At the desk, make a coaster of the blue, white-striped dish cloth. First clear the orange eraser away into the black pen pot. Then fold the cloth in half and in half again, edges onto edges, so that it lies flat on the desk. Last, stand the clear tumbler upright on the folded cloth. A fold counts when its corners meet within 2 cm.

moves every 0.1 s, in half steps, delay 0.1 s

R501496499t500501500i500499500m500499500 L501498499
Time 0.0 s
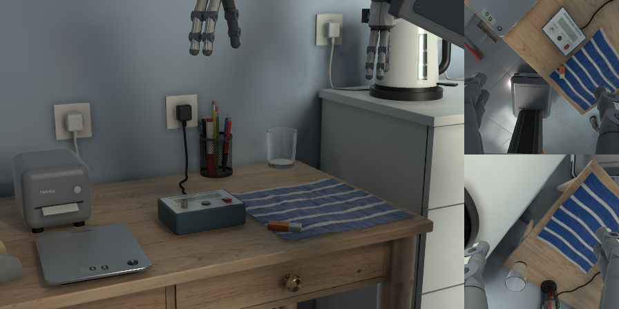C514 R580543600500600500462500408126t500425646i512574647m488574647e590489579 L491521521500600500539500592126t500575645i512426647m488426647e507470503

R496500493500508500500t500509500i500491500m500491500 L498502496
R488506483500520500500t500512500i500488500m500488500 L494510489500498500500
R471518467500540500500t500511500i500489500m500489500 L485526481500496500500
R455528452500562500500t500508499i500490499m500490499 L479542472500494500500
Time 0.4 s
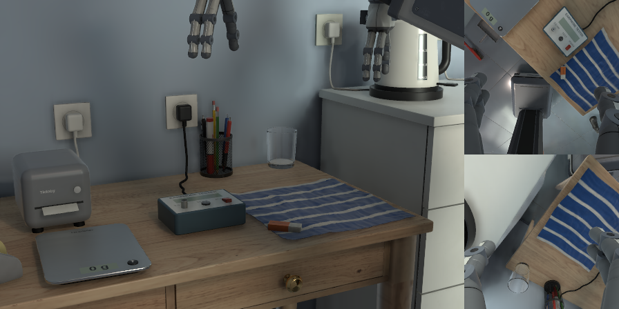C514 R578544598500600500453500412112t500435646i512564647m488564647e589490578 L490523519500600500538500592126t500575645i512426647m488426647e506471503

R443534441500578500500t500507500i500489500m500489500 L473552467500492500500
R440536435500584500500t500506500i500489500m500489500 L471556464500492500500
R438538434501588501500t500506500i500488500m500488500 L469556466500492500500
R436540434501590501500t500507500i500489500m500489500 L472554466500492500500
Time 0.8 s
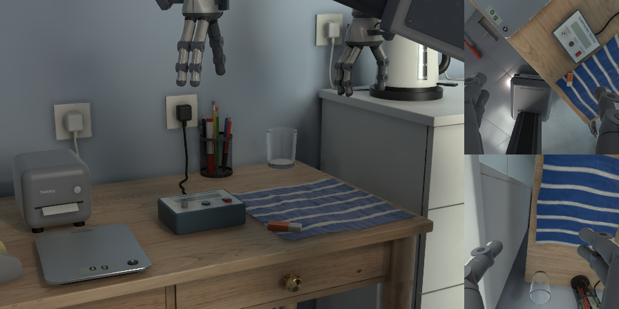C514 R566552587500600500414500449092t500443646i512552647m488552647e581496568 L484534513500600500534500594126t500575645i512426647m488426647e502480497

R436540434500590500500t500508500i500496500m500496500 L478544471500494500500
R438540434499590501500t500508500i500495500m500495500 L484530479500496500500
R438538434500590503500t500508500 L491514489
R438538434500588503500t500501500i500496500m500496500
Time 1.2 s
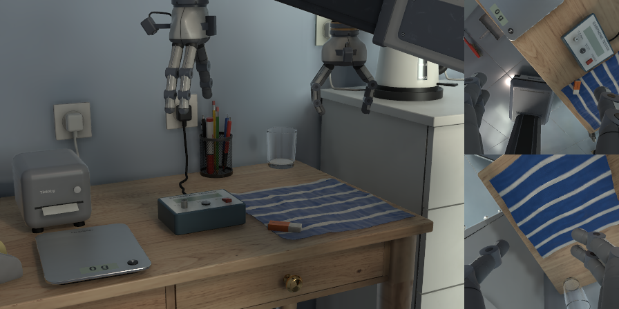C514 R553561573500600500401500510075t500452646i512544647m488544647e571504556 L480542509500600500530500595126t500575645i512426647m488426647e498488493

R437538436500588500500t500513499i500486498m500486498 L503498497
R437540436500590500500t500503500i500499500m500499500
R437540436500590503500t500500499i500501500m500501500
R438538434500590503500t500498500i500507501m500507501
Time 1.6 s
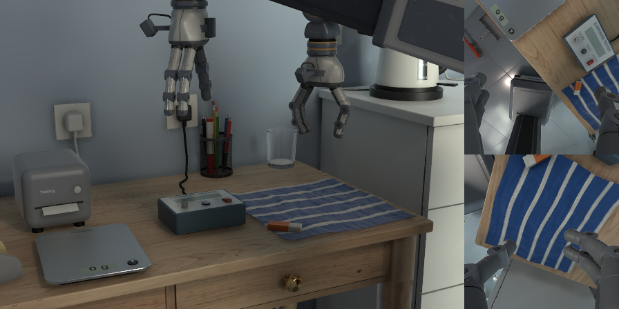C514 R539570560501600500426500567060t500459646i512536646m488536646e560511546 L480543508500600500530500595126t500575645i512426647m488426647e497489492

R438538434499590501500t500499500i500504500m500504500
R436538434499590501500
R438538437501588501500
R443536438501584501500 L501498499
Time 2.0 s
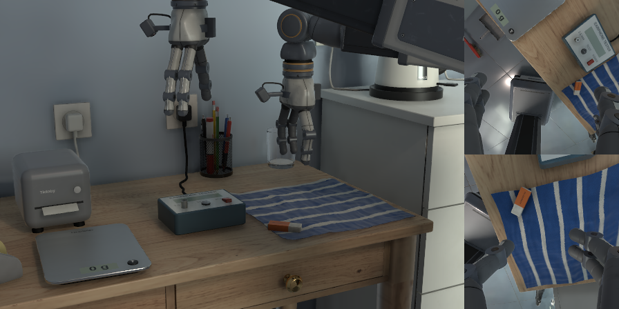C514 R528577548500600500472500596067t500457645i512541647m488541647e549518535 L480543508500600500530500595126t500575645i512426647m488426647e498489492

R452530449499570501500
R466520463499550501500
R482510481499528501500
R494502492
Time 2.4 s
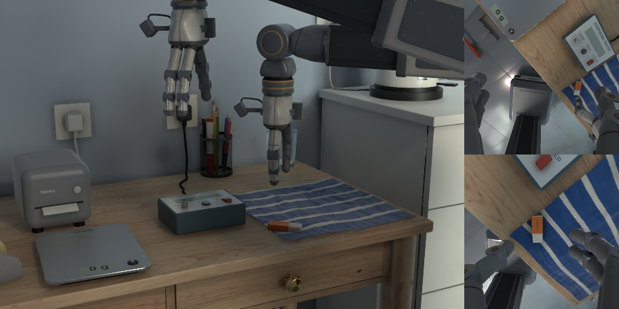C514 R517584537501600500523500597067t500457645i512542647m488542647e540523527 L480543508500600500530500595126t500575645i512426647m488426647e497489492

hold
R501496499501500501500
hold
hold
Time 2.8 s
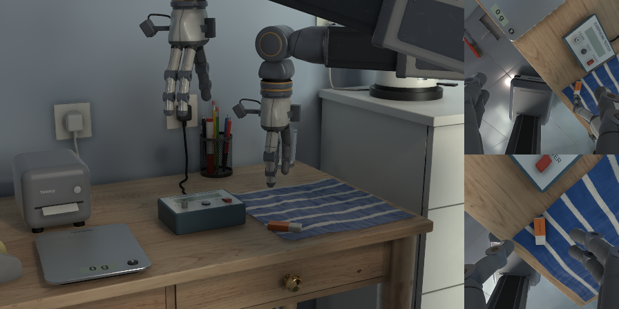C514 R517585537500600500526500597067t500457645i512542647m488542647e540523527 L480543508500600500530500595126t500575645i512426647m488426647e497489492

hold
L501496499
R504494498 L503494497
hold
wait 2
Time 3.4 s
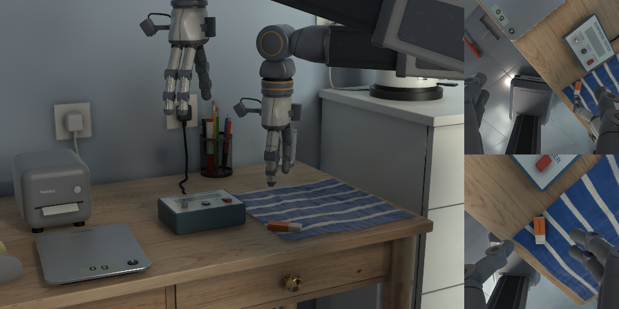C514 R517584537500600500526500597067t500457645i512542647m488542647e540523526 L480543508500600500530500595126t500575645i512426647m488426647e498489492

R501504499t500505500i500495500m500495500
R501514499t500512500i500488500m500488500
R501528499t500512500i500488500m500488500
R500540500t500508499i500493499m500493499
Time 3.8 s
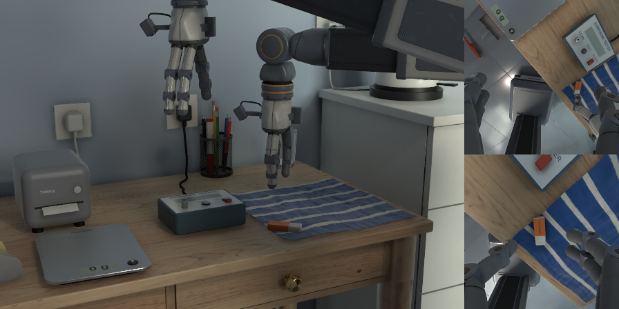C514 R517586537500600500526500597059t500461646i512538647m488538647e540524526 L480543508500600500530500595126t500575645i512426647m488426647e498489492

R501546499499500499500t500502500i500498500m500498500
R500544500t500508498i500494499m500494499
R501534499t500518495i500487497m500487497
R501522499t500504500i500497500m500497500
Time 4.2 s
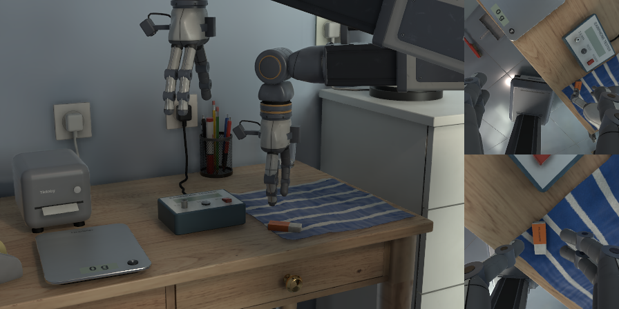C514 R517596537501600500526500597040t500472645i512529646m488529646e539532527 L480543508500600500530500595126t500575645i512426647m488426647e498489492

Rt500494502i500503501m500503501
R503500500
hold
Rt500498500
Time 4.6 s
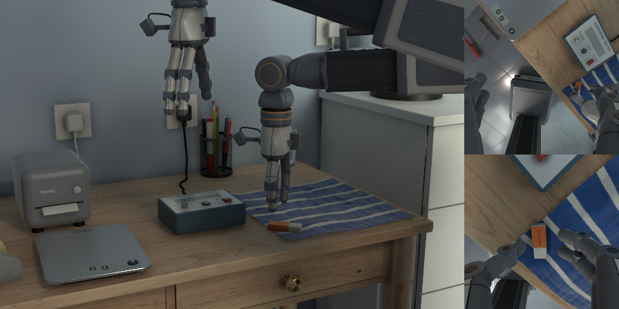C514 R517598537501600500526500597040t500471646i512528646m488528646e539534527 L480543508500600500530500595126t500575645i512426647m488426647e498489492

R501498499
R501502499
R500508497
R501516496
R503522494
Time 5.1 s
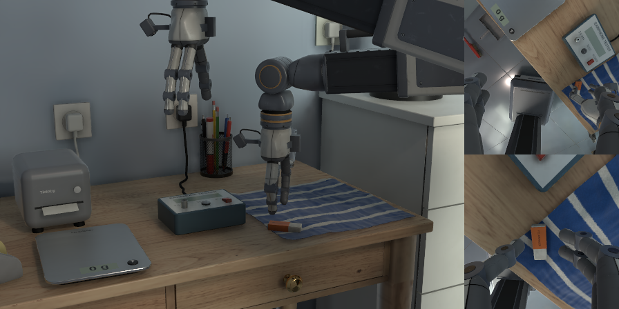C514 R517600537500600500526500597042t500470645i512529646m488529646e539535527 L480543508500600500530500595126t500575645i512426647m488426647e498489492

R504528496
R503528497
R501528496
R503526494
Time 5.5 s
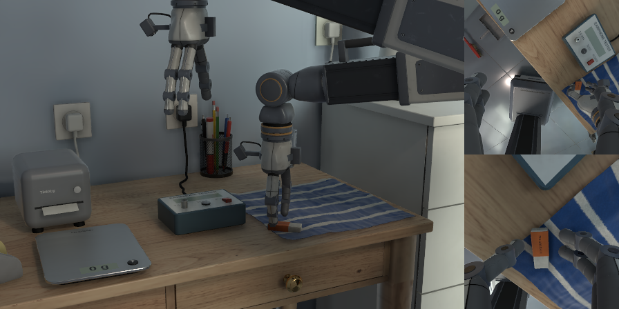C514 R517606536501600500526500597042t500470645i512529646m488529646e540540526 L480543508500600500530500595126t500575645i512426647m488426647e498489492

R503520494
R503512497
R501504499
R501504499
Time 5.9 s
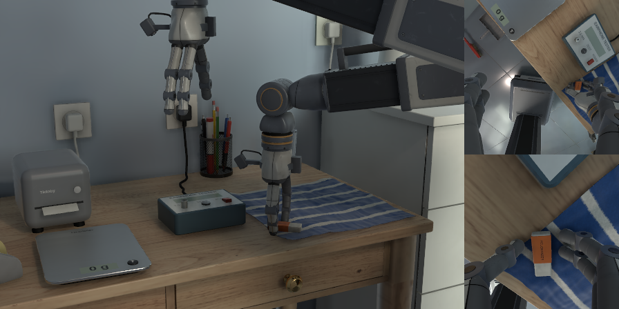C514 R517609536500600500526500597042t500470645i512529646m488529646e540543526 L480542508500600500530500595126t500575645i512426647m488426647e498489492

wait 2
R501498499t500505500i500496500m500496500
R501492499
R501492499
Rt500505500i500496500m500496500
Rt500505500i500496500m500496500
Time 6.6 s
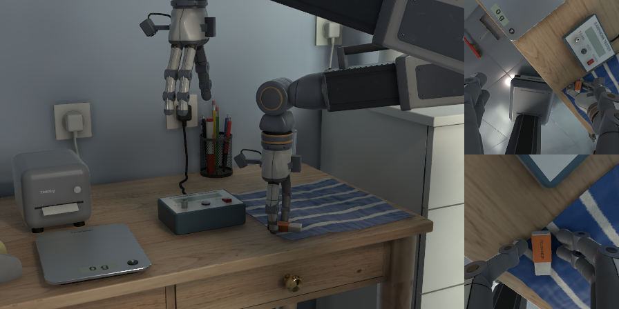C514 R517609536501600500526500597034t500475645i512526646m488526646e540543526 L480543508500600500530500595126t500575645i512426647m488426647e498489492

Ri500496500m500496500
Rt500505500i500496500m500496500
Rt500505500i500496500m500496500
R501496499i500496500m500496500
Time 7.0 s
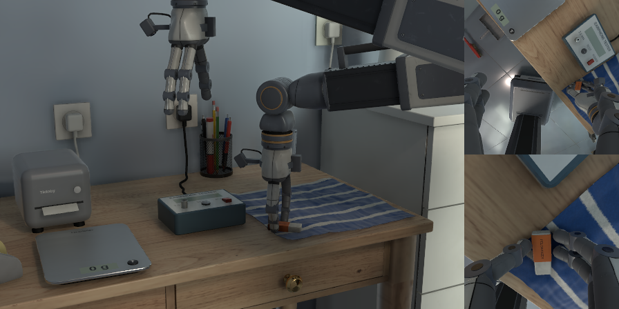C514 R517609536500600500526500597025t500480645i512522646m488521646e540543526 L480543508500600500530500595126t500575645i512426647m488426647e498489492

Rt500505500i500496500m500496500
R501490499t500502499i500499500m500499500
R501484501t500507498i500496499m500496499
R499472507503502503500t500511495i500492497m500492497
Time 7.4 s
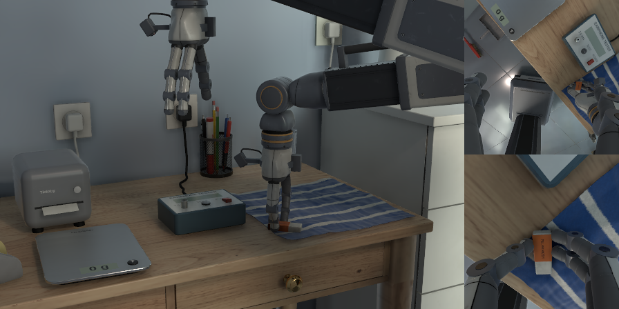C514 R517608536500600500526500597020t500482646i512519647m488519647e540542526 L480543508500600500530500595126t500575645i512426647m488426647e498489492

R496460516503502506500t500513495i500491497m500491497
R492444529506504508500t500513495i500489497m500489497
R490436543507506510500
R486430558510508515500
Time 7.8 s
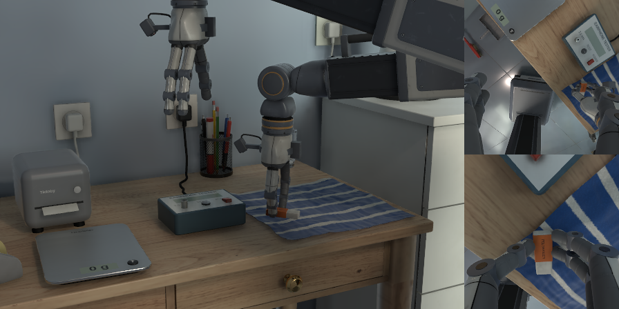C514 R516601539497600502527499596018t500484645i512519646m488519646e541536527 L480543508500600500530500595126t500575645i512426647m488426647e498489492

R484430570513508518500
R481430578515510519500
R480430580515510519500
R479430581513510521500
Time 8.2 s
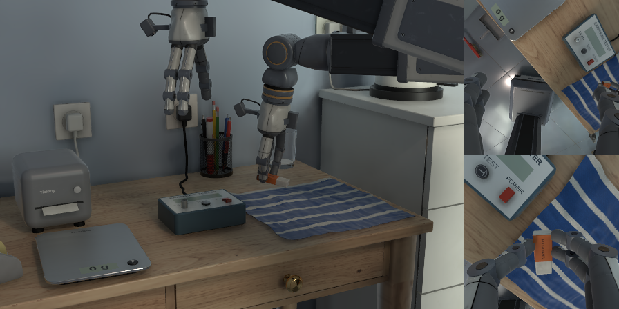C514 R512587553486598511533495594018t500484645i512519647m488519647e543526534 L480543508500600500530500595126t500575645i512426647m488426647e498489492

R477430580515510522500
R477430580516510521500
R480430580516512521500
R480434580515512522500
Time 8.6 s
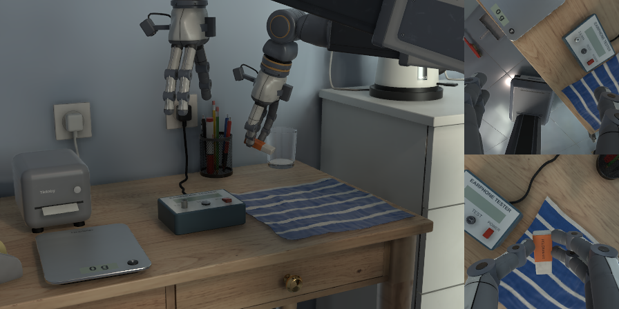C514 R507573570473594522541491591018t500484645i512519647m488519647e545517543 L480543508500600500530500595126t500575645i512426647m488426647e498489492

R480440583515510522500
R477448583515510525500
R477458586515510528500
R477472588517512529500
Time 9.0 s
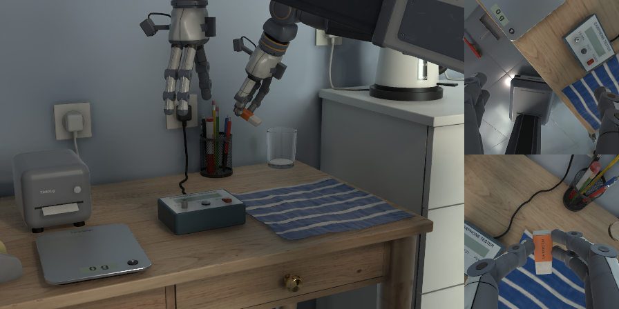C514 R502561588461586533550489586018t500484645i512519647m488519647e546511552 L480543508500600500530500595126t500575645i512426647m488426647e498489492

R478482591517512532500
R476488593517510535500
R476490593517510535500
R476492590515510533500
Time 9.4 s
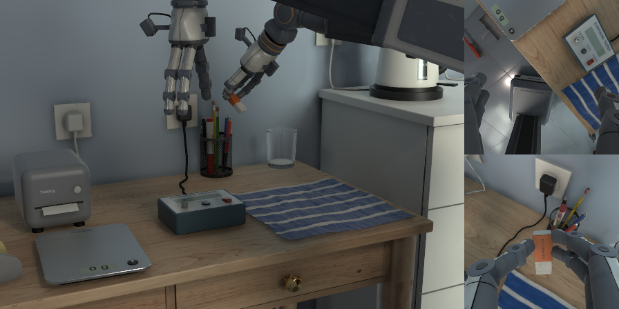C514 R496556607447571545558492581018t500484645i512519647m488519647e548514563 L480543508500600500530500595126t500575645i512426647m488426647e498489492

R477492586515510531500
R481494573514508526500
R485494560511508524500
R490494540508506518500
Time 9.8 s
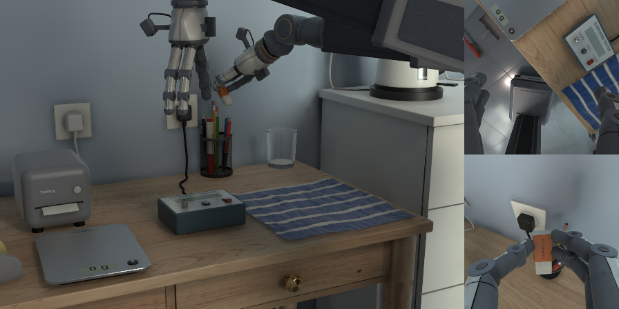C514 R491555626437554555565498576018t500484645i512519647m488519647e548522574 L480543508500600500530500595126t500575645i512426647m488426647e498489492

R494494524506504511500
R499496510
R500498503501500501500
R501496499
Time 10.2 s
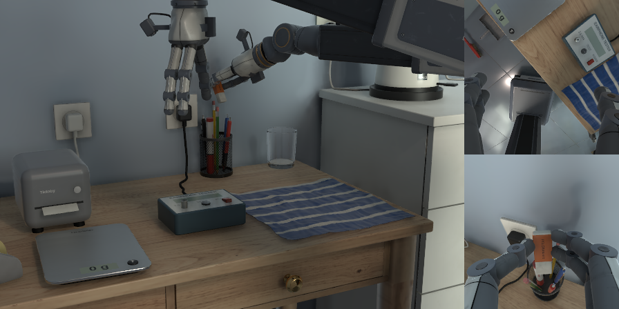C514 R489554632434546559567501574018t500484645i512519647m488519647e547525578 L480543508500600500530500595126t500575645i512426647m488426647e498489492

hold
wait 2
R501496496
hold
hold
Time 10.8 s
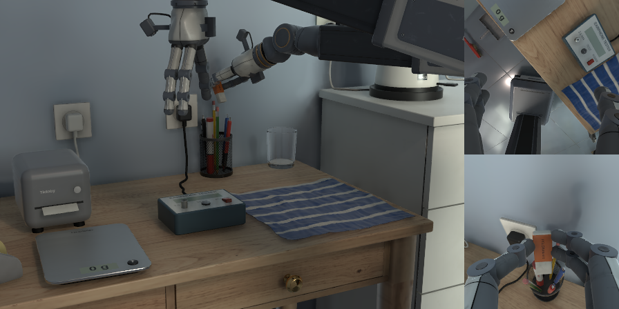C514 R489554632434546559567501574018t500484645i512519647m488519647e547526578 L480543508500600500530500595126t500575645i512426647m488426647e498489492

hold
R500506497503500503500
R501520496507500507500
R501538496510500512500
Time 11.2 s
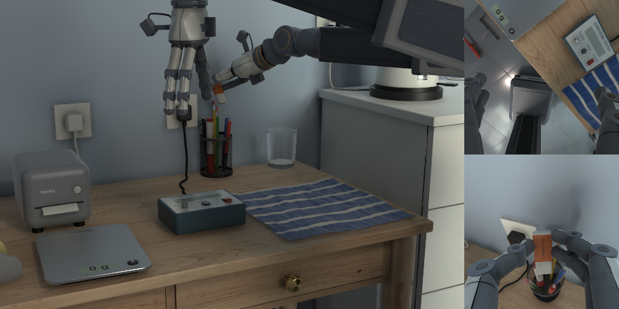C514 R489555632434545560567500574018t500484645i512519647m488519647e547526577 L480543508500600500530500595126t500575645i512426647m488426647e498489492

R501550496512500514500
R503554497510500512500
R501552496507500507500
R503546497
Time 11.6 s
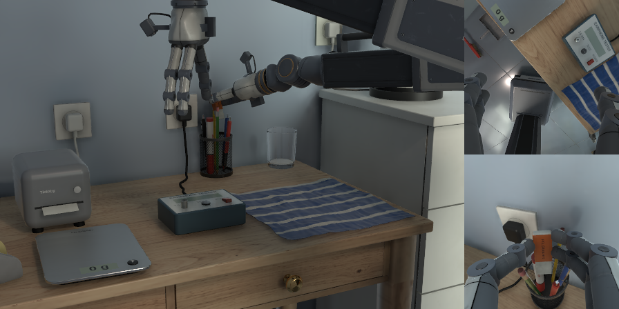C514 R489565632430535563567501574018t500484645i512519647m488519647e549540575 L480543508500600500530500595126t500575645i512426647m488426647e498489492

R503540497501500501500
R501542499
R499530501
hold
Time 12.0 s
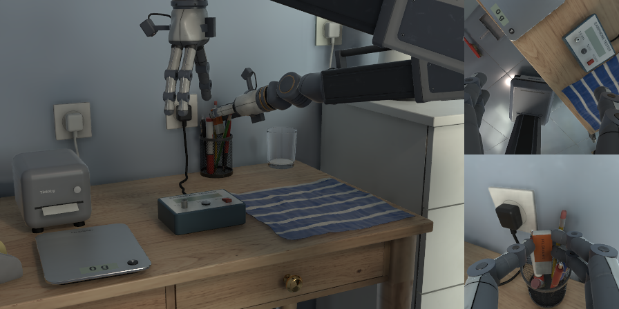C514 R489574631430533563567501574018t500484645i512519647m488519647e549548575 L480543508500600500530500595126t500575645i512426647m488426647e498489492

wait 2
R501496499
Rt500510497i500493498m500493498
Rt500503499i500498499m500497499
Rt500499500i500501500m500501500
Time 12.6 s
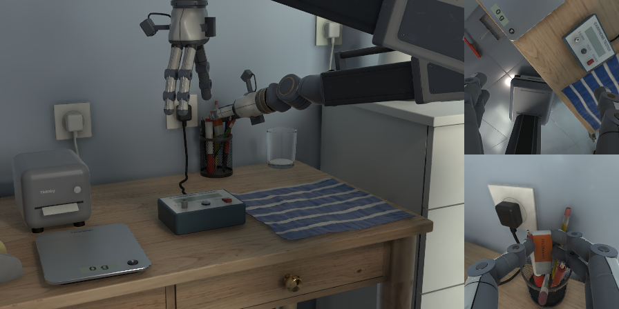C514 R489575631430533563567501574018t500484645i512519647m488519647e549549575 L480543508500600500530500595126t500575645i512426647m488426647e498489492

Rt500498500i500502500m500502500
Rt500497500i500503500m500503500
Rt500496500i500504500m500504500
Ri500503500
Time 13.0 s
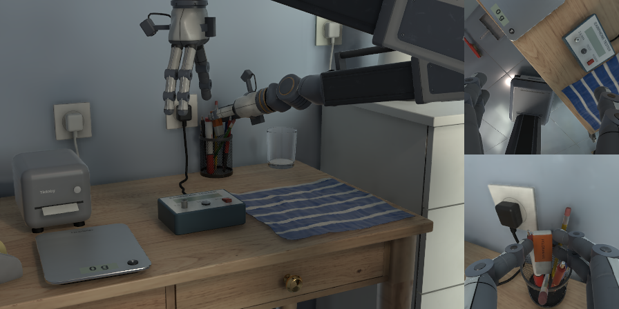C514 R489575631430533563567501574023t500481646i512521647m488521647e549549575 L480543508500600500530500595126t500575645i512426647m488426647e498489492

Rt500497500i500501500m500501500
Rt500498500
hold
R501494499t500499500
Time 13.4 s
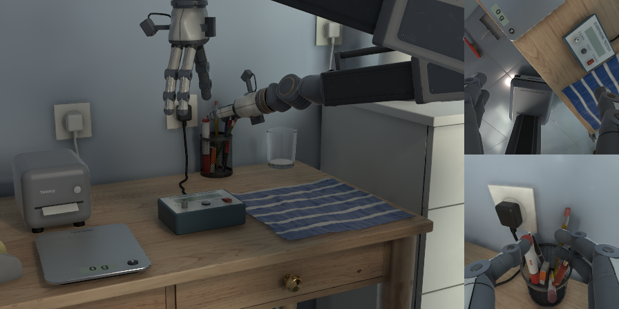C514 R489575631430533563567501574029t500477646i512523647m488523647e549549575 L480543508500600500530500595126t500575645i512426647m488426647e498489492

R501486499
R501474499
R503456497499500499500
R504442496496500496500
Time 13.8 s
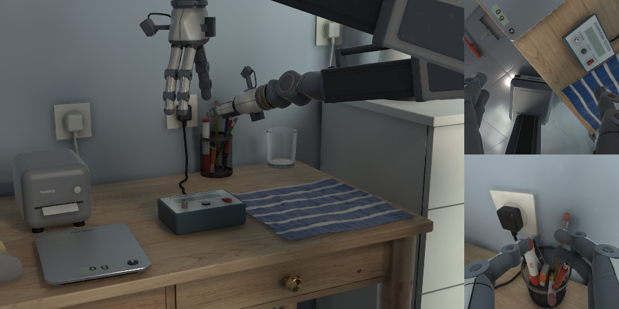C514 R489572631430533563567500574030t500477646i512523647m488523647e549548575 L480543508500600500530500595126t500575645i512426647m488426647e498489492

R507438493493500490500
R508442491490500488500
R510456493490500488500
R508470494490500490500
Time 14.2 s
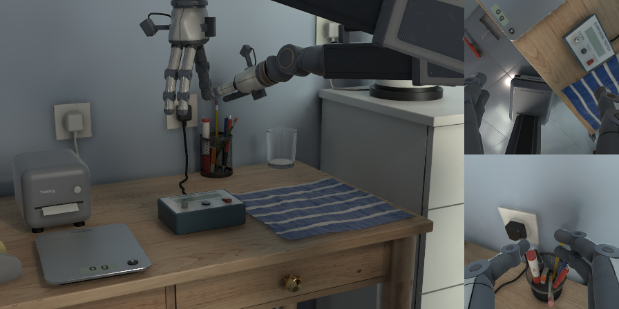C514 R490561630432541561567500574030t500477646i512523647m488523647e549535575 L480543508500600500530500595126t500575645i512426647m488426647e498489492

R506484497
hold
hold
R510496493501498496500t500496500i500503500m500503500 L513500504500502500500t500496500i500504500m500504500
R518496487500496492500t500492500i500507500m500507500 L524504512500506500500t500488500i500512500m500512500
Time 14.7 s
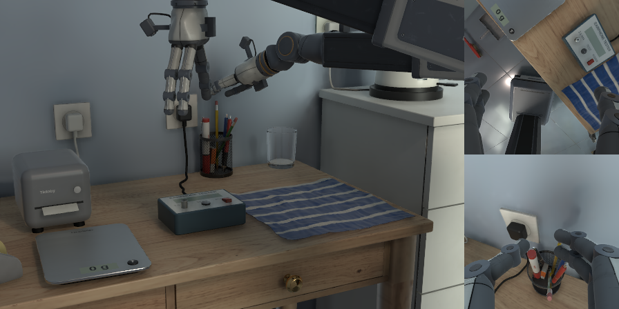C514 R491558630434546559567501574030t500477646i512523647m488523647e549529575 L480543508500600500530500595126t500575645i512426647m488426647e498489492

R536494479500492486500 L543512521500514500500t500488500i500512500m500512500
R549494471499488477500 L559518531500520500500t500490500i500511500m500511500
R565494462499484469500 L575524540500526500500t500493500i500511500m500511500
R576494454499480463500 L585528547501528501500t500494500i500511500m500511500
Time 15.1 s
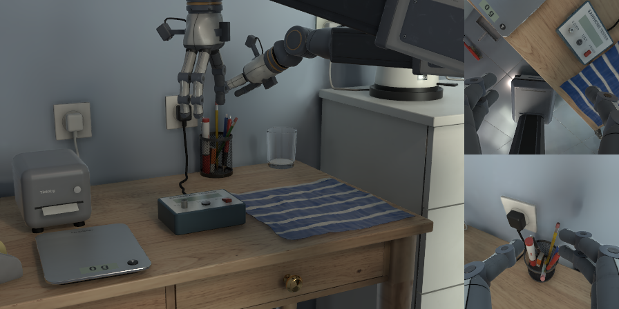C514 R496558627435551557564496577042t500470646i512529647m488529647e554526573 L486545511500600500536500593109t500564646i512438647m488438647e505491496

R586494449499478460500 L588532549501530501500t500494500i500511500m500511500
R590494447499478460500 L589534548500530500500t500494500i500509500m500509500
R589494446497476459500 L585542547501530499500t500493500i500504500m500504500
R589496446497476459500 L581548545501528499500t500492500i500504500m500504500
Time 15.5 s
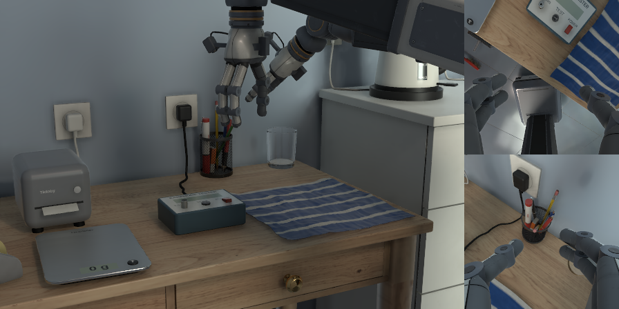C514 R512558618443567548549481585044t500469646i512530647m488530647e564517568 L503551521499600500554500584089t500556646i512450647m488450647e520497504

R589498449496474461500 L578554543501526499500t500501500
R589500449493472461500 L578558543500526500500t500489500i500513499m500513499
R589500449492470462500 L578558543500526500500t500497500i500501500m500501500
R587500448490470464500 L578558543500526500500t500498500i500501500m500501500
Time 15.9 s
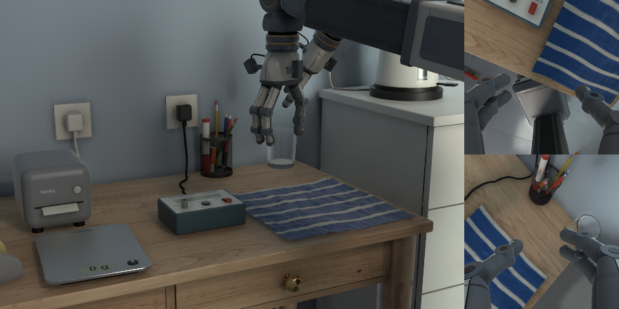C514 R530559607456582537527472592044t500469646i512530647m488530647e574511564 L519562531500600500570500572079t500551646i512454647m488454647e534507511

R587502448489470465500 L576558541501526499500t500501499i500495500m500495500
R589502449488468466500 L576560541501526499500
R589502449486468468500 L573560539503526500500
R587502448485466469500 L568562536501524501500
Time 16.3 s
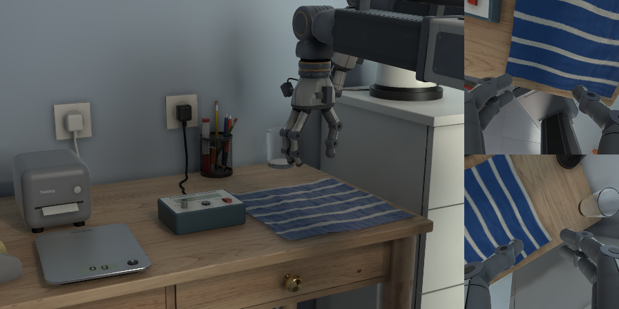C514 R551560595473594522496476597044t500469646i512530647m488530647e582507561 L537576541500600500583500555073t500547646i512456647m488456647e547518519

R586502449485468469500 L553564528500518500500i500499500m500499500
R580502452485468472500 L539568520501512499500
R569502458486472476500 L522570509501506499500
R557502466488478481500 L511570502
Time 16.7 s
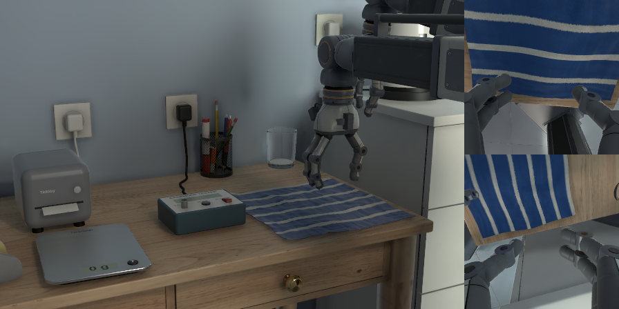C514 R569561584490599508470489595044t500469646i512530647m488530647e588505558 L548590548500600500590500544074t500547645i512455647m488455647e557529524

R539500476491484486500 L503564500
R525500485493490490500 L500556497
R514498491 L500544497
L500532497
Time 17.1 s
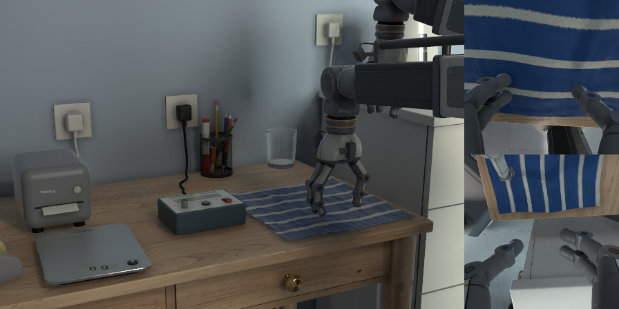C514 R578561579499600501458499591044t500469646i512530647m488530647e591505557 L550603548500600500590500543074t500547645i512455647m488455647e558541525

L499520499
L500514497500502500500
hold
Li500499501m500499501
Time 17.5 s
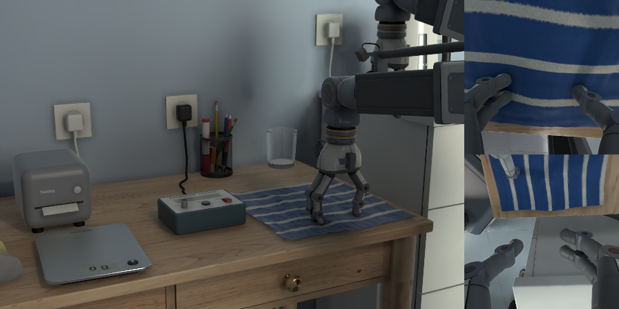C514 R579561578500600500457500590044t500469646i512530647m488530647e591505557 L550608548499600500590501543074t500547645i512455646m488455646e558544525

hold
Lt500500501
hold
Li500499501m500499501
R499500501
R497500503
L499514499
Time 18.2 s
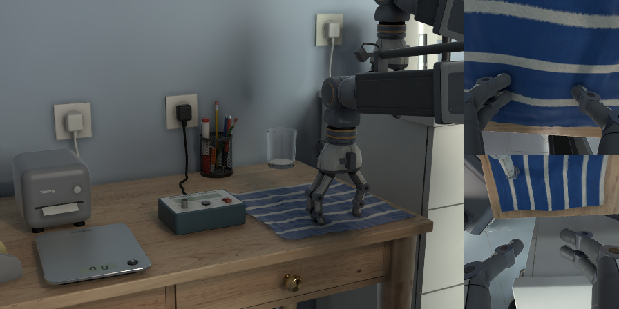C514 R579562579500600500457500590044t500469646i512530647m488530647e591506558 L550608548499600500591501542074t500546646i512455646m488455646e558544525

Lm500498501
hold
Li500498501
L500514497
L501514493
L504514484t500501500
R499498499 L510514474
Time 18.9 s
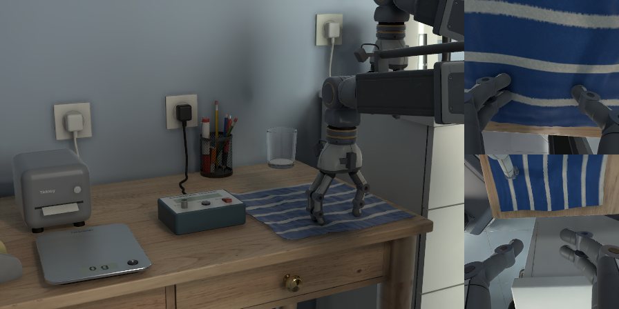C514 R579562579500600500457500590044t500469646i512530647m488530647e591506558 L550608548499600500591501542074t500546646i512454647m488455647e558544525

L514514467
L516512466
L513508468
L509500476
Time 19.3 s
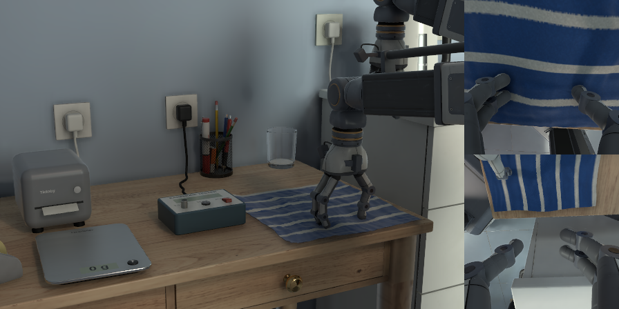C514 R579562579500600500457500590044t500469646i512530647m488530647e591506558 L552608544499600500591501542075t500546645i512454647m488454647e560544520

L507484484t500502500
L503464491i500500501
L500456497t500497500i500502500m500502500
L499462499t500490499i500507499m500507499
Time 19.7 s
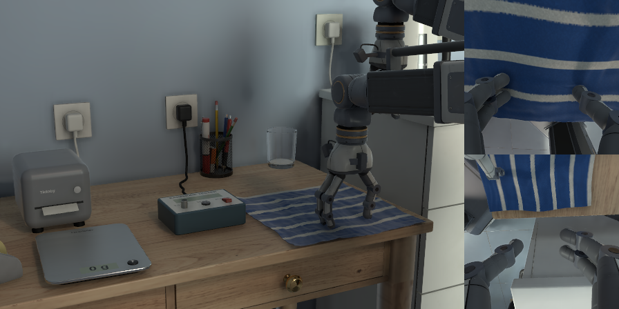C514 R578562579500600500457500590044t500469646i512530647m488530647e591506558 L553606541500600500591500542077t500547646i512453647m488453647e562541517

L500476497t500498500i500499499m500500499
Lt500502500i500500499m500500499
Li500498500
Lm500499500
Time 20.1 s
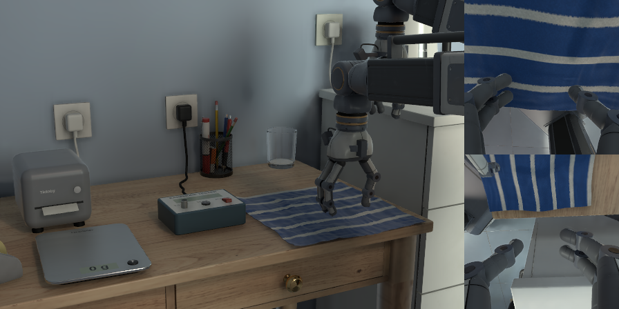C514 R578562579500600500457500590044t500469646i512530647m488530647e591506558 L553600540500600500591500542071t500543645i512455647m488455647e561537517

hold
Lt500501500
hold
hold
L499500499
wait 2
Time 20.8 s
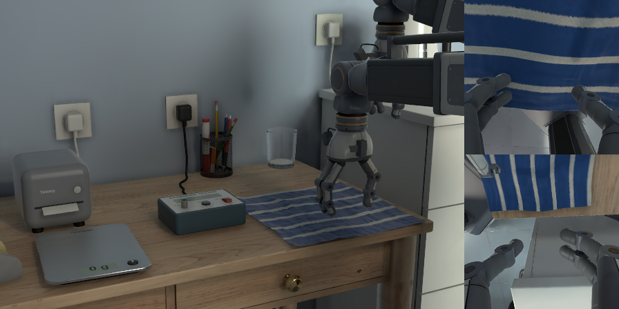C514 R578562579500600500457500590044t500469646i512530647m488530647e591506558 L553600540500600500591500542075t500546645i512455647m488454646e561537517

hold
L492490500500510500500t500492500i500508500m500509500
L479480502500524500500t500488500i500512500m500512500
L461466507500544500500t500488500i500512500m500512500
L448456509500562500500t500499500i500501500m500501500
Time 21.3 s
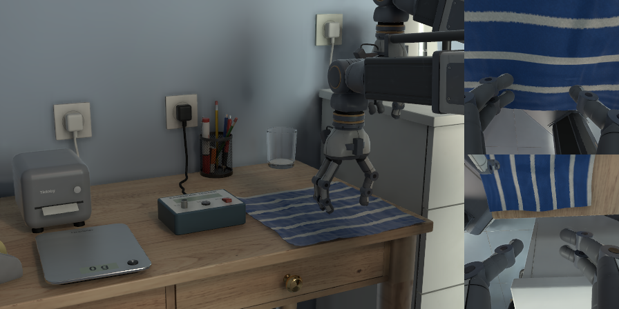C514 R578562579500600500457500590044t500469646i512530647m488530647e591506558 L551598541500600500594500535063t500541646i512460647m488460647e559536517

L437446512501574499500t500490498i500508499m500508499
L434444512501578499500t500497500i500504500m500503500
L431444512500580500500t500491499i500508499m500507499
L432444511500580500500t500479494i500517496m500517496
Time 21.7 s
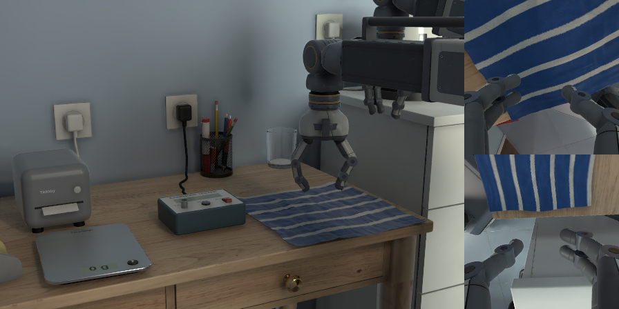C514 R578562579500600500457500590044t500469646i512530647m488530647e591506558 L539589543500600500599500487046t500532645i512468646m488468646e549528520

L431442512500580500500t500495500i500504500m500504500
L434444512500580500500t500505501i500497501m500497501
L435446511501578501500
L441450510501572501500m500495501
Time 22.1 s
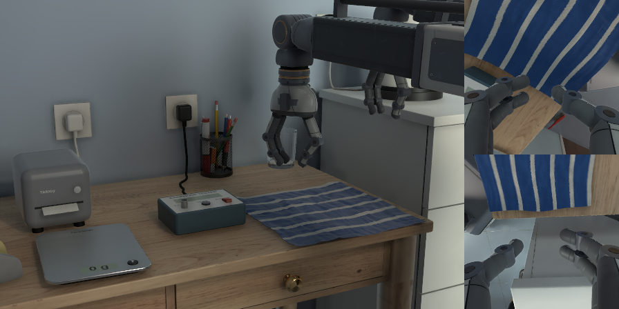C514 R578562579500600500457500590044t500469646i512530647m488530647e591506558 L525577546500600500577500436031t500523644i512476646m488475645e536519524

L454460509500554500500
L470474505500536500500
L486486500500518500500
hold
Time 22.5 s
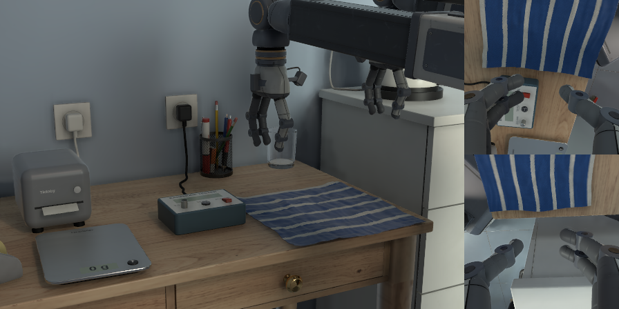C514 R578562579500600500457500590044t500469646i512530647m488530647e591506558 L515570548500600500546500411043t500531645i512471647m488470646e527512527

hold
L501498499
R500500497 L501500499
R500510497 L501508499
R497524497 L501518499
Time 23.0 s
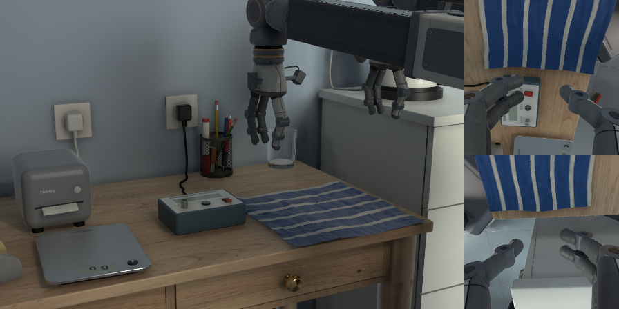C514 R578562579500600500457500590044t500469646i512530647m488530647e591506558 L514569548500600500543500410043t500531645i512471647m488470646e527511527

R493548493 L500536500
R488568492 L500552500
R488582492 L500562500
R488584492 L499566501
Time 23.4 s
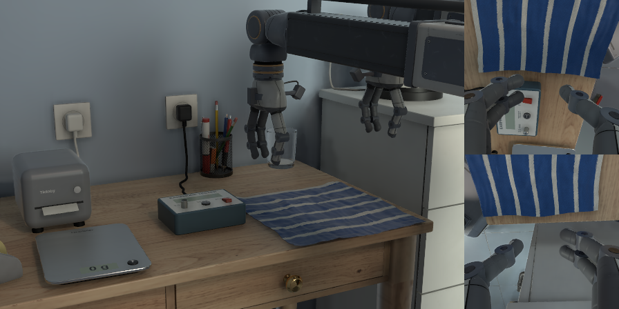C514 R577574578500600499457501590044t500469646i512530647m488530647e590513557 L514578549500600500543500410043t500531645i512471647m488470646e527518527

R487586491 L499568501
R487586491 L499566499
R490584490 L499564499
R491576492 L500560500
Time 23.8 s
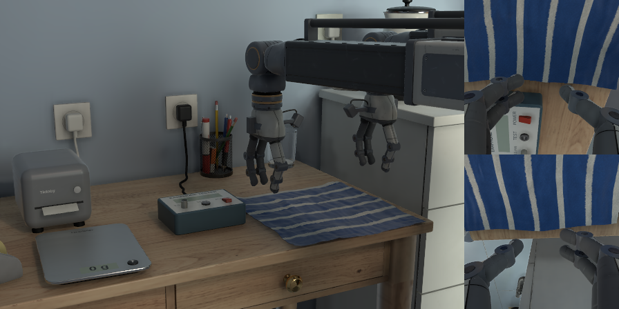C514 R574592577500600499457501591044t500469646i512530647m488530647e588528556 L514593549500600500543500410043t500531645i512471647m488470646e526530528

R493564493 L500554500
R496550496 L501546499
R499538499 L501538499
R501530499 L501530499
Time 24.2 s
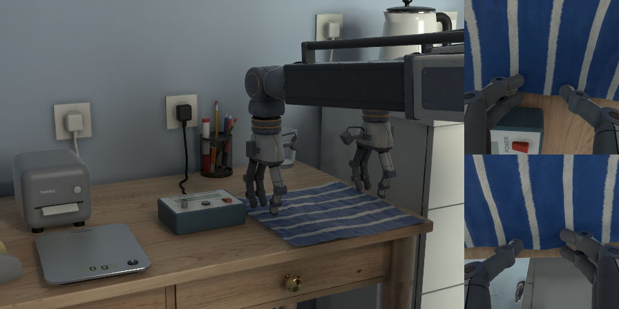C514 R573605576500600499457501590044t500469646i512530647m488530647e587539555 L514604549500600500543500410043t500531645i512471647m488470646e526540528

R501522499 L501522499
R501512499 L501514499
R500506497 L501506499
L500506497500502500500
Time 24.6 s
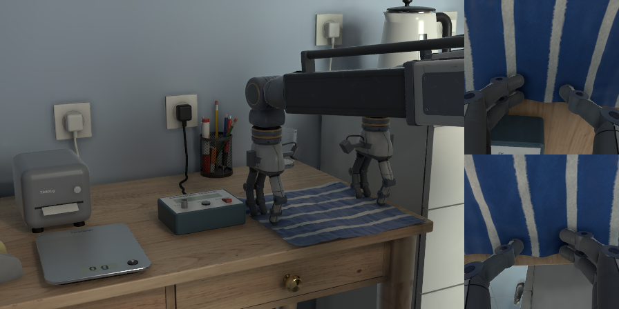C514 R573609576500600500457500590044t500469646i512530647m488530646e586543555 L514608550500600500543501410043t500531645i512471646m488471646e526544528

R500506497500500500500 Lm500499501
Li500499501
Lt500501501
Rt500504500i500496500m500496500 Lt500497501i500503501m500503501
R500504500t500505500i500495500m500495500 L501504499t500496500i500505500m500504500
L501504499t500495500m500505500
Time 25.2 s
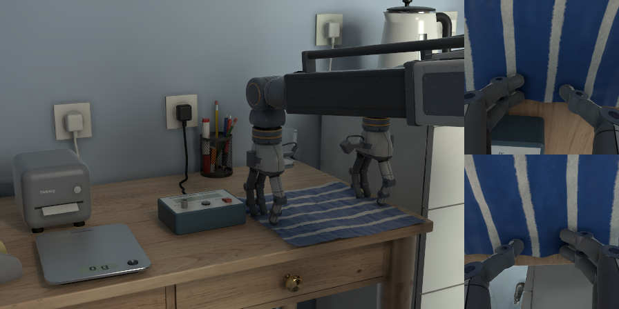C514 R573609576500600500457500590044t500469645i512530647m488530646e586543555 L514608550499600501543501410042t500530645i512471647m488471646e526544527

Rt500505500i500495500m500495500 Lt500495500i500505500m500505500
Rt500505500i500495500m500495500 Lt500495500i500505500m500504500
Rt500505500i500495500 Lt500495500i500505500m500504500
Rt500505500i500495500m500496500 Lt500495500i500505500m500504500
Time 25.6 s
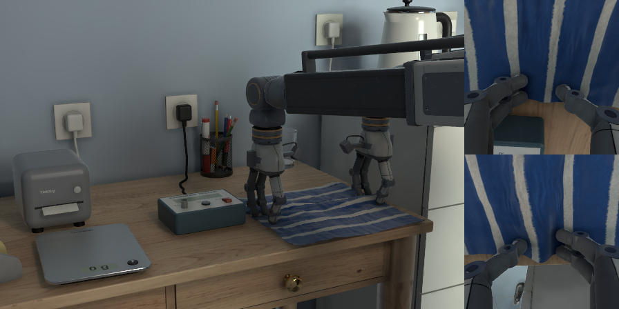C514 R573609576500600500457500590034t500474645i512525647m488525646e586543555 L514608550499600501543501410033t500526645i512476647m488475646e526544528

R501502499t500505500i500495500m500496500 Lt500495500i500505500m500504500
Ri500495500m500496500 Lt500495500i500505500m500504500
Rt500504500i500495500m500496500 Lt500495500i500504500m500504500
Rt500504500i500495500m500496500 L500502497t500495500i500504500m500504500
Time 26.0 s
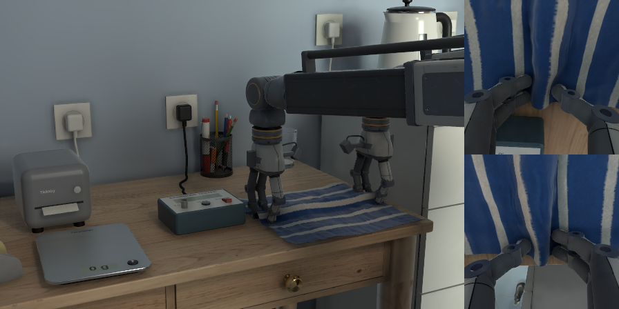C514 R573609576500600500457500591024t500479645i512520646m488520646e587543555 L514608549500600500543500409023t500520645i512481646m488480646e526544528

Rt500504500i500495500m500496500 Lt500495500i500504500
Rt500504500i500495500 Lt500496500i500504500m500504500
Rt500504500i500495500m500496500 L500502500t500496500i500504500
Rt500504500i500495500 Lt500496500i500504500m500503500
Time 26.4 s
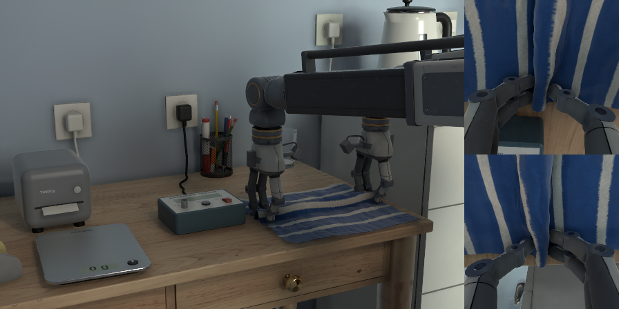C514 R573609576500600500457500591015t500483645i512514646m488516646e587543555 L514608549500600500543500409013t500515645i512485646m488484646e526544528

Rt500504500i500495500m500497500 Lt500496500i500504500m500503500
Rt500504500i500495500m500497500 Lt500496500i500504500m500503500
Rt500504501m500497501 Lt500496501i500504501m500503501
R501500499i500496501m500497501 L499500499t500496501i500504501m500503501
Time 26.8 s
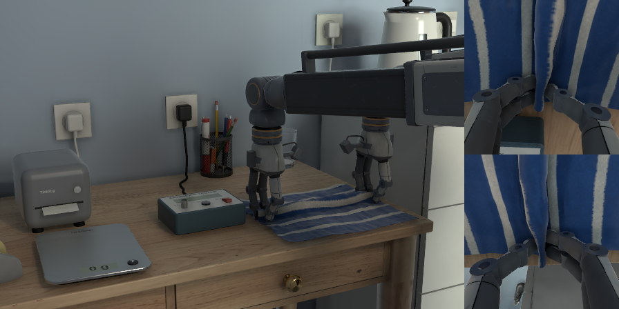C514 R573609576500600500457500591007t500487645i512510646m488513646e587543555 L514608549500600500543500409006t500511645i512489646m488487646e526544528

R501496499t500504500i500496500m500496500 L499496499t500496500i500505500m500504500
R500488500t500505500i500495500m500495500 L501488499t500495500i500506500m500505500
R500474500t500505500i500494500m500495500 L501474499t500494500i500506500m500505500
R500462497t500505500m500496500 L501462499i500507499m500505500
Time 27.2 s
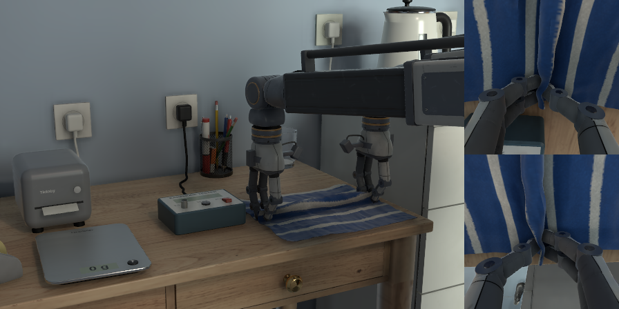C514 R573608576500600500457500591000t500491645i512506647m488508646e587542555 L514607550500600500543500409000t500507646i512493647m488491647e526544528

R500456497t500506500i500495499m500495500 L500456497t500498499m500506500
R501458499t500502499m500494499 L499456499i500505498m500507499
R501466499t500504498i500495498m500498499 L499466499m500508499
R501478499t500516492i500486493m500489494 L501478499t500483493i500513494m500510495
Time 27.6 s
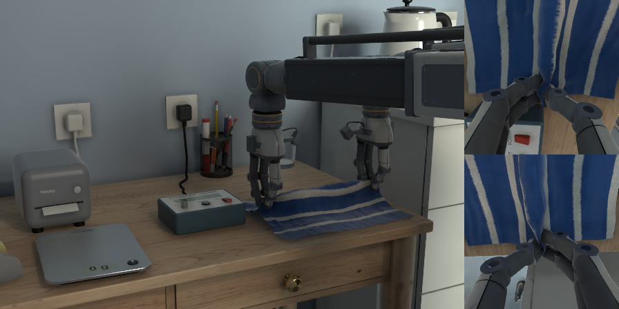C514 R572601576500600500457500590000t500492647i512505649m488506648e587536555 L514599549500600500542500409000t500508647i512494649m488493648e526537528

R501488499t500527485i500478488m500481490 L501488499t500472485i500521489m500518490
R501494499t500534477i500472483m500475485 Lt500465476i500528483m500524484
Lt500466477
Rt500532478
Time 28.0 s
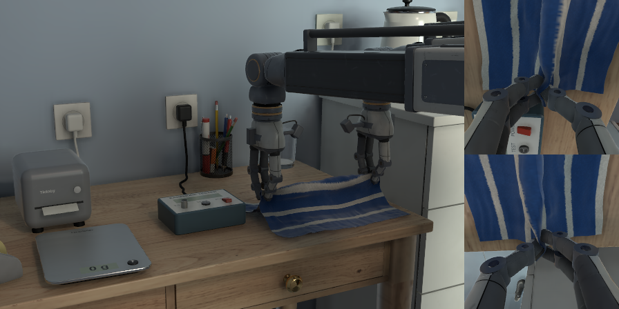C514 R572598576500600500457500591000t500494646i512504648m488505647e587534555 L514596550500600500542500409000t500505646i512494648m488494647e526535528

hold
L499496499
R497492506 L496492504504500501500
R495486514 L493486513507500504500
R487476529 L488478524514500508500
R482468540 L483468536519500512500
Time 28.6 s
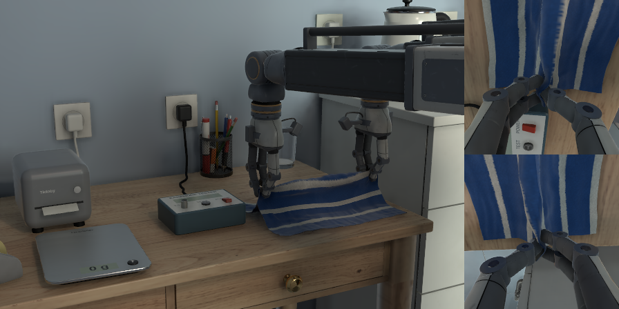C514 R572596578500600500457500590000t500494646i512504648m488505647e586533556 L513595552498600503542504410000t500505646i512494648m488494647e526534528

R478462547 L477462545523500513500
R478462550 L478460547523500513500
R478460550 L478462547525500515500i500528484
R478460550 L478462547525500515500
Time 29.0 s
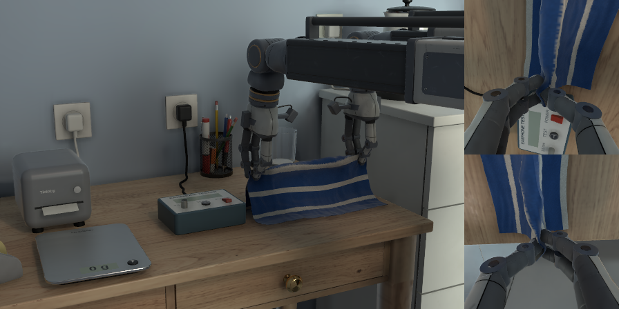C514 R567590586500600500458500591000t500494646i512504648m488505647e581528565 L509589560490598517542519411000t500505646i512494648m488494647e527529528

R476460549 L476460546525500515500
R476460549 L476460546525500515500
R478460550 L476462546525500515500
R478460550 L478462547525500515500
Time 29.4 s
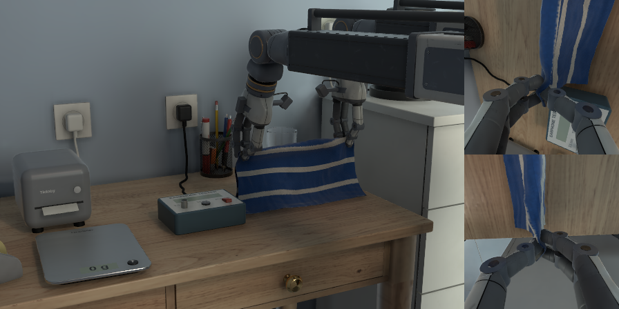C514 R562583597500600500457500590000t500494646i512504648m488505647e576522576 L504581571481592533539538416000t500505646i512494648m488494647e528525529

R479462549 L476464546525500515500
R480464545 L477466542523500513500
R486472533 L484474532517500511500
R491478522 L491480519513500507500
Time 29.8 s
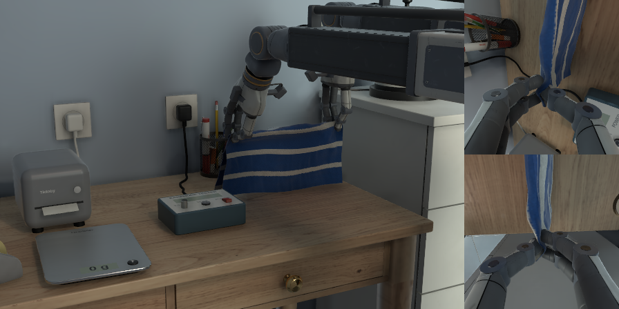C514 R557575607500600500457500590000t500494646i512504648m488505647e571516586 L499574581472583548534555424000t500505646i512494648m488494647e528524530

R497488509 L496488507
hold
hold
hold
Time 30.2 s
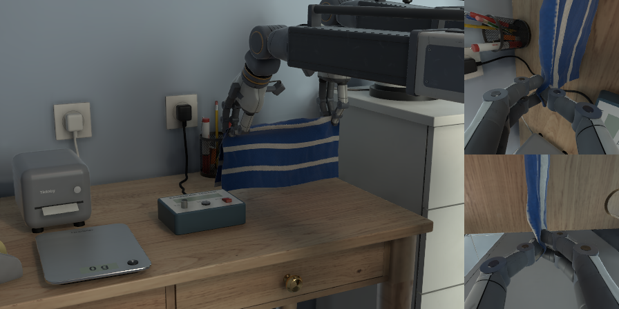C514 R556573611500600500457500590000t500494646i512504648m488505647e569514589 L497571584470580552533560427000t500505646i512494648m488494647e528524530

hold
hold
hold
hold
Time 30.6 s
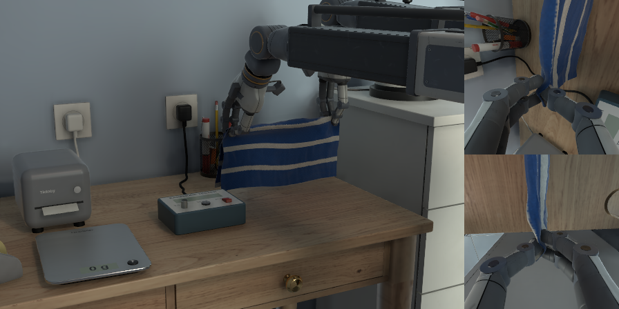C514 R556573611500600500457500590000t500494646i512504648m488505647e570514589 L497571584470580552533560427000t500505646i512494648m488494647e528524530

hold
hold
hold
hold
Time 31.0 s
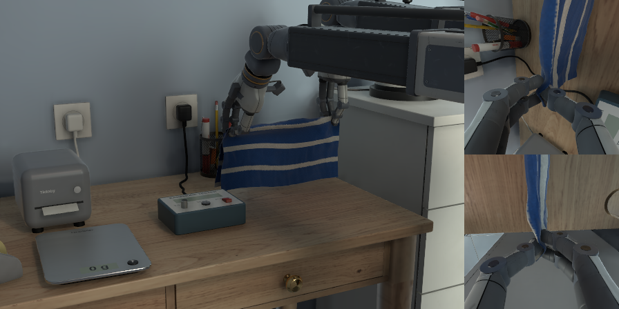C514 R556573611500600500457500590000t500494646i512504648m488505647e570514589 L498571584470580552533560427000t500505646i512494648m488494647e528524530

R501498496 L500500494
R504504490 L502504489496500499500
R508512483 L506512481491500495500
R516524468 L513522471484500491500
R521536457 L518534457478500488500
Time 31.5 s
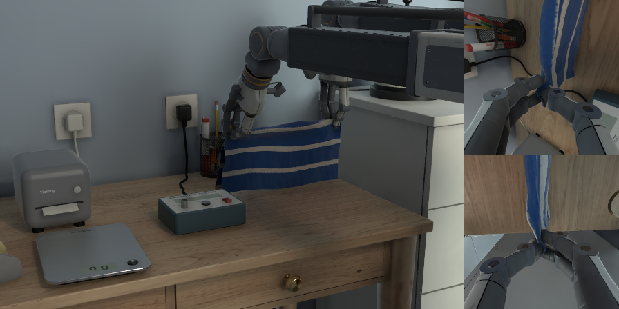C514 R557575609500600500457500590000t500494646i512504648m488505647e570515588 L498573582472582549534557425000t500505646i512494648m488494647e528524530

R526542445 L522542447474500487500
R529546440 L525546441473500485500
R530546438 L528548438471500484500
R530548438 L529548437473500483500
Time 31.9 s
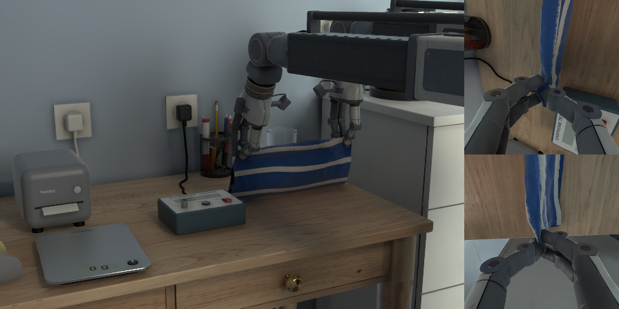C514 R562584598500600500458500591000t500494646i512504648m488505647e575522578 L503583572480592534538539416000t500505646i512494648m488494647e528527529

R529548437 L529548437473500483500
R530548435 L529548437471500484500
R530546435 L529548437471500484500
R530546438 L529548437471500484500
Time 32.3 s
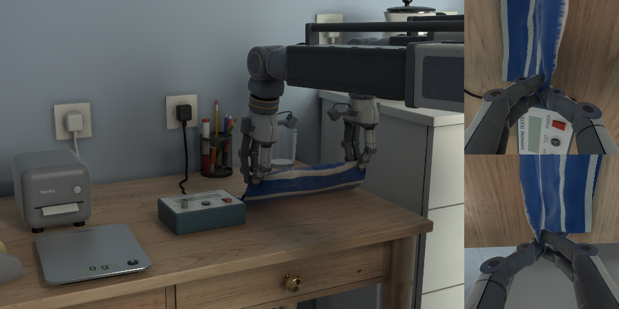C514 R568595585500600500457500591000t500494646i512504648m488505647e581531566 L509593559491598516542518411000t500505646i512494648m488494647e527532528

R528544441 L528546441477500487500
R525540447 L525540447483500489500
R523532455 L522532453490500493500
R519526463 L518528460
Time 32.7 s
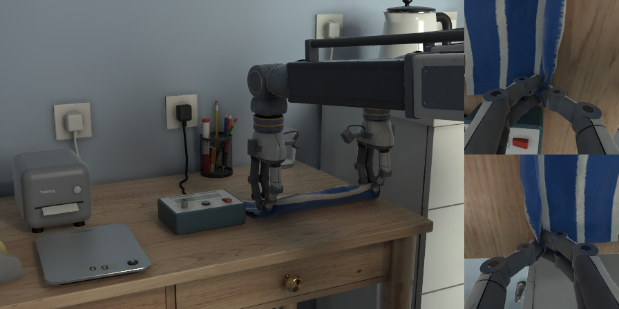C514 R573603575500600500457500591000t500494646i512504648m488505647e587538554 L514602549499600502542503410000t500505646i512494648m488494647e527539526

R513518471 L513520471
R509510481 L509512481
R505504491 L504504490
hold
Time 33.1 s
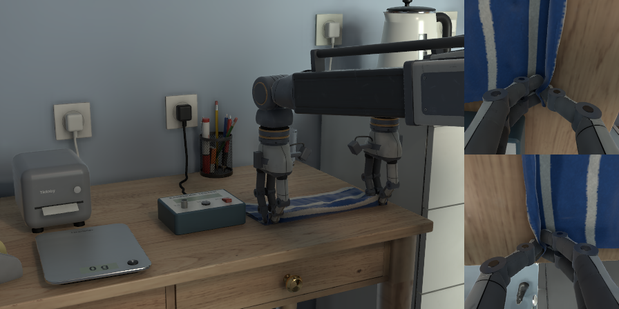C514 R576608569500600500458500591000t500494646i512504648m488505647e590541549 L517607543500600501542501409000t500505646i512494648m488494647e529543521

hold
hold
R501498496499500499500t500528482i500477486m500479488 L500498497t500472481i500524486m500521488
R503496494t500508493i500496495m500497496 L503498494t500492492i500505494m500503495
R504496493497500497500t500484499i500518499m500518500 L504498493t500517499i500483498m500483499
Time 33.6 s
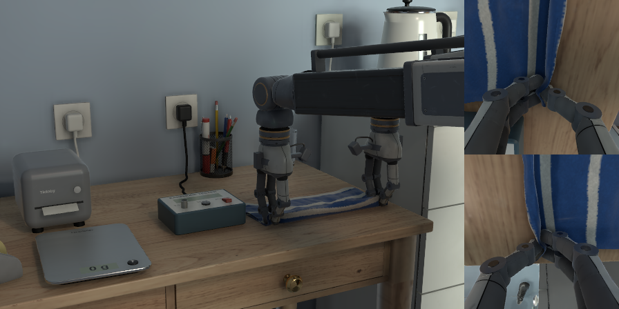C514 R576608569500600500458500591000t500494646i512504648m488505647e590542549 L517607543500600500542500409000t500505646i512494648m488494647e530543521

R505494491497500497500t500475500i500526499m500525500 L505496489t500526500i500476499m500476500
R505494489496500496500t500471501i500528500m500527501 L505496489t500530501i500473500m500474501
R505494486496500496500t500483500i500516500m500515500 L507494487t500517501i500485501m500485501
R505496486494500497500t500495500i500506500m500505500 L507496487t500506500m500495500
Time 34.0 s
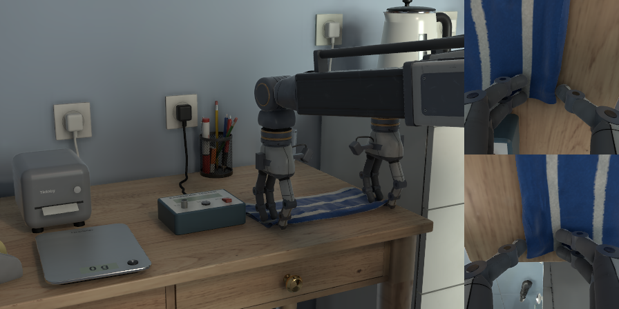C514 R577608567503600497458504590042t500470646i512528647m488529647e590541548 L518607541500600500542500409041t500530645i512472646m488471647e530543519

R505496489494500497500 L507496487
R505494489494500497500 L507496487t500499500i500501500
R507494487496500496500 L507494487
R507494484496500496500 L505494486t500499500
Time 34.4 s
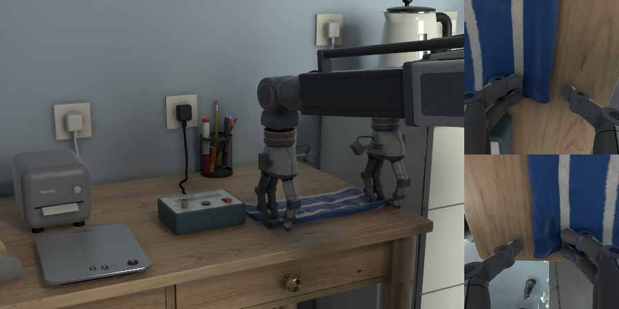C514 R578607565505600493458508590046t500468646i512531647m488531647e589541548 L519606539500600500542500409046t500533646i512469647m488469647e532543517

R507494484494500495500 L507496484
R507492484493500496500 L508496483
R508494483493500496500 L509496481
R508498483493500496500 L508500483
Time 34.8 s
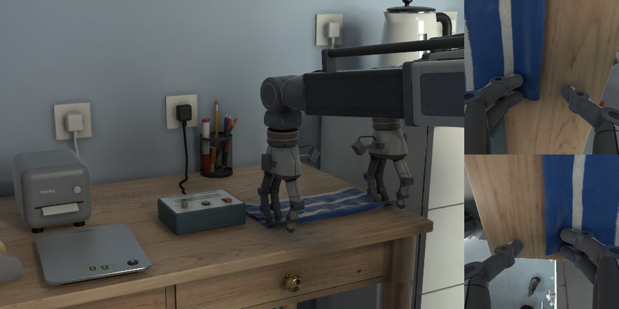C514 R579606561508599489458514590045t500468646i512531647m488531647e589541548 L520606535500600500542500409045t500532646i512469647m488469647e533542514

R507504487496500496500 L508506486
R505510491 L504510490
R503512494 L504512493
R501506496
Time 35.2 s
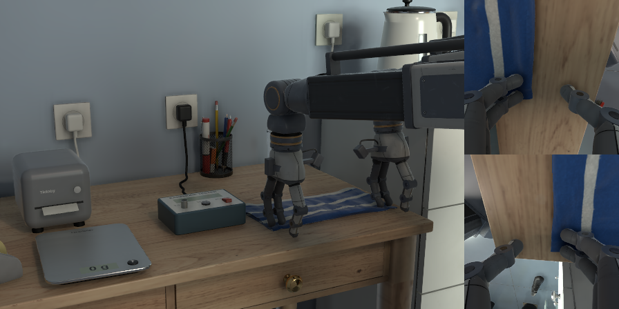C514 R580608559510599486458516589045t500468646i512531646m488530646e589542548 L521607533500600501542501409045t500532646i512469647m488469647e534543511

R501504496499500499500
R501494496 L500494497
R500480497496500499500 L500480497
R497458500497504497500 L500458497
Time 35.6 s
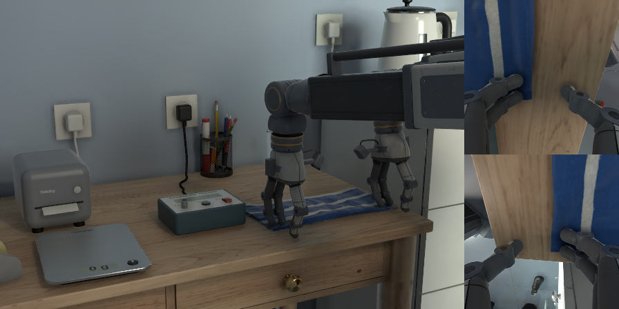C514 R581607559510599486458517589045t500468646i512531646m488530646e589542547 L522607533500600501542501409046t500532646i512469647m488469646e535544511

R489438503498512496500 L497440494500498500500
R472430507504530496500 L487436488500496500500
R452428510508550497500 L480436481500494500500
R437428515513568495500 L472438474499492499500
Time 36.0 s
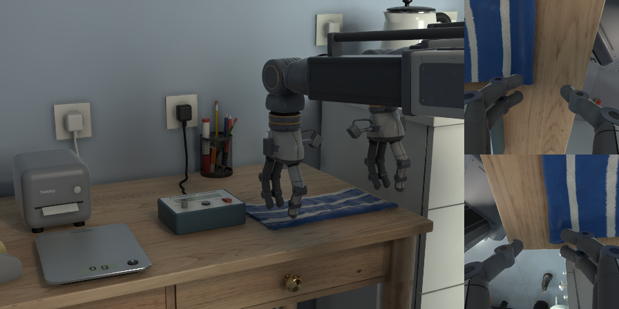C514 R577595560511598486472517595045t500468646i512531647m488531647e586534549 L520596531500600501544501410045t500532646i512469647m488469647e534535510

R427430517514580497500 L469440471500492500500
R423430518516586498500 L466440469500492500500
R423430518516586498500 L468442467500492500500
R423430518514586500500 L466442469500492500500
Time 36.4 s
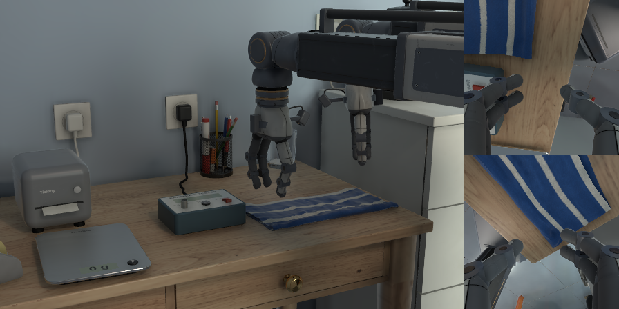C514 R561581564506599491528507596045t500468646i512531647m488531647e576523550 L513584525500600501549501413045t500532646i512469647m488469647e529525505

R421430520514586502500 L466442469500492500500
R426432518513584504500 L468442470500492500500
R431438515510578504500 L472446471500492500500
R448452512507560504500 L479460478499494501500
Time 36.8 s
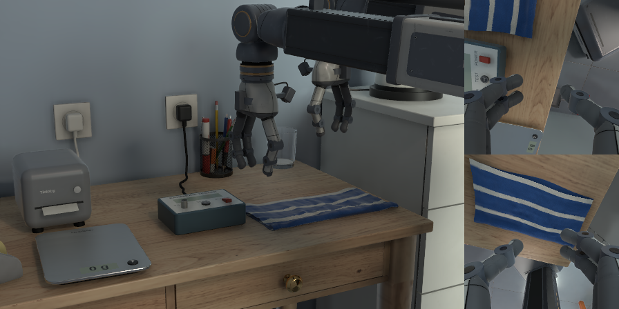C514 R545567568502600498577500564045t500468646i512531647m488531647e564511552 L507572519500600501554501416045t500532646i512469647m488469647e523515500

R466468507504540504500 L487474485499496501500
R484482502503520503500 L494486492
L498492496
hold
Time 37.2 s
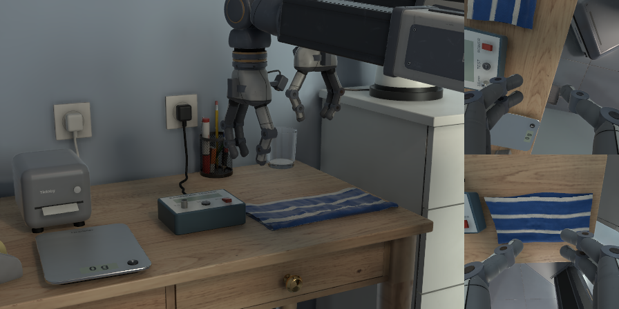C514 R539562569500600500590500543045t500468646i512531647m488531647e557505553 L504568517500600500556500417045t500532646i512469647m488469647e520511497

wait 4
R504498498
hold
hold
hold
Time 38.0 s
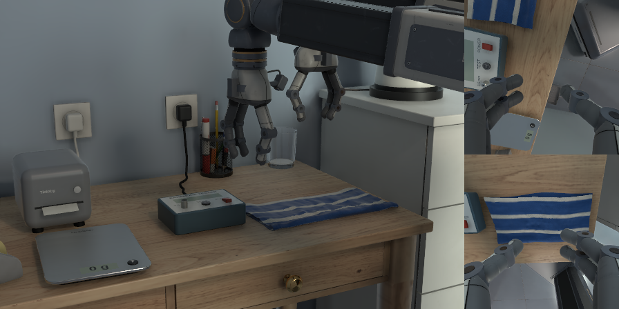C514 R539562570500600500590500543045t500468646i512531647m488531647e558505553 L504568517500600500556500417045t500532646i512469647m488469647e520510497

R501512496
R501530493
R502556489
R504578484
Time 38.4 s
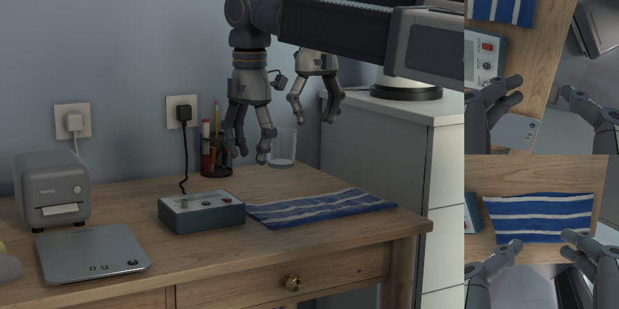C514 R539565569500600500590500543045t500468646i512531647m488531647e558508552 L504568517500600500556500417045t500532646i512469647m488469647e520510497

R505594483
R505600483
R505600483
R505598483
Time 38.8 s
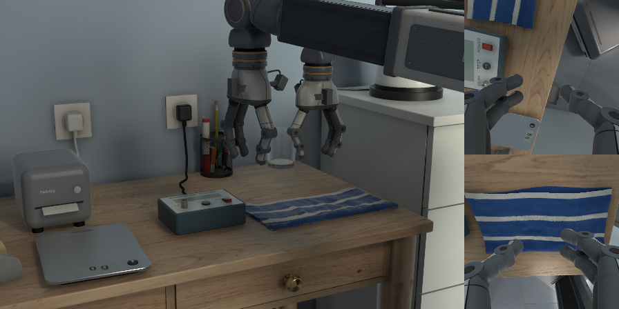C514 R540584566500600500590500543045t500468646i512531647m488531647e559523549 L504568517500600500556500417045t500532646i512469647m488469647e520510497

R502586486
R502572489
R501554493
R503542497
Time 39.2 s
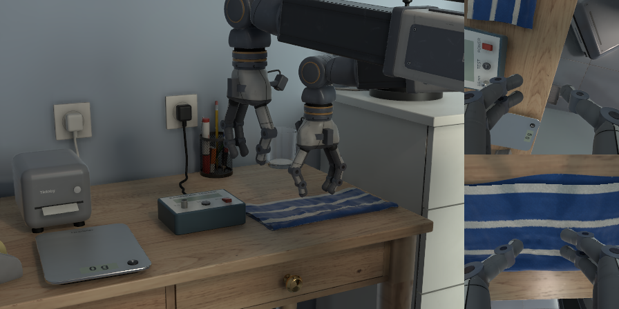C514 R540601564500600500590500543045t500468646i512531647m488531647e559538547 L504568517500600500556500417045t500532646i512469647m488469647e520510497

R501528499
R501516499
R500504500
hold
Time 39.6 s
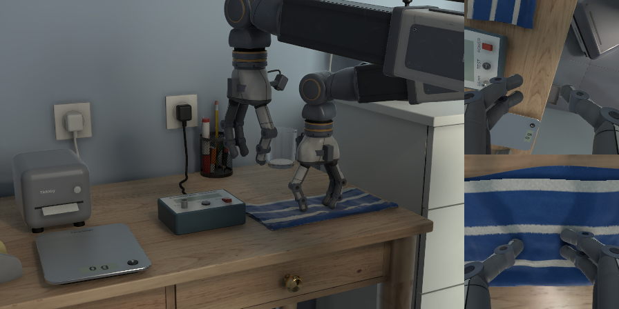C514 R541609563500600500590500543045t500468646i512531647m488531646e560543547 L504568517500600500556500417045t500532646i512469647m488469647e520510497

hold
Rt500505500i500495500m500495500
hold
Rt500505500
Rt500505500i500495500m500495500
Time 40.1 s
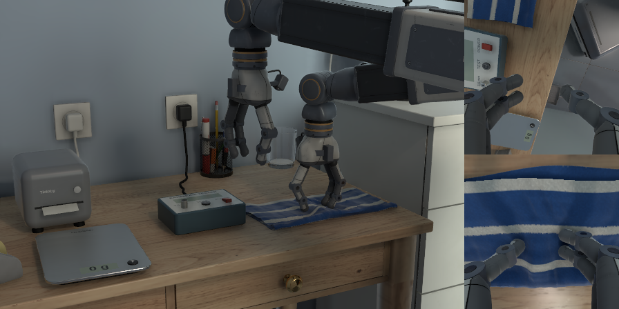C514 R540609563500600500590500543040t500471646i512528647m488528646e559543547 L504568516500600500556500417045t500532646i512469647m488469647e520511497

Rt500505500i500495500
Rt500505500i500495500m500496500
R501502499t500505500i500495500m500496500
Rt500505500i500495500m500496500
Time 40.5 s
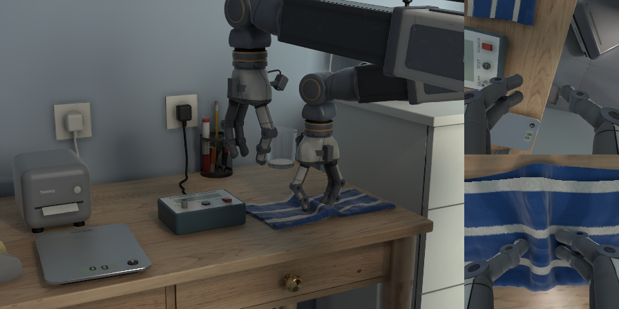C514 R540609563500600500590500543032t500475646i512524646m488524646e559543547 L504568516500600500556500417045t500532646i512469647m488469647e520511497

Rt500505500i500495500m500496500
Rt500505500i500495500m500496500
Rt500505500i500496500m500496500
Rt500505500i500496500
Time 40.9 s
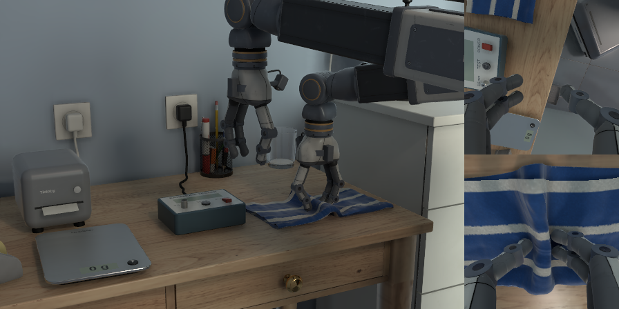C514 R540609563500600500590500543022t500481645i512519646m488520646e560543547 L504568516500600500556500417045t500532646i512469647m488469647e520510497

Rt500505500i500496500m500496500
Rt500505500i500496500
Rt500505500i500496500m500496500
Rt500504500i500496500
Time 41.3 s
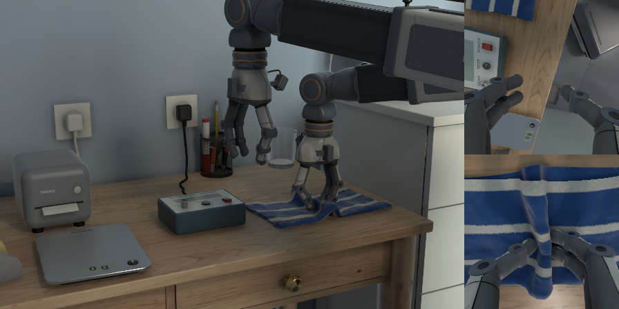C514 R540609563500600500590500543012t500486645i512515646m488516646e560543547 L504568517500600500556500417045t500532646i512469647m488469647e520510497

Rt500504500i500496500m500497500
Rt500504500i500496500m500497500
Rt500504500i500496500m500497500
Rt500504501i500496501m500497501
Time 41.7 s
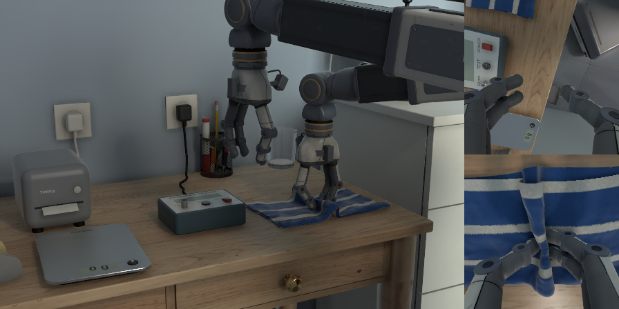C514 R540609563500600500590500543004t500491645i512511646m488513646e560543547 L504568517500600500556500417045t500532646i512469647m488469647e520510497

Rt500504500i500496500m500497500
Rt500504500i500495500m500496500
Rt500500499i500494500m500495500
Ri500498500
Ri500499499m500494500
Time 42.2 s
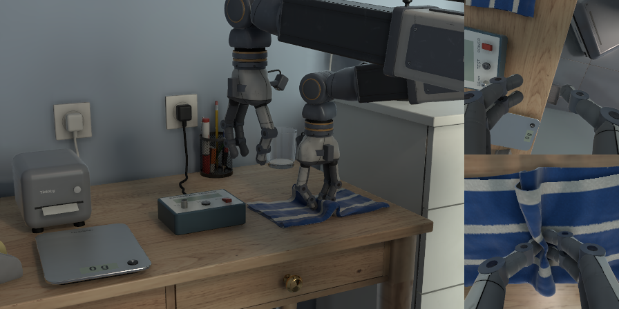C514 R541609563500600501590500543000t500491646i512508648m488510647e560543547 L504568516500600500556500417045t500532646i512469647m488469647e520510497

Rt500501500m500494500
Ri500497499m500499499
Rt500508496i500492497m500494497
Rt500515492i500486494m500489494
Rt500519490i500483493m500485493
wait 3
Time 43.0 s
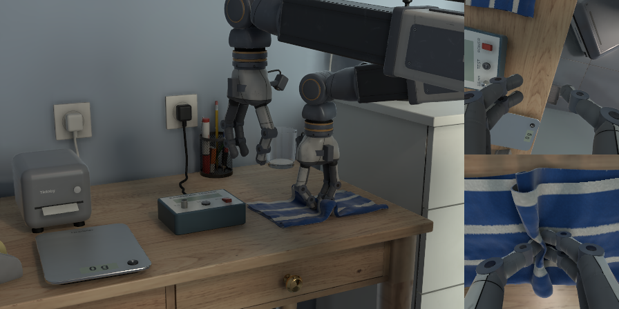C514 R541609563500600501590500543000t500492645i512507647m488507646e560543547 L504568516500600500556500417045t500532646i512469647m488469647e520510497

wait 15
R499498499
R499494499
R497484497
R494470495
R486458492
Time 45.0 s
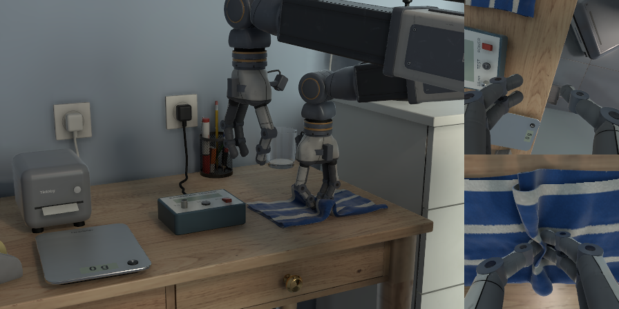C514 R540609563500600500590500543000t500492645i512506647m488507646e559542547 L504568517500600500556500417045t500532646i512469647m488469647e520510497

R478454488
R473452485
R471452484
R473452485
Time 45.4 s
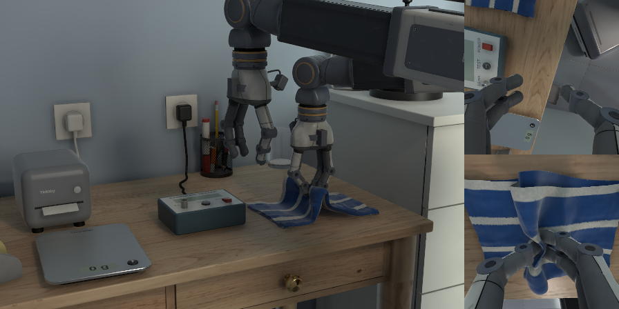C514 R536599561500600500590500543000t500493645i512506647m488507646e556535545 L504568517500600500556500417045t500532646i512469647m488469647e520510497

R473454485
R477462487
R484472491
R491484495
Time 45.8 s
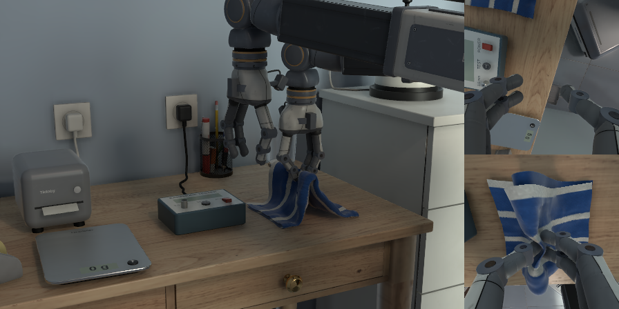C514 R530591558500600501590500543000t500493645i512506647m488507646e551528543 L504568517500600500556500417045t500532646i512469647m488469647e520510497

R497492497
hold
hold
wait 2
R497488497
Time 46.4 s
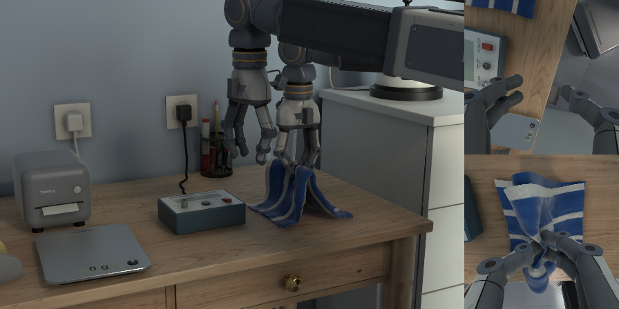C514 R529589558500600500590500543000t500493645i512506647m488507646e550527543 L504568517500600500556500417045t500532646i512469647m488469647e520510497

R493476493
R485462489
R483452489
R490452496
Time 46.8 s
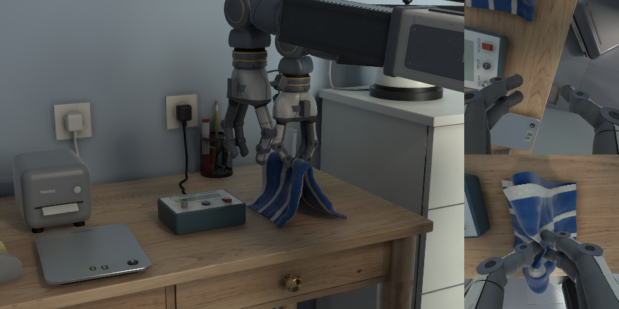C514 R527584556500600500590500543000t500493645i512506647m488507646e548524542 L504568517500600500556500417045t500532646i512469647m488469647e520510497

R507460501
R530474512
R549490521
R560504526
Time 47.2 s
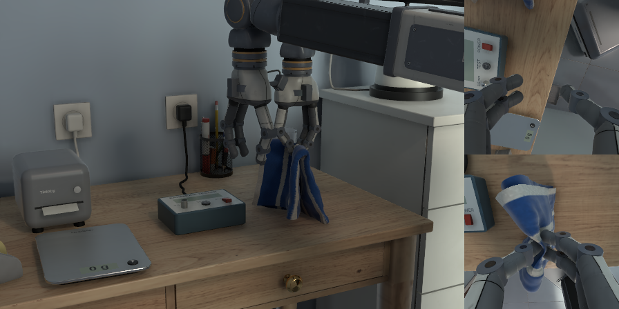C514 R530577558500600500590500543000t500493645i512506647m488507646e549518543 L504568517500600500556500417045t500532646i512469647m488469647e520510497

R562514528
R560524526
R559530525
R556538522
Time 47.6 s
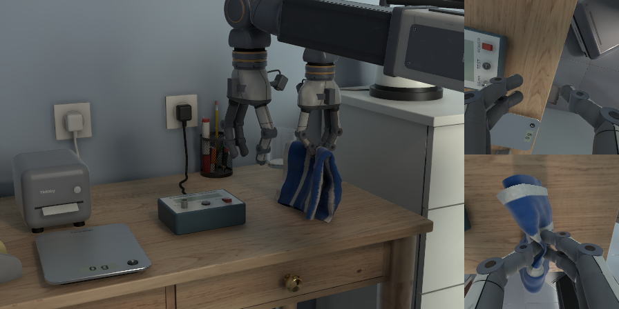C514 R542581564500600500590500543000t500493645i512506647m488507646e560520547 L504568517500600500556500417045t500532646i512469647m488469647e520510497

R553542522
R550548522
R550548522
R550548522
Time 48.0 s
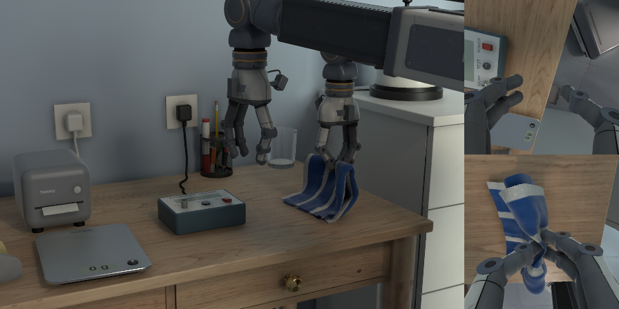C514 R551589568500600500590500543000t500493645i512506647m488507646e569527550 L504568517500600500556500417045t500532646i512469647m488469647e520510497

R550546522
R547544520
R542540517
R537536516
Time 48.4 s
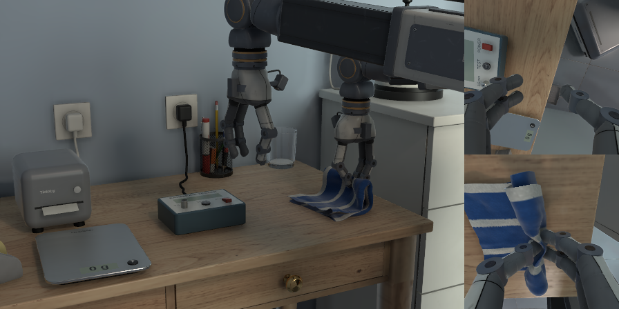C514 R562601573500600500590500543000t500493645i512506647m488507646e577535554 L504568517500600500556500417045t500532646i512469647m488469647e520510497

R533532514
R526524510
R517516505
R509506503
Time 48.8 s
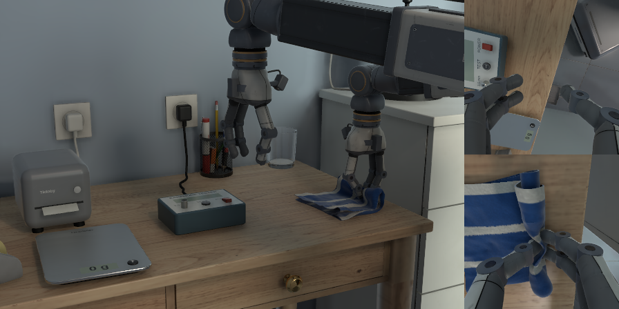C514 R568607576500600500590500543000t500493645i512506647m488507646e583541556 L504568517500600500556500417045t500532646i512469647m488469647e520510497

hold
R501498499
hold
Rt500517491i500486493m500487494
R501498499t500505496i500497497m500498498
R503498500t500482501i500519501m500520502
R507496501t500467501i500530500m500528501
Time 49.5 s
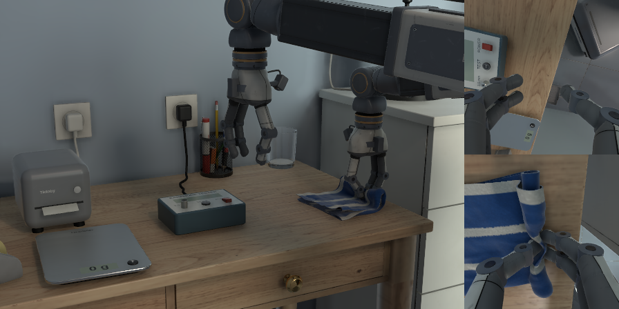C514 R569608577500600500590500543000t500492645i512507647m488507646e583542556 L504568517500600500556500417045t500532646i512469647m488469647e520510497

R510496504t500463501i500531501m500535500
R513496504t500476500i500525499m500524499
R513496504i500514499
R513496504m500505500
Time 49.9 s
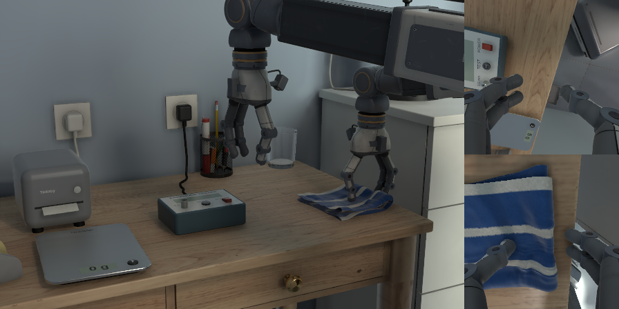C514 R571608578500600500590500543065t500457646i512539647m488540647e585542557 L504568517500600500556500417045t500532646i512469647m488469647e520510497

R511494505
R511494505
R511494502
R511490502
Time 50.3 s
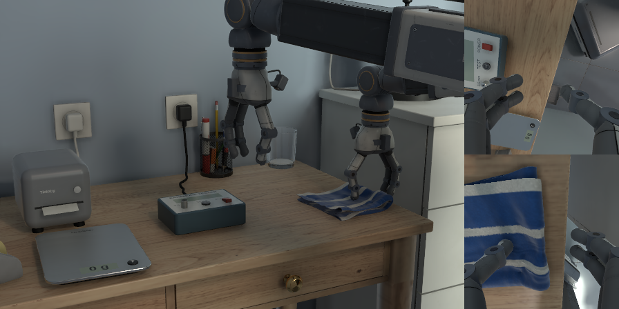C514 R573607579500600500590500543070t500456646i512543646m488543647e587541558 L504568517500600500556500417045t500532646i512469647m488469647e520510497

R510480504
R506466503500494500500
R497456497500486500500
R480454492500466500500
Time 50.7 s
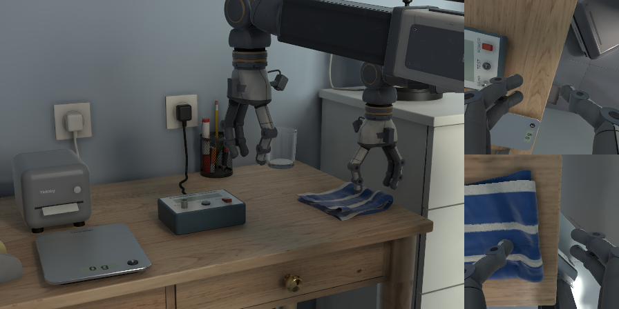C514 R575603579500600500589500545071t500456646i512543646m488543647e588539558 L504568517500600500556500417045t500532646i512469647m488469647e520510497

R464458488499446499500
R450462486500428500500
R443468485500420500500
R441470484500416500500
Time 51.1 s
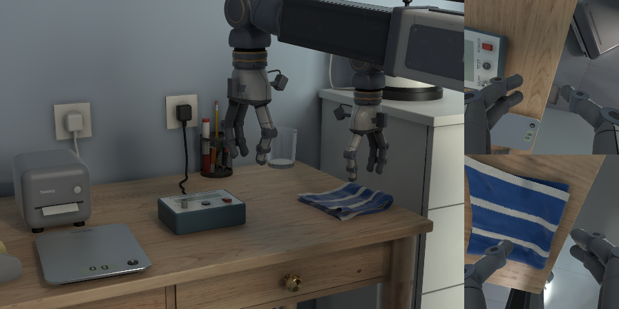C514 R567595577500600500564500577071t500456646i512543646m488543647e583532557 L504568517500600500556500417045t500532646i512469647m488469647e520510497

R441470484500416500500
R441470484500416500500
R443470482500416500500
R444470483500418500500
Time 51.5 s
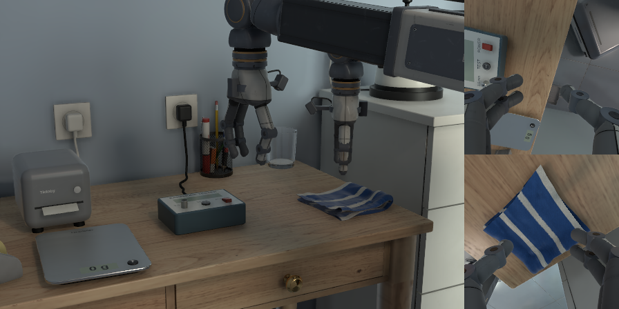C514 R554589574500600500509500600071t500456646i512543646m488543647e572528555 L504568517500600500556500417045t500532646i512469647m488469647e520510497

R449472485500424500500
R460480487499442501500
R473486491499462501500
R489490495500480500500
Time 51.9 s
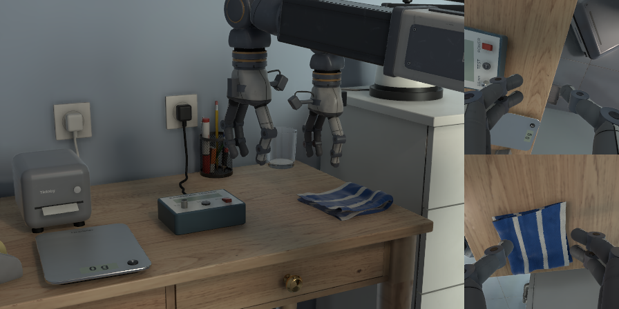C514 R545585572500600500462500593071t500456646i512543646m488543647e563524554 L504568517500600500556500417045t500532646i512469647m488469647e520510497

hold
hold
hold
R511504502t500491500i500508500m500508500
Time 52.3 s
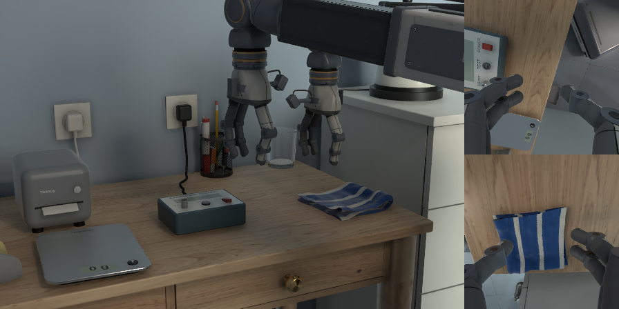C514 R544584571500600500457500590071t500456646i512543646m488543647e562523554 L504568517500600500556500417045t500532646i512469647m488469647e520510497

R524512506t500483500i500517500m500517500
R544524511t500484500
R560534515
R570540516
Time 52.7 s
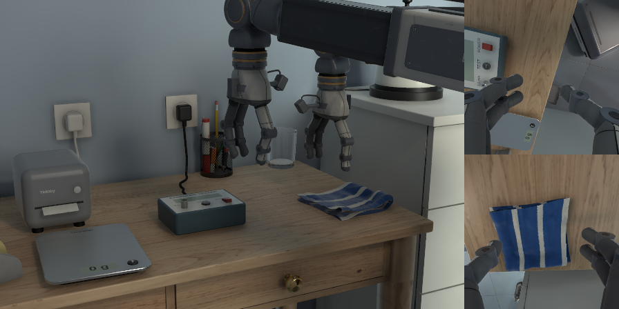C514 R550588573500600500457500590100t500441646i512558647m488558647e566525555 L504568517500600500556500417045t500532646i512469647m488469647e520510497

R574542517
R571542517500502500500
R566542518
R550542511
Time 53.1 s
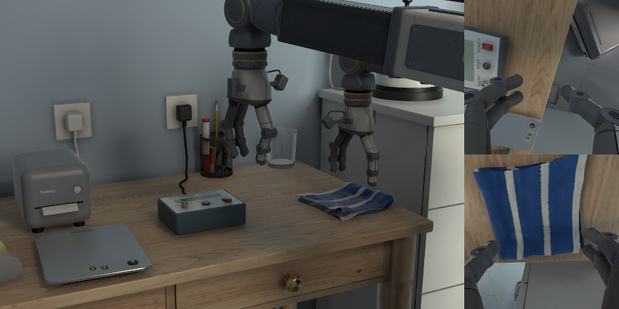C514 R564597577500600500458500591104t500439646i512560646m488560647e578532557 L504568517500600500556500417045t500532646i512469647m488469647e520510497

R533542506
R514540502
R506536500
R501528499
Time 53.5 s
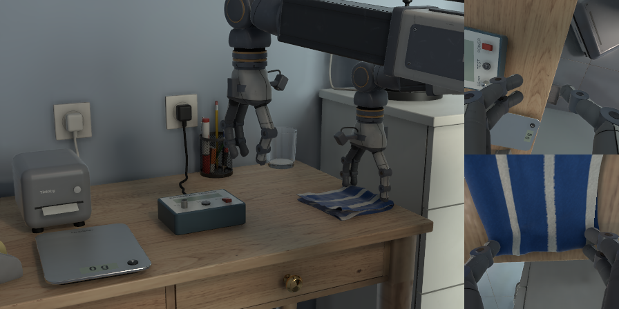C514 R570606579500600500458500591104t500439646i512560646m488560647e584540558 L504568517500600500556500417045t500532646i512469647m488469647e520510497

R501518499
hold
hold
hold
R501494499
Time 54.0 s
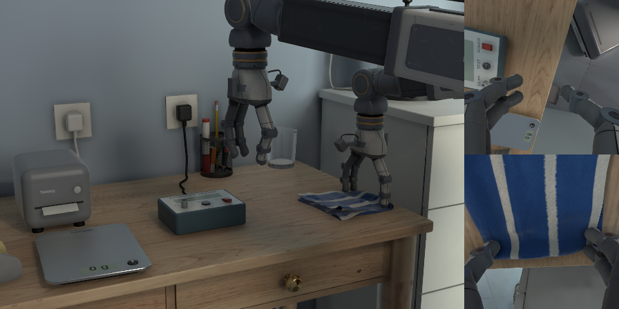C514 R570609579500600500458499591105t500438646i512560646m488561647e584543558 L504568516500600500556500417045t500532646i512469647m488469647e520511497

R500480500i500501501
R496456507501504501500
R491434519502510504500
R484422532504516507500i500499500
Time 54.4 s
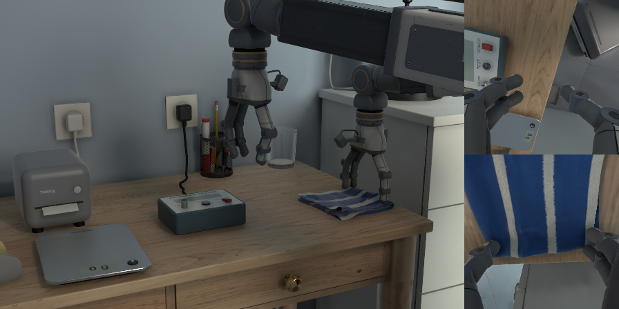C514 R570605579500600501459499591106t500438646i512561647m488561647e584540558 L504568517500600500556500417045t500532646i512469647m488469647e520511497

R477420545507522510500
R473424552509526511500
R474430557507530512500
R468448566508534515500
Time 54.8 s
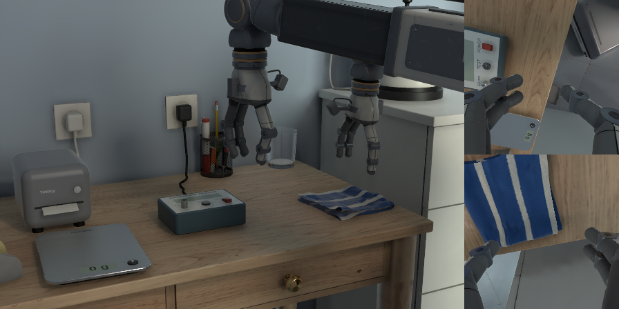C514 R565590588494600505472493596105t500438646i512560647m488561647e583528564 L504568517500600500556500417045t500532646i512469647m488469647e520510497

R464464573508536518500
R460478581508540521500
R457486583508542524500
R456492585509542525500
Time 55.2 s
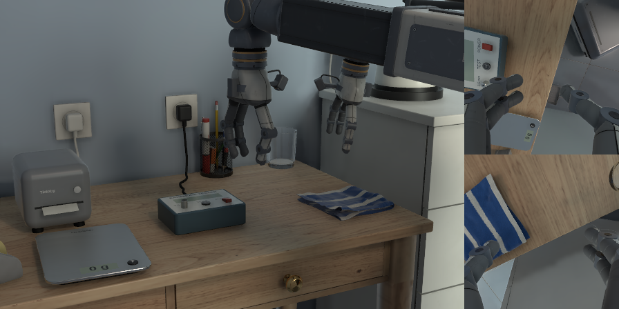C514 R558582603484598513499487599105t500438646i512560647m488561647e581522574 L504568517500600500556500417045t500532646i512469647m488469647e520510497

R459492585508542524500
R459492585507540525500
R459490585505540527500
R457490583502540530500
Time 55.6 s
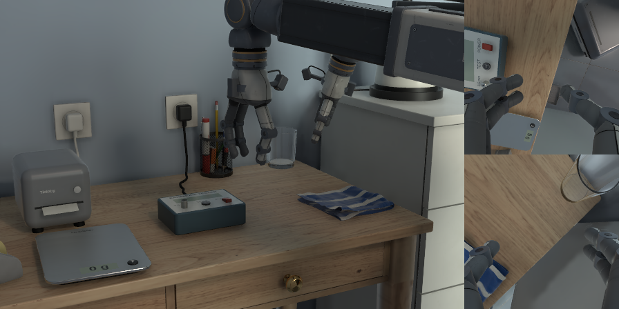C514 R548580622473593523531485594105t500438646i512560647m488561647e577523585 L504568517500600500556500417045t500532646i512469647m488469647e520510497

R457490583502538530500
R459490582502536530500
R463492575502534527500
R472494556502526521500
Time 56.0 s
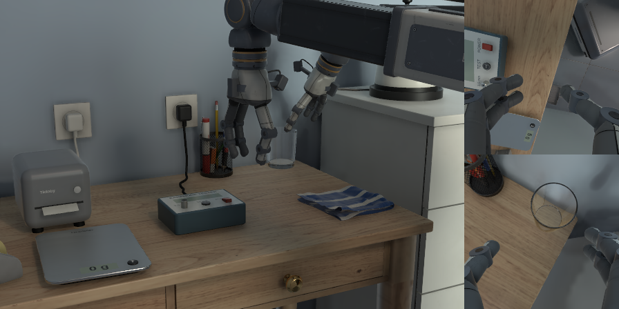C514 R539579640463587533557493582105t500438646i512560647m488561647e574525597 L504568517500600500556500417045t500532646i512469647m488469647e520510497

R481494537502518516500
R492494517
hold
hold
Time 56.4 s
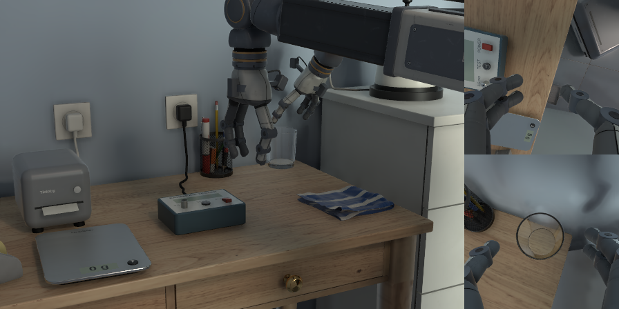C514 R534578649458582539569500573105t500438646i512560647m488561647e572527603 L504568517500600500556500417045t500532646i512469647m488469647e520510497

hold
R500496497
hold
R500494497
R500494497
hold
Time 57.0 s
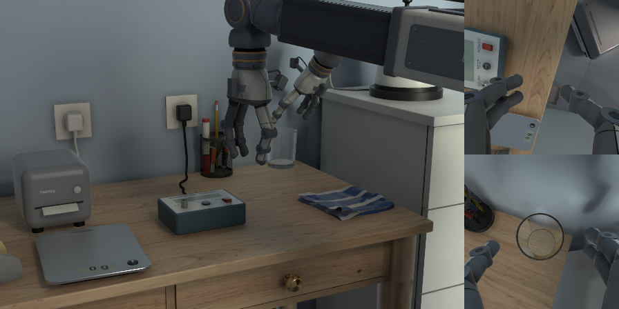C514 R534578649458582539569500573105t500438646i512560647m488561647e572527603 L504568517500600500556500417045t500532646i512469647m488469647e520510497

R500496497
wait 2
R497502500
R493512502
R490526505
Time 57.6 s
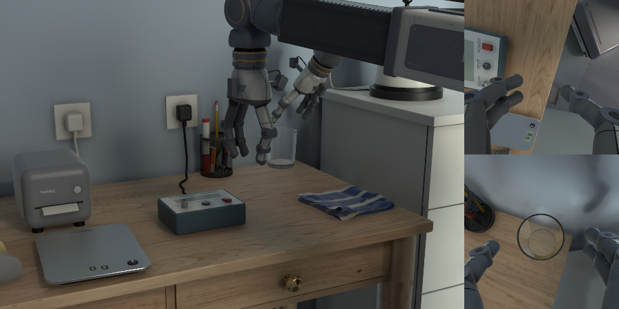C514 R534578649458582539569500573105t500438646i512560647m488561647e572527603 L504568517500600500556500417045t500532646i512469647m488469647e520510497

R489538506
R489546506
R489548506
R492546506
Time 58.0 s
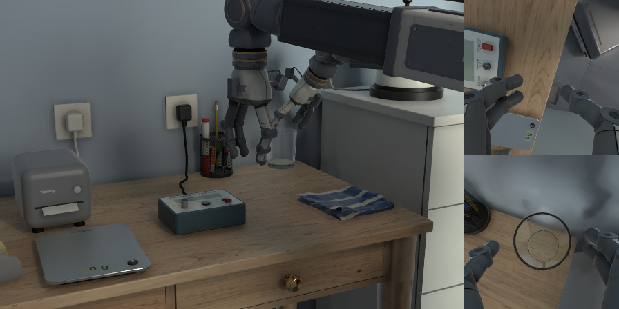C514 R532585650458582539569500573105t500438646i512560647m488561647e569534604 L504568517500600500556500417045t500532646i512469647m488469647e520510497

R493542504
R497532503
R499520501
R500506500
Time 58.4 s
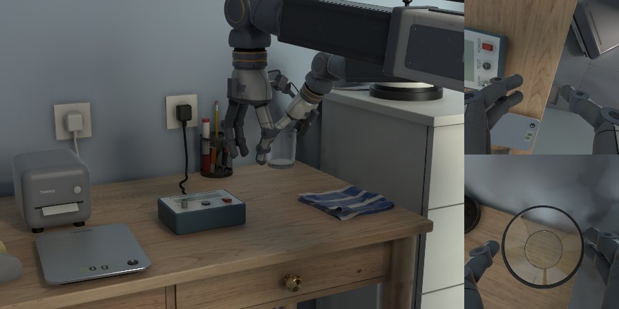C514 R530596652458582539569500573105t500438646i512560647m488561647e568542606 L504568517500600500556500417045t500532646i512469647m488469647e520510497

hold
hold
Rt500504500i500496500m500496500
Rt500505500m500495500
Ri500496500m500495500
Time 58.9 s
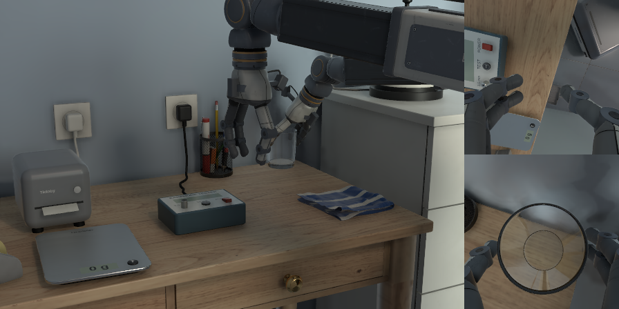C514 R530597652458582539569500573102t500440646i512559647m488559647e568543606 L504568517500600500556500417045t500532646i512469647m488469647e520510497

Rt500503500i500496500m500495500
Ri500495500m500495500
Rt500502500m500495500
Rt500503500i500495500m500495500
Rt500503500i500495500m500495500
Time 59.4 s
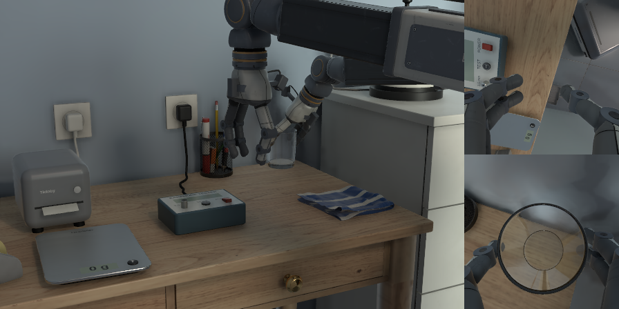C514 R530597652458582539569500573092t500444646i512553647m488552647e568543606 L504568517500600500556500417045t500532646i512469647m488469647e520510497

Rt500504500i500495500m500495500
Rt500504500i500495500m500495500
Rt500504500i500495500m500495500
Rt500504500i500495500m500495500
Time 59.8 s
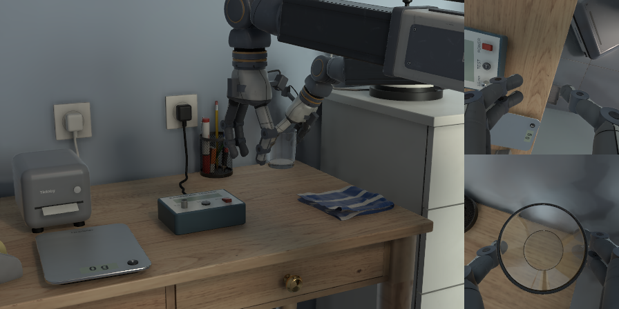C514 R530597652458582539569500573082t500448646i512548647m488547646e568543606 L504568517500600500556500417045t500532646i512469647m488469647e520510497

Rt500504500i500495500m500495500
Rt500504500i500495500m500500501
Rt500504500i500495500m500501500
Rt500504500i500495500
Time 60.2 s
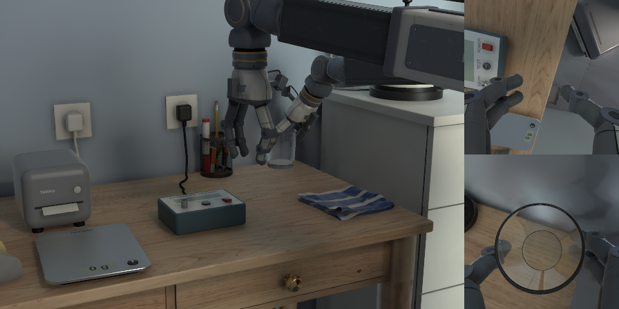C514 R530597652458582539569500573074t500452646i512543647m488543647e568543606 L504568517500600500556500417045t500532646i512469647m488469647e520510497

Rt500499500i500501500
Rt500505500i500495500m500495500
Rt500512499i500490499m500490499
Rt500518498i500486498m500486499
Rt500516498i500486498m500488499
R501490499t500518498i500484498m500486499
R501482496
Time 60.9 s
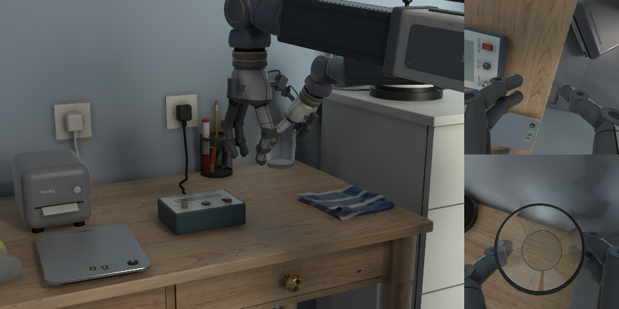C514 R530597652458582539569500573068t500456645i512540647m488541646e567543606 L504568517500600500556500417045t500532646i512469647m488469647e520510497

R503468491
R507458484500496500500
R512454470500492500500
R518460454500486500500
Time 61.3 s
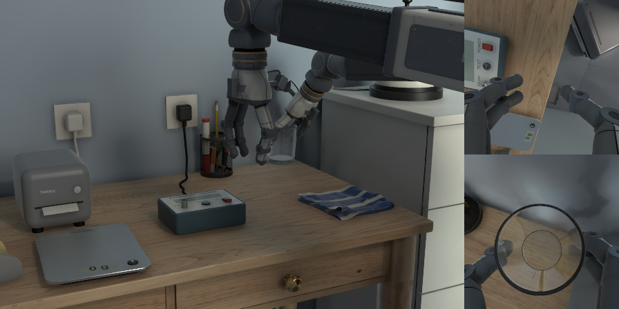C514 R530593651458582539568500573068t500456645i512540647m488541647e568539605 L504568517500600500556500417045t500532646i512469647m488469647e520510497

R525472436501478501500
R529482423501472501500
R532490413500470500500
R532494410500470500500
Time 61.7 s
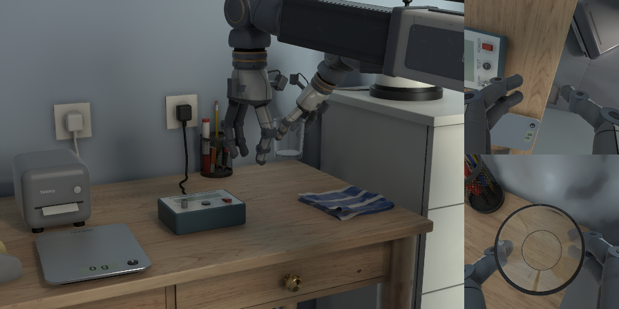C514 R533588641454582534559500581068t500456645i512540647m488541647e575535596 L504568517500600500556500417045t500532646i512469647m488469647e520510497

R534494408500468500500
R535494410500468500500
R534494411499468499500
R532494410499468499500
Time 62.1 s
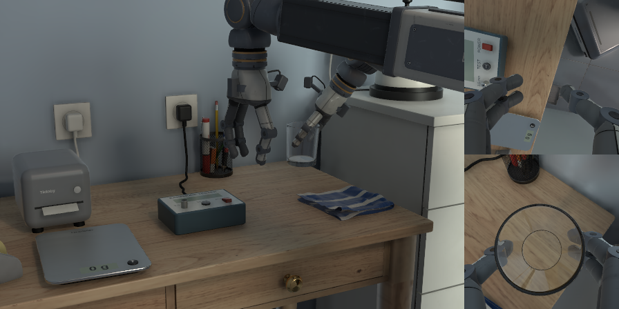C514 R541587620447582522537499593068t500456645i512540647m488541647e585535584 L504568517500600500556500417045t500532646i512469647m488469647e520510497

R532494410499468501500
R534494408499468501500
R534496411500468500500
R534496411499468499500
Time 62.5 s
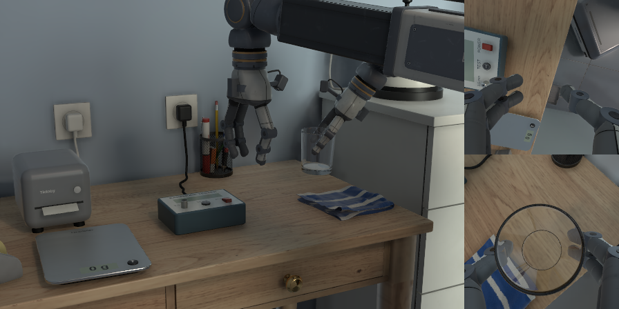C514 R547587602443582509515500599068t500456645i512540647m488541647e593534573 L504568517500600500556500417045t500532646i512469647m488469647e520510497

R531496411499468499500
R531498414500468500500
R529504423500474500500
R523512437499480499500
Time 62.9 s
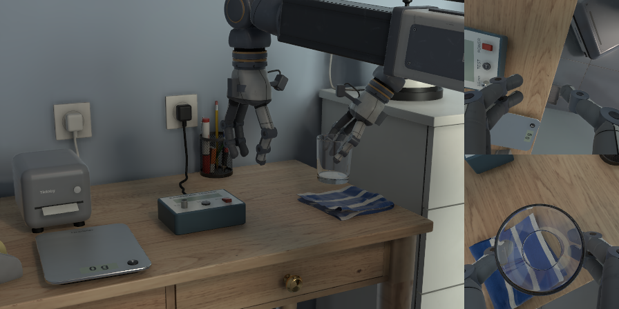C514 R554587583443582496493499600068t500456645i512540647m488541647e599534563 L504568517500600500556500417045t500532646i512469647m488469647e520510497

R514522456499486499500
R509528473500490500500
R505528486
R504522493
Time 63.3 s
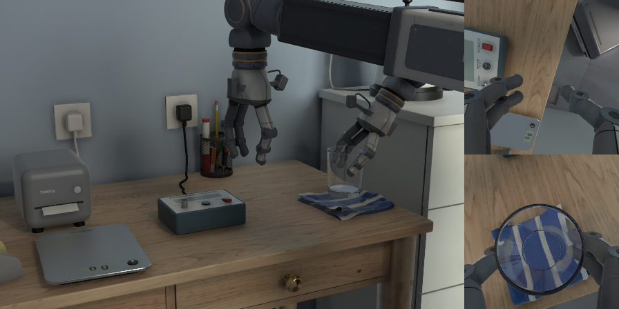C514 R557592573444582490482500598068t500456645i512540647m488541647e602538557 L504568517500600500556500417045t500532646i512469647m488469647e520510497

R503514497
R501506499
hold
R501498499
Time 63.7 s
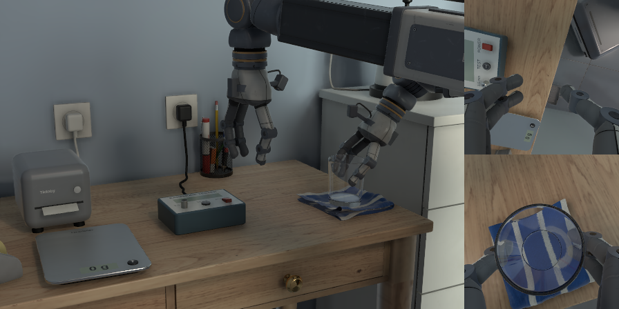C514 R558596573444582489481500598068t500456645i512540647m488541647e602541557 L504568517500600500556500417045t500532646i512469647m488469647e520510497

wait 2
R501498499t500514499i500488499m500490499
Rt500505500i500496500m500497500
Rt500499500i500501500m500501500
Rt500498500i500502500m500502500
Rt500497500i500503500m500503500
Rt500496500i500504500m500504500
Rt500488500i500514500m500512500
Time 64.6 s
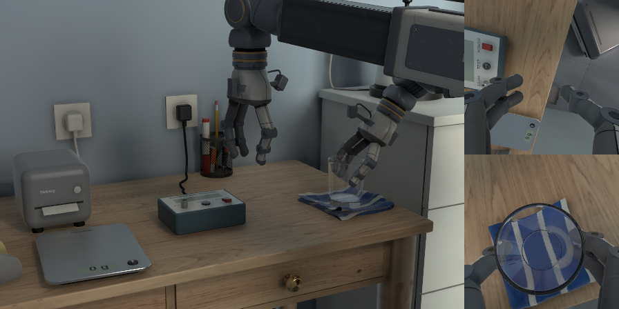C514 R558596573444582489481500598074t500453645i512543647m488544647e602541557 L504568517500600500556500417045t500532646i512469647m488469647e520510497

Ri500515500m500514500
Rm500511500
hold
hold
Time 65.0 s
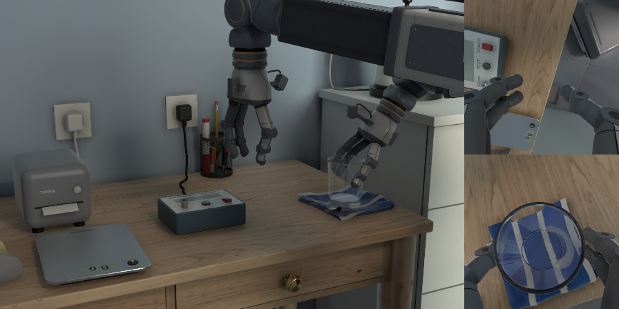C514 R558596573444582489481500598098t500442646i512557647m488557647e602541557 L504568517500600500556500417045t500532646i512469647m488469647e520510497

hold
hold
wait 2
R500488497
R500478497
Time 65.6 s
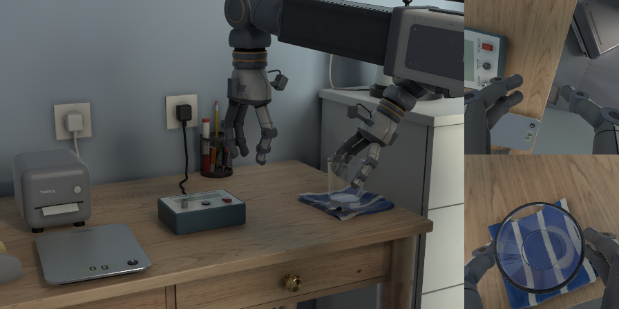C514 R558596573444582489481500598099t500441645i512558647m488557647e602541557 L504568517500600500556500417045t500532646i512469647m488469647e520510497

R501460499
R500444500
R500430500
R500420500
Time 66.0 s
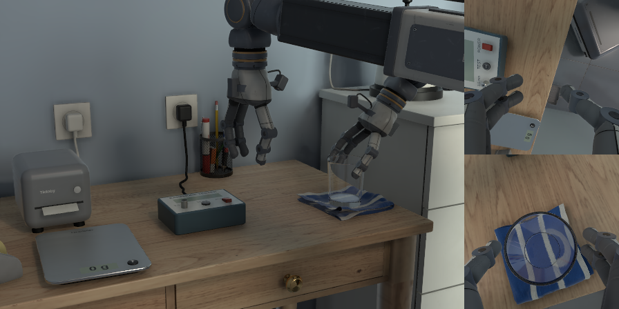C514 R558591573444582489481500598099t500441645i512558647m488557647e602535556 L504568517500600500556500417045t500532646i512469647m488469647e520510497

R499414501
R497412503
R497412503
R499418501
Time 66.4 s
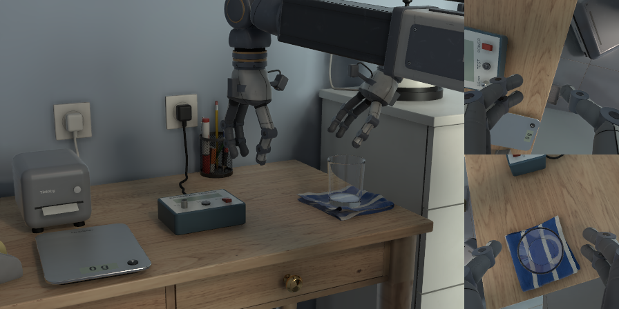C514 R557572573444582490481500598099t500441645i512558647m488557647e602523557 L504568517500600500556500417045t500532646i512469647m488469647e520510497

R499438501
R500458500
R500478500
hold
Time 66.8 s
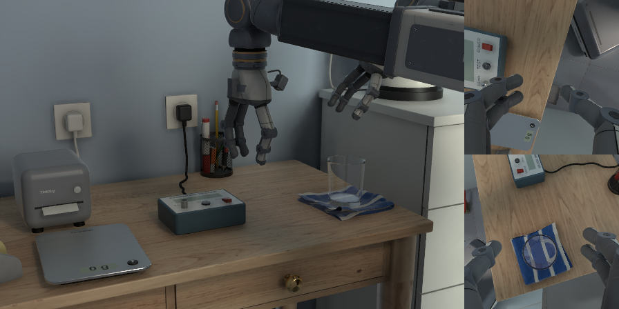C514 R557559574444582490481500598099t500441645i512558647m488557647e602513558 L504568517500600500556500417045t500532646i512469647m488469647e520510497

hold
hold
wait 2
R501500499
hold
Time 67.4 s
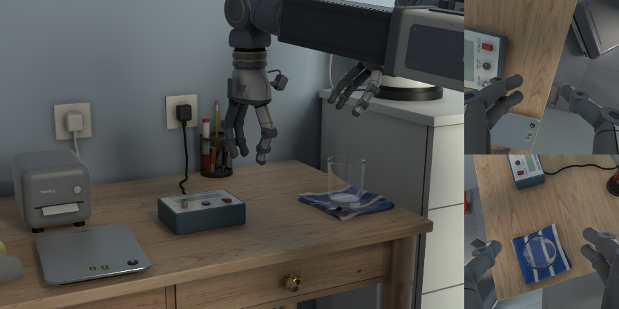C514 R557559574444582489481500598099t500441645i512558647m488557647e602512558 L504568517500600500556500417045t500532646i512469647m488469647e520510497

hold
hold
hold
hold
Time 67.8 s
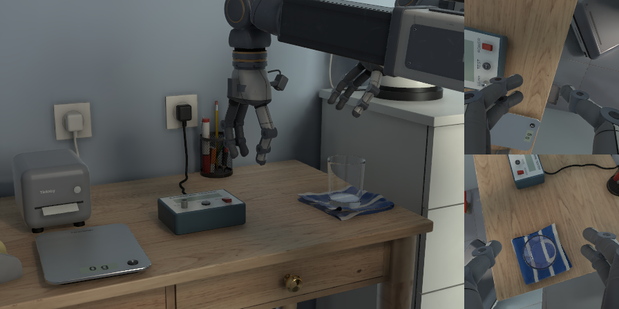C514 R557559574444582489481500598099t500441645i512558647m488557647e602512558 L504568517500600500556500417045t500532646i512469647m488469647e520510497

hold
hold
hold
hold
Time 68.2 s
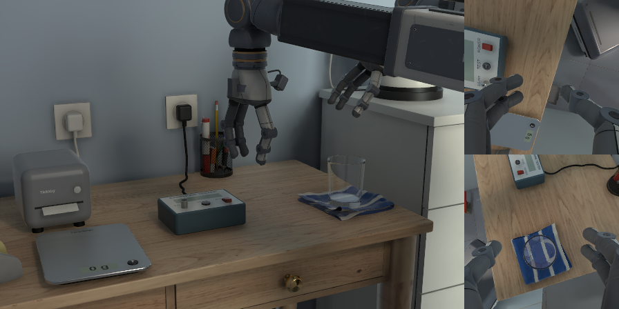C514 R557559574444582489481500598099t500441645i512558647m488557647e602512558 L504568517500600500556500417045t500532646i512469647m488469647e520510497

done
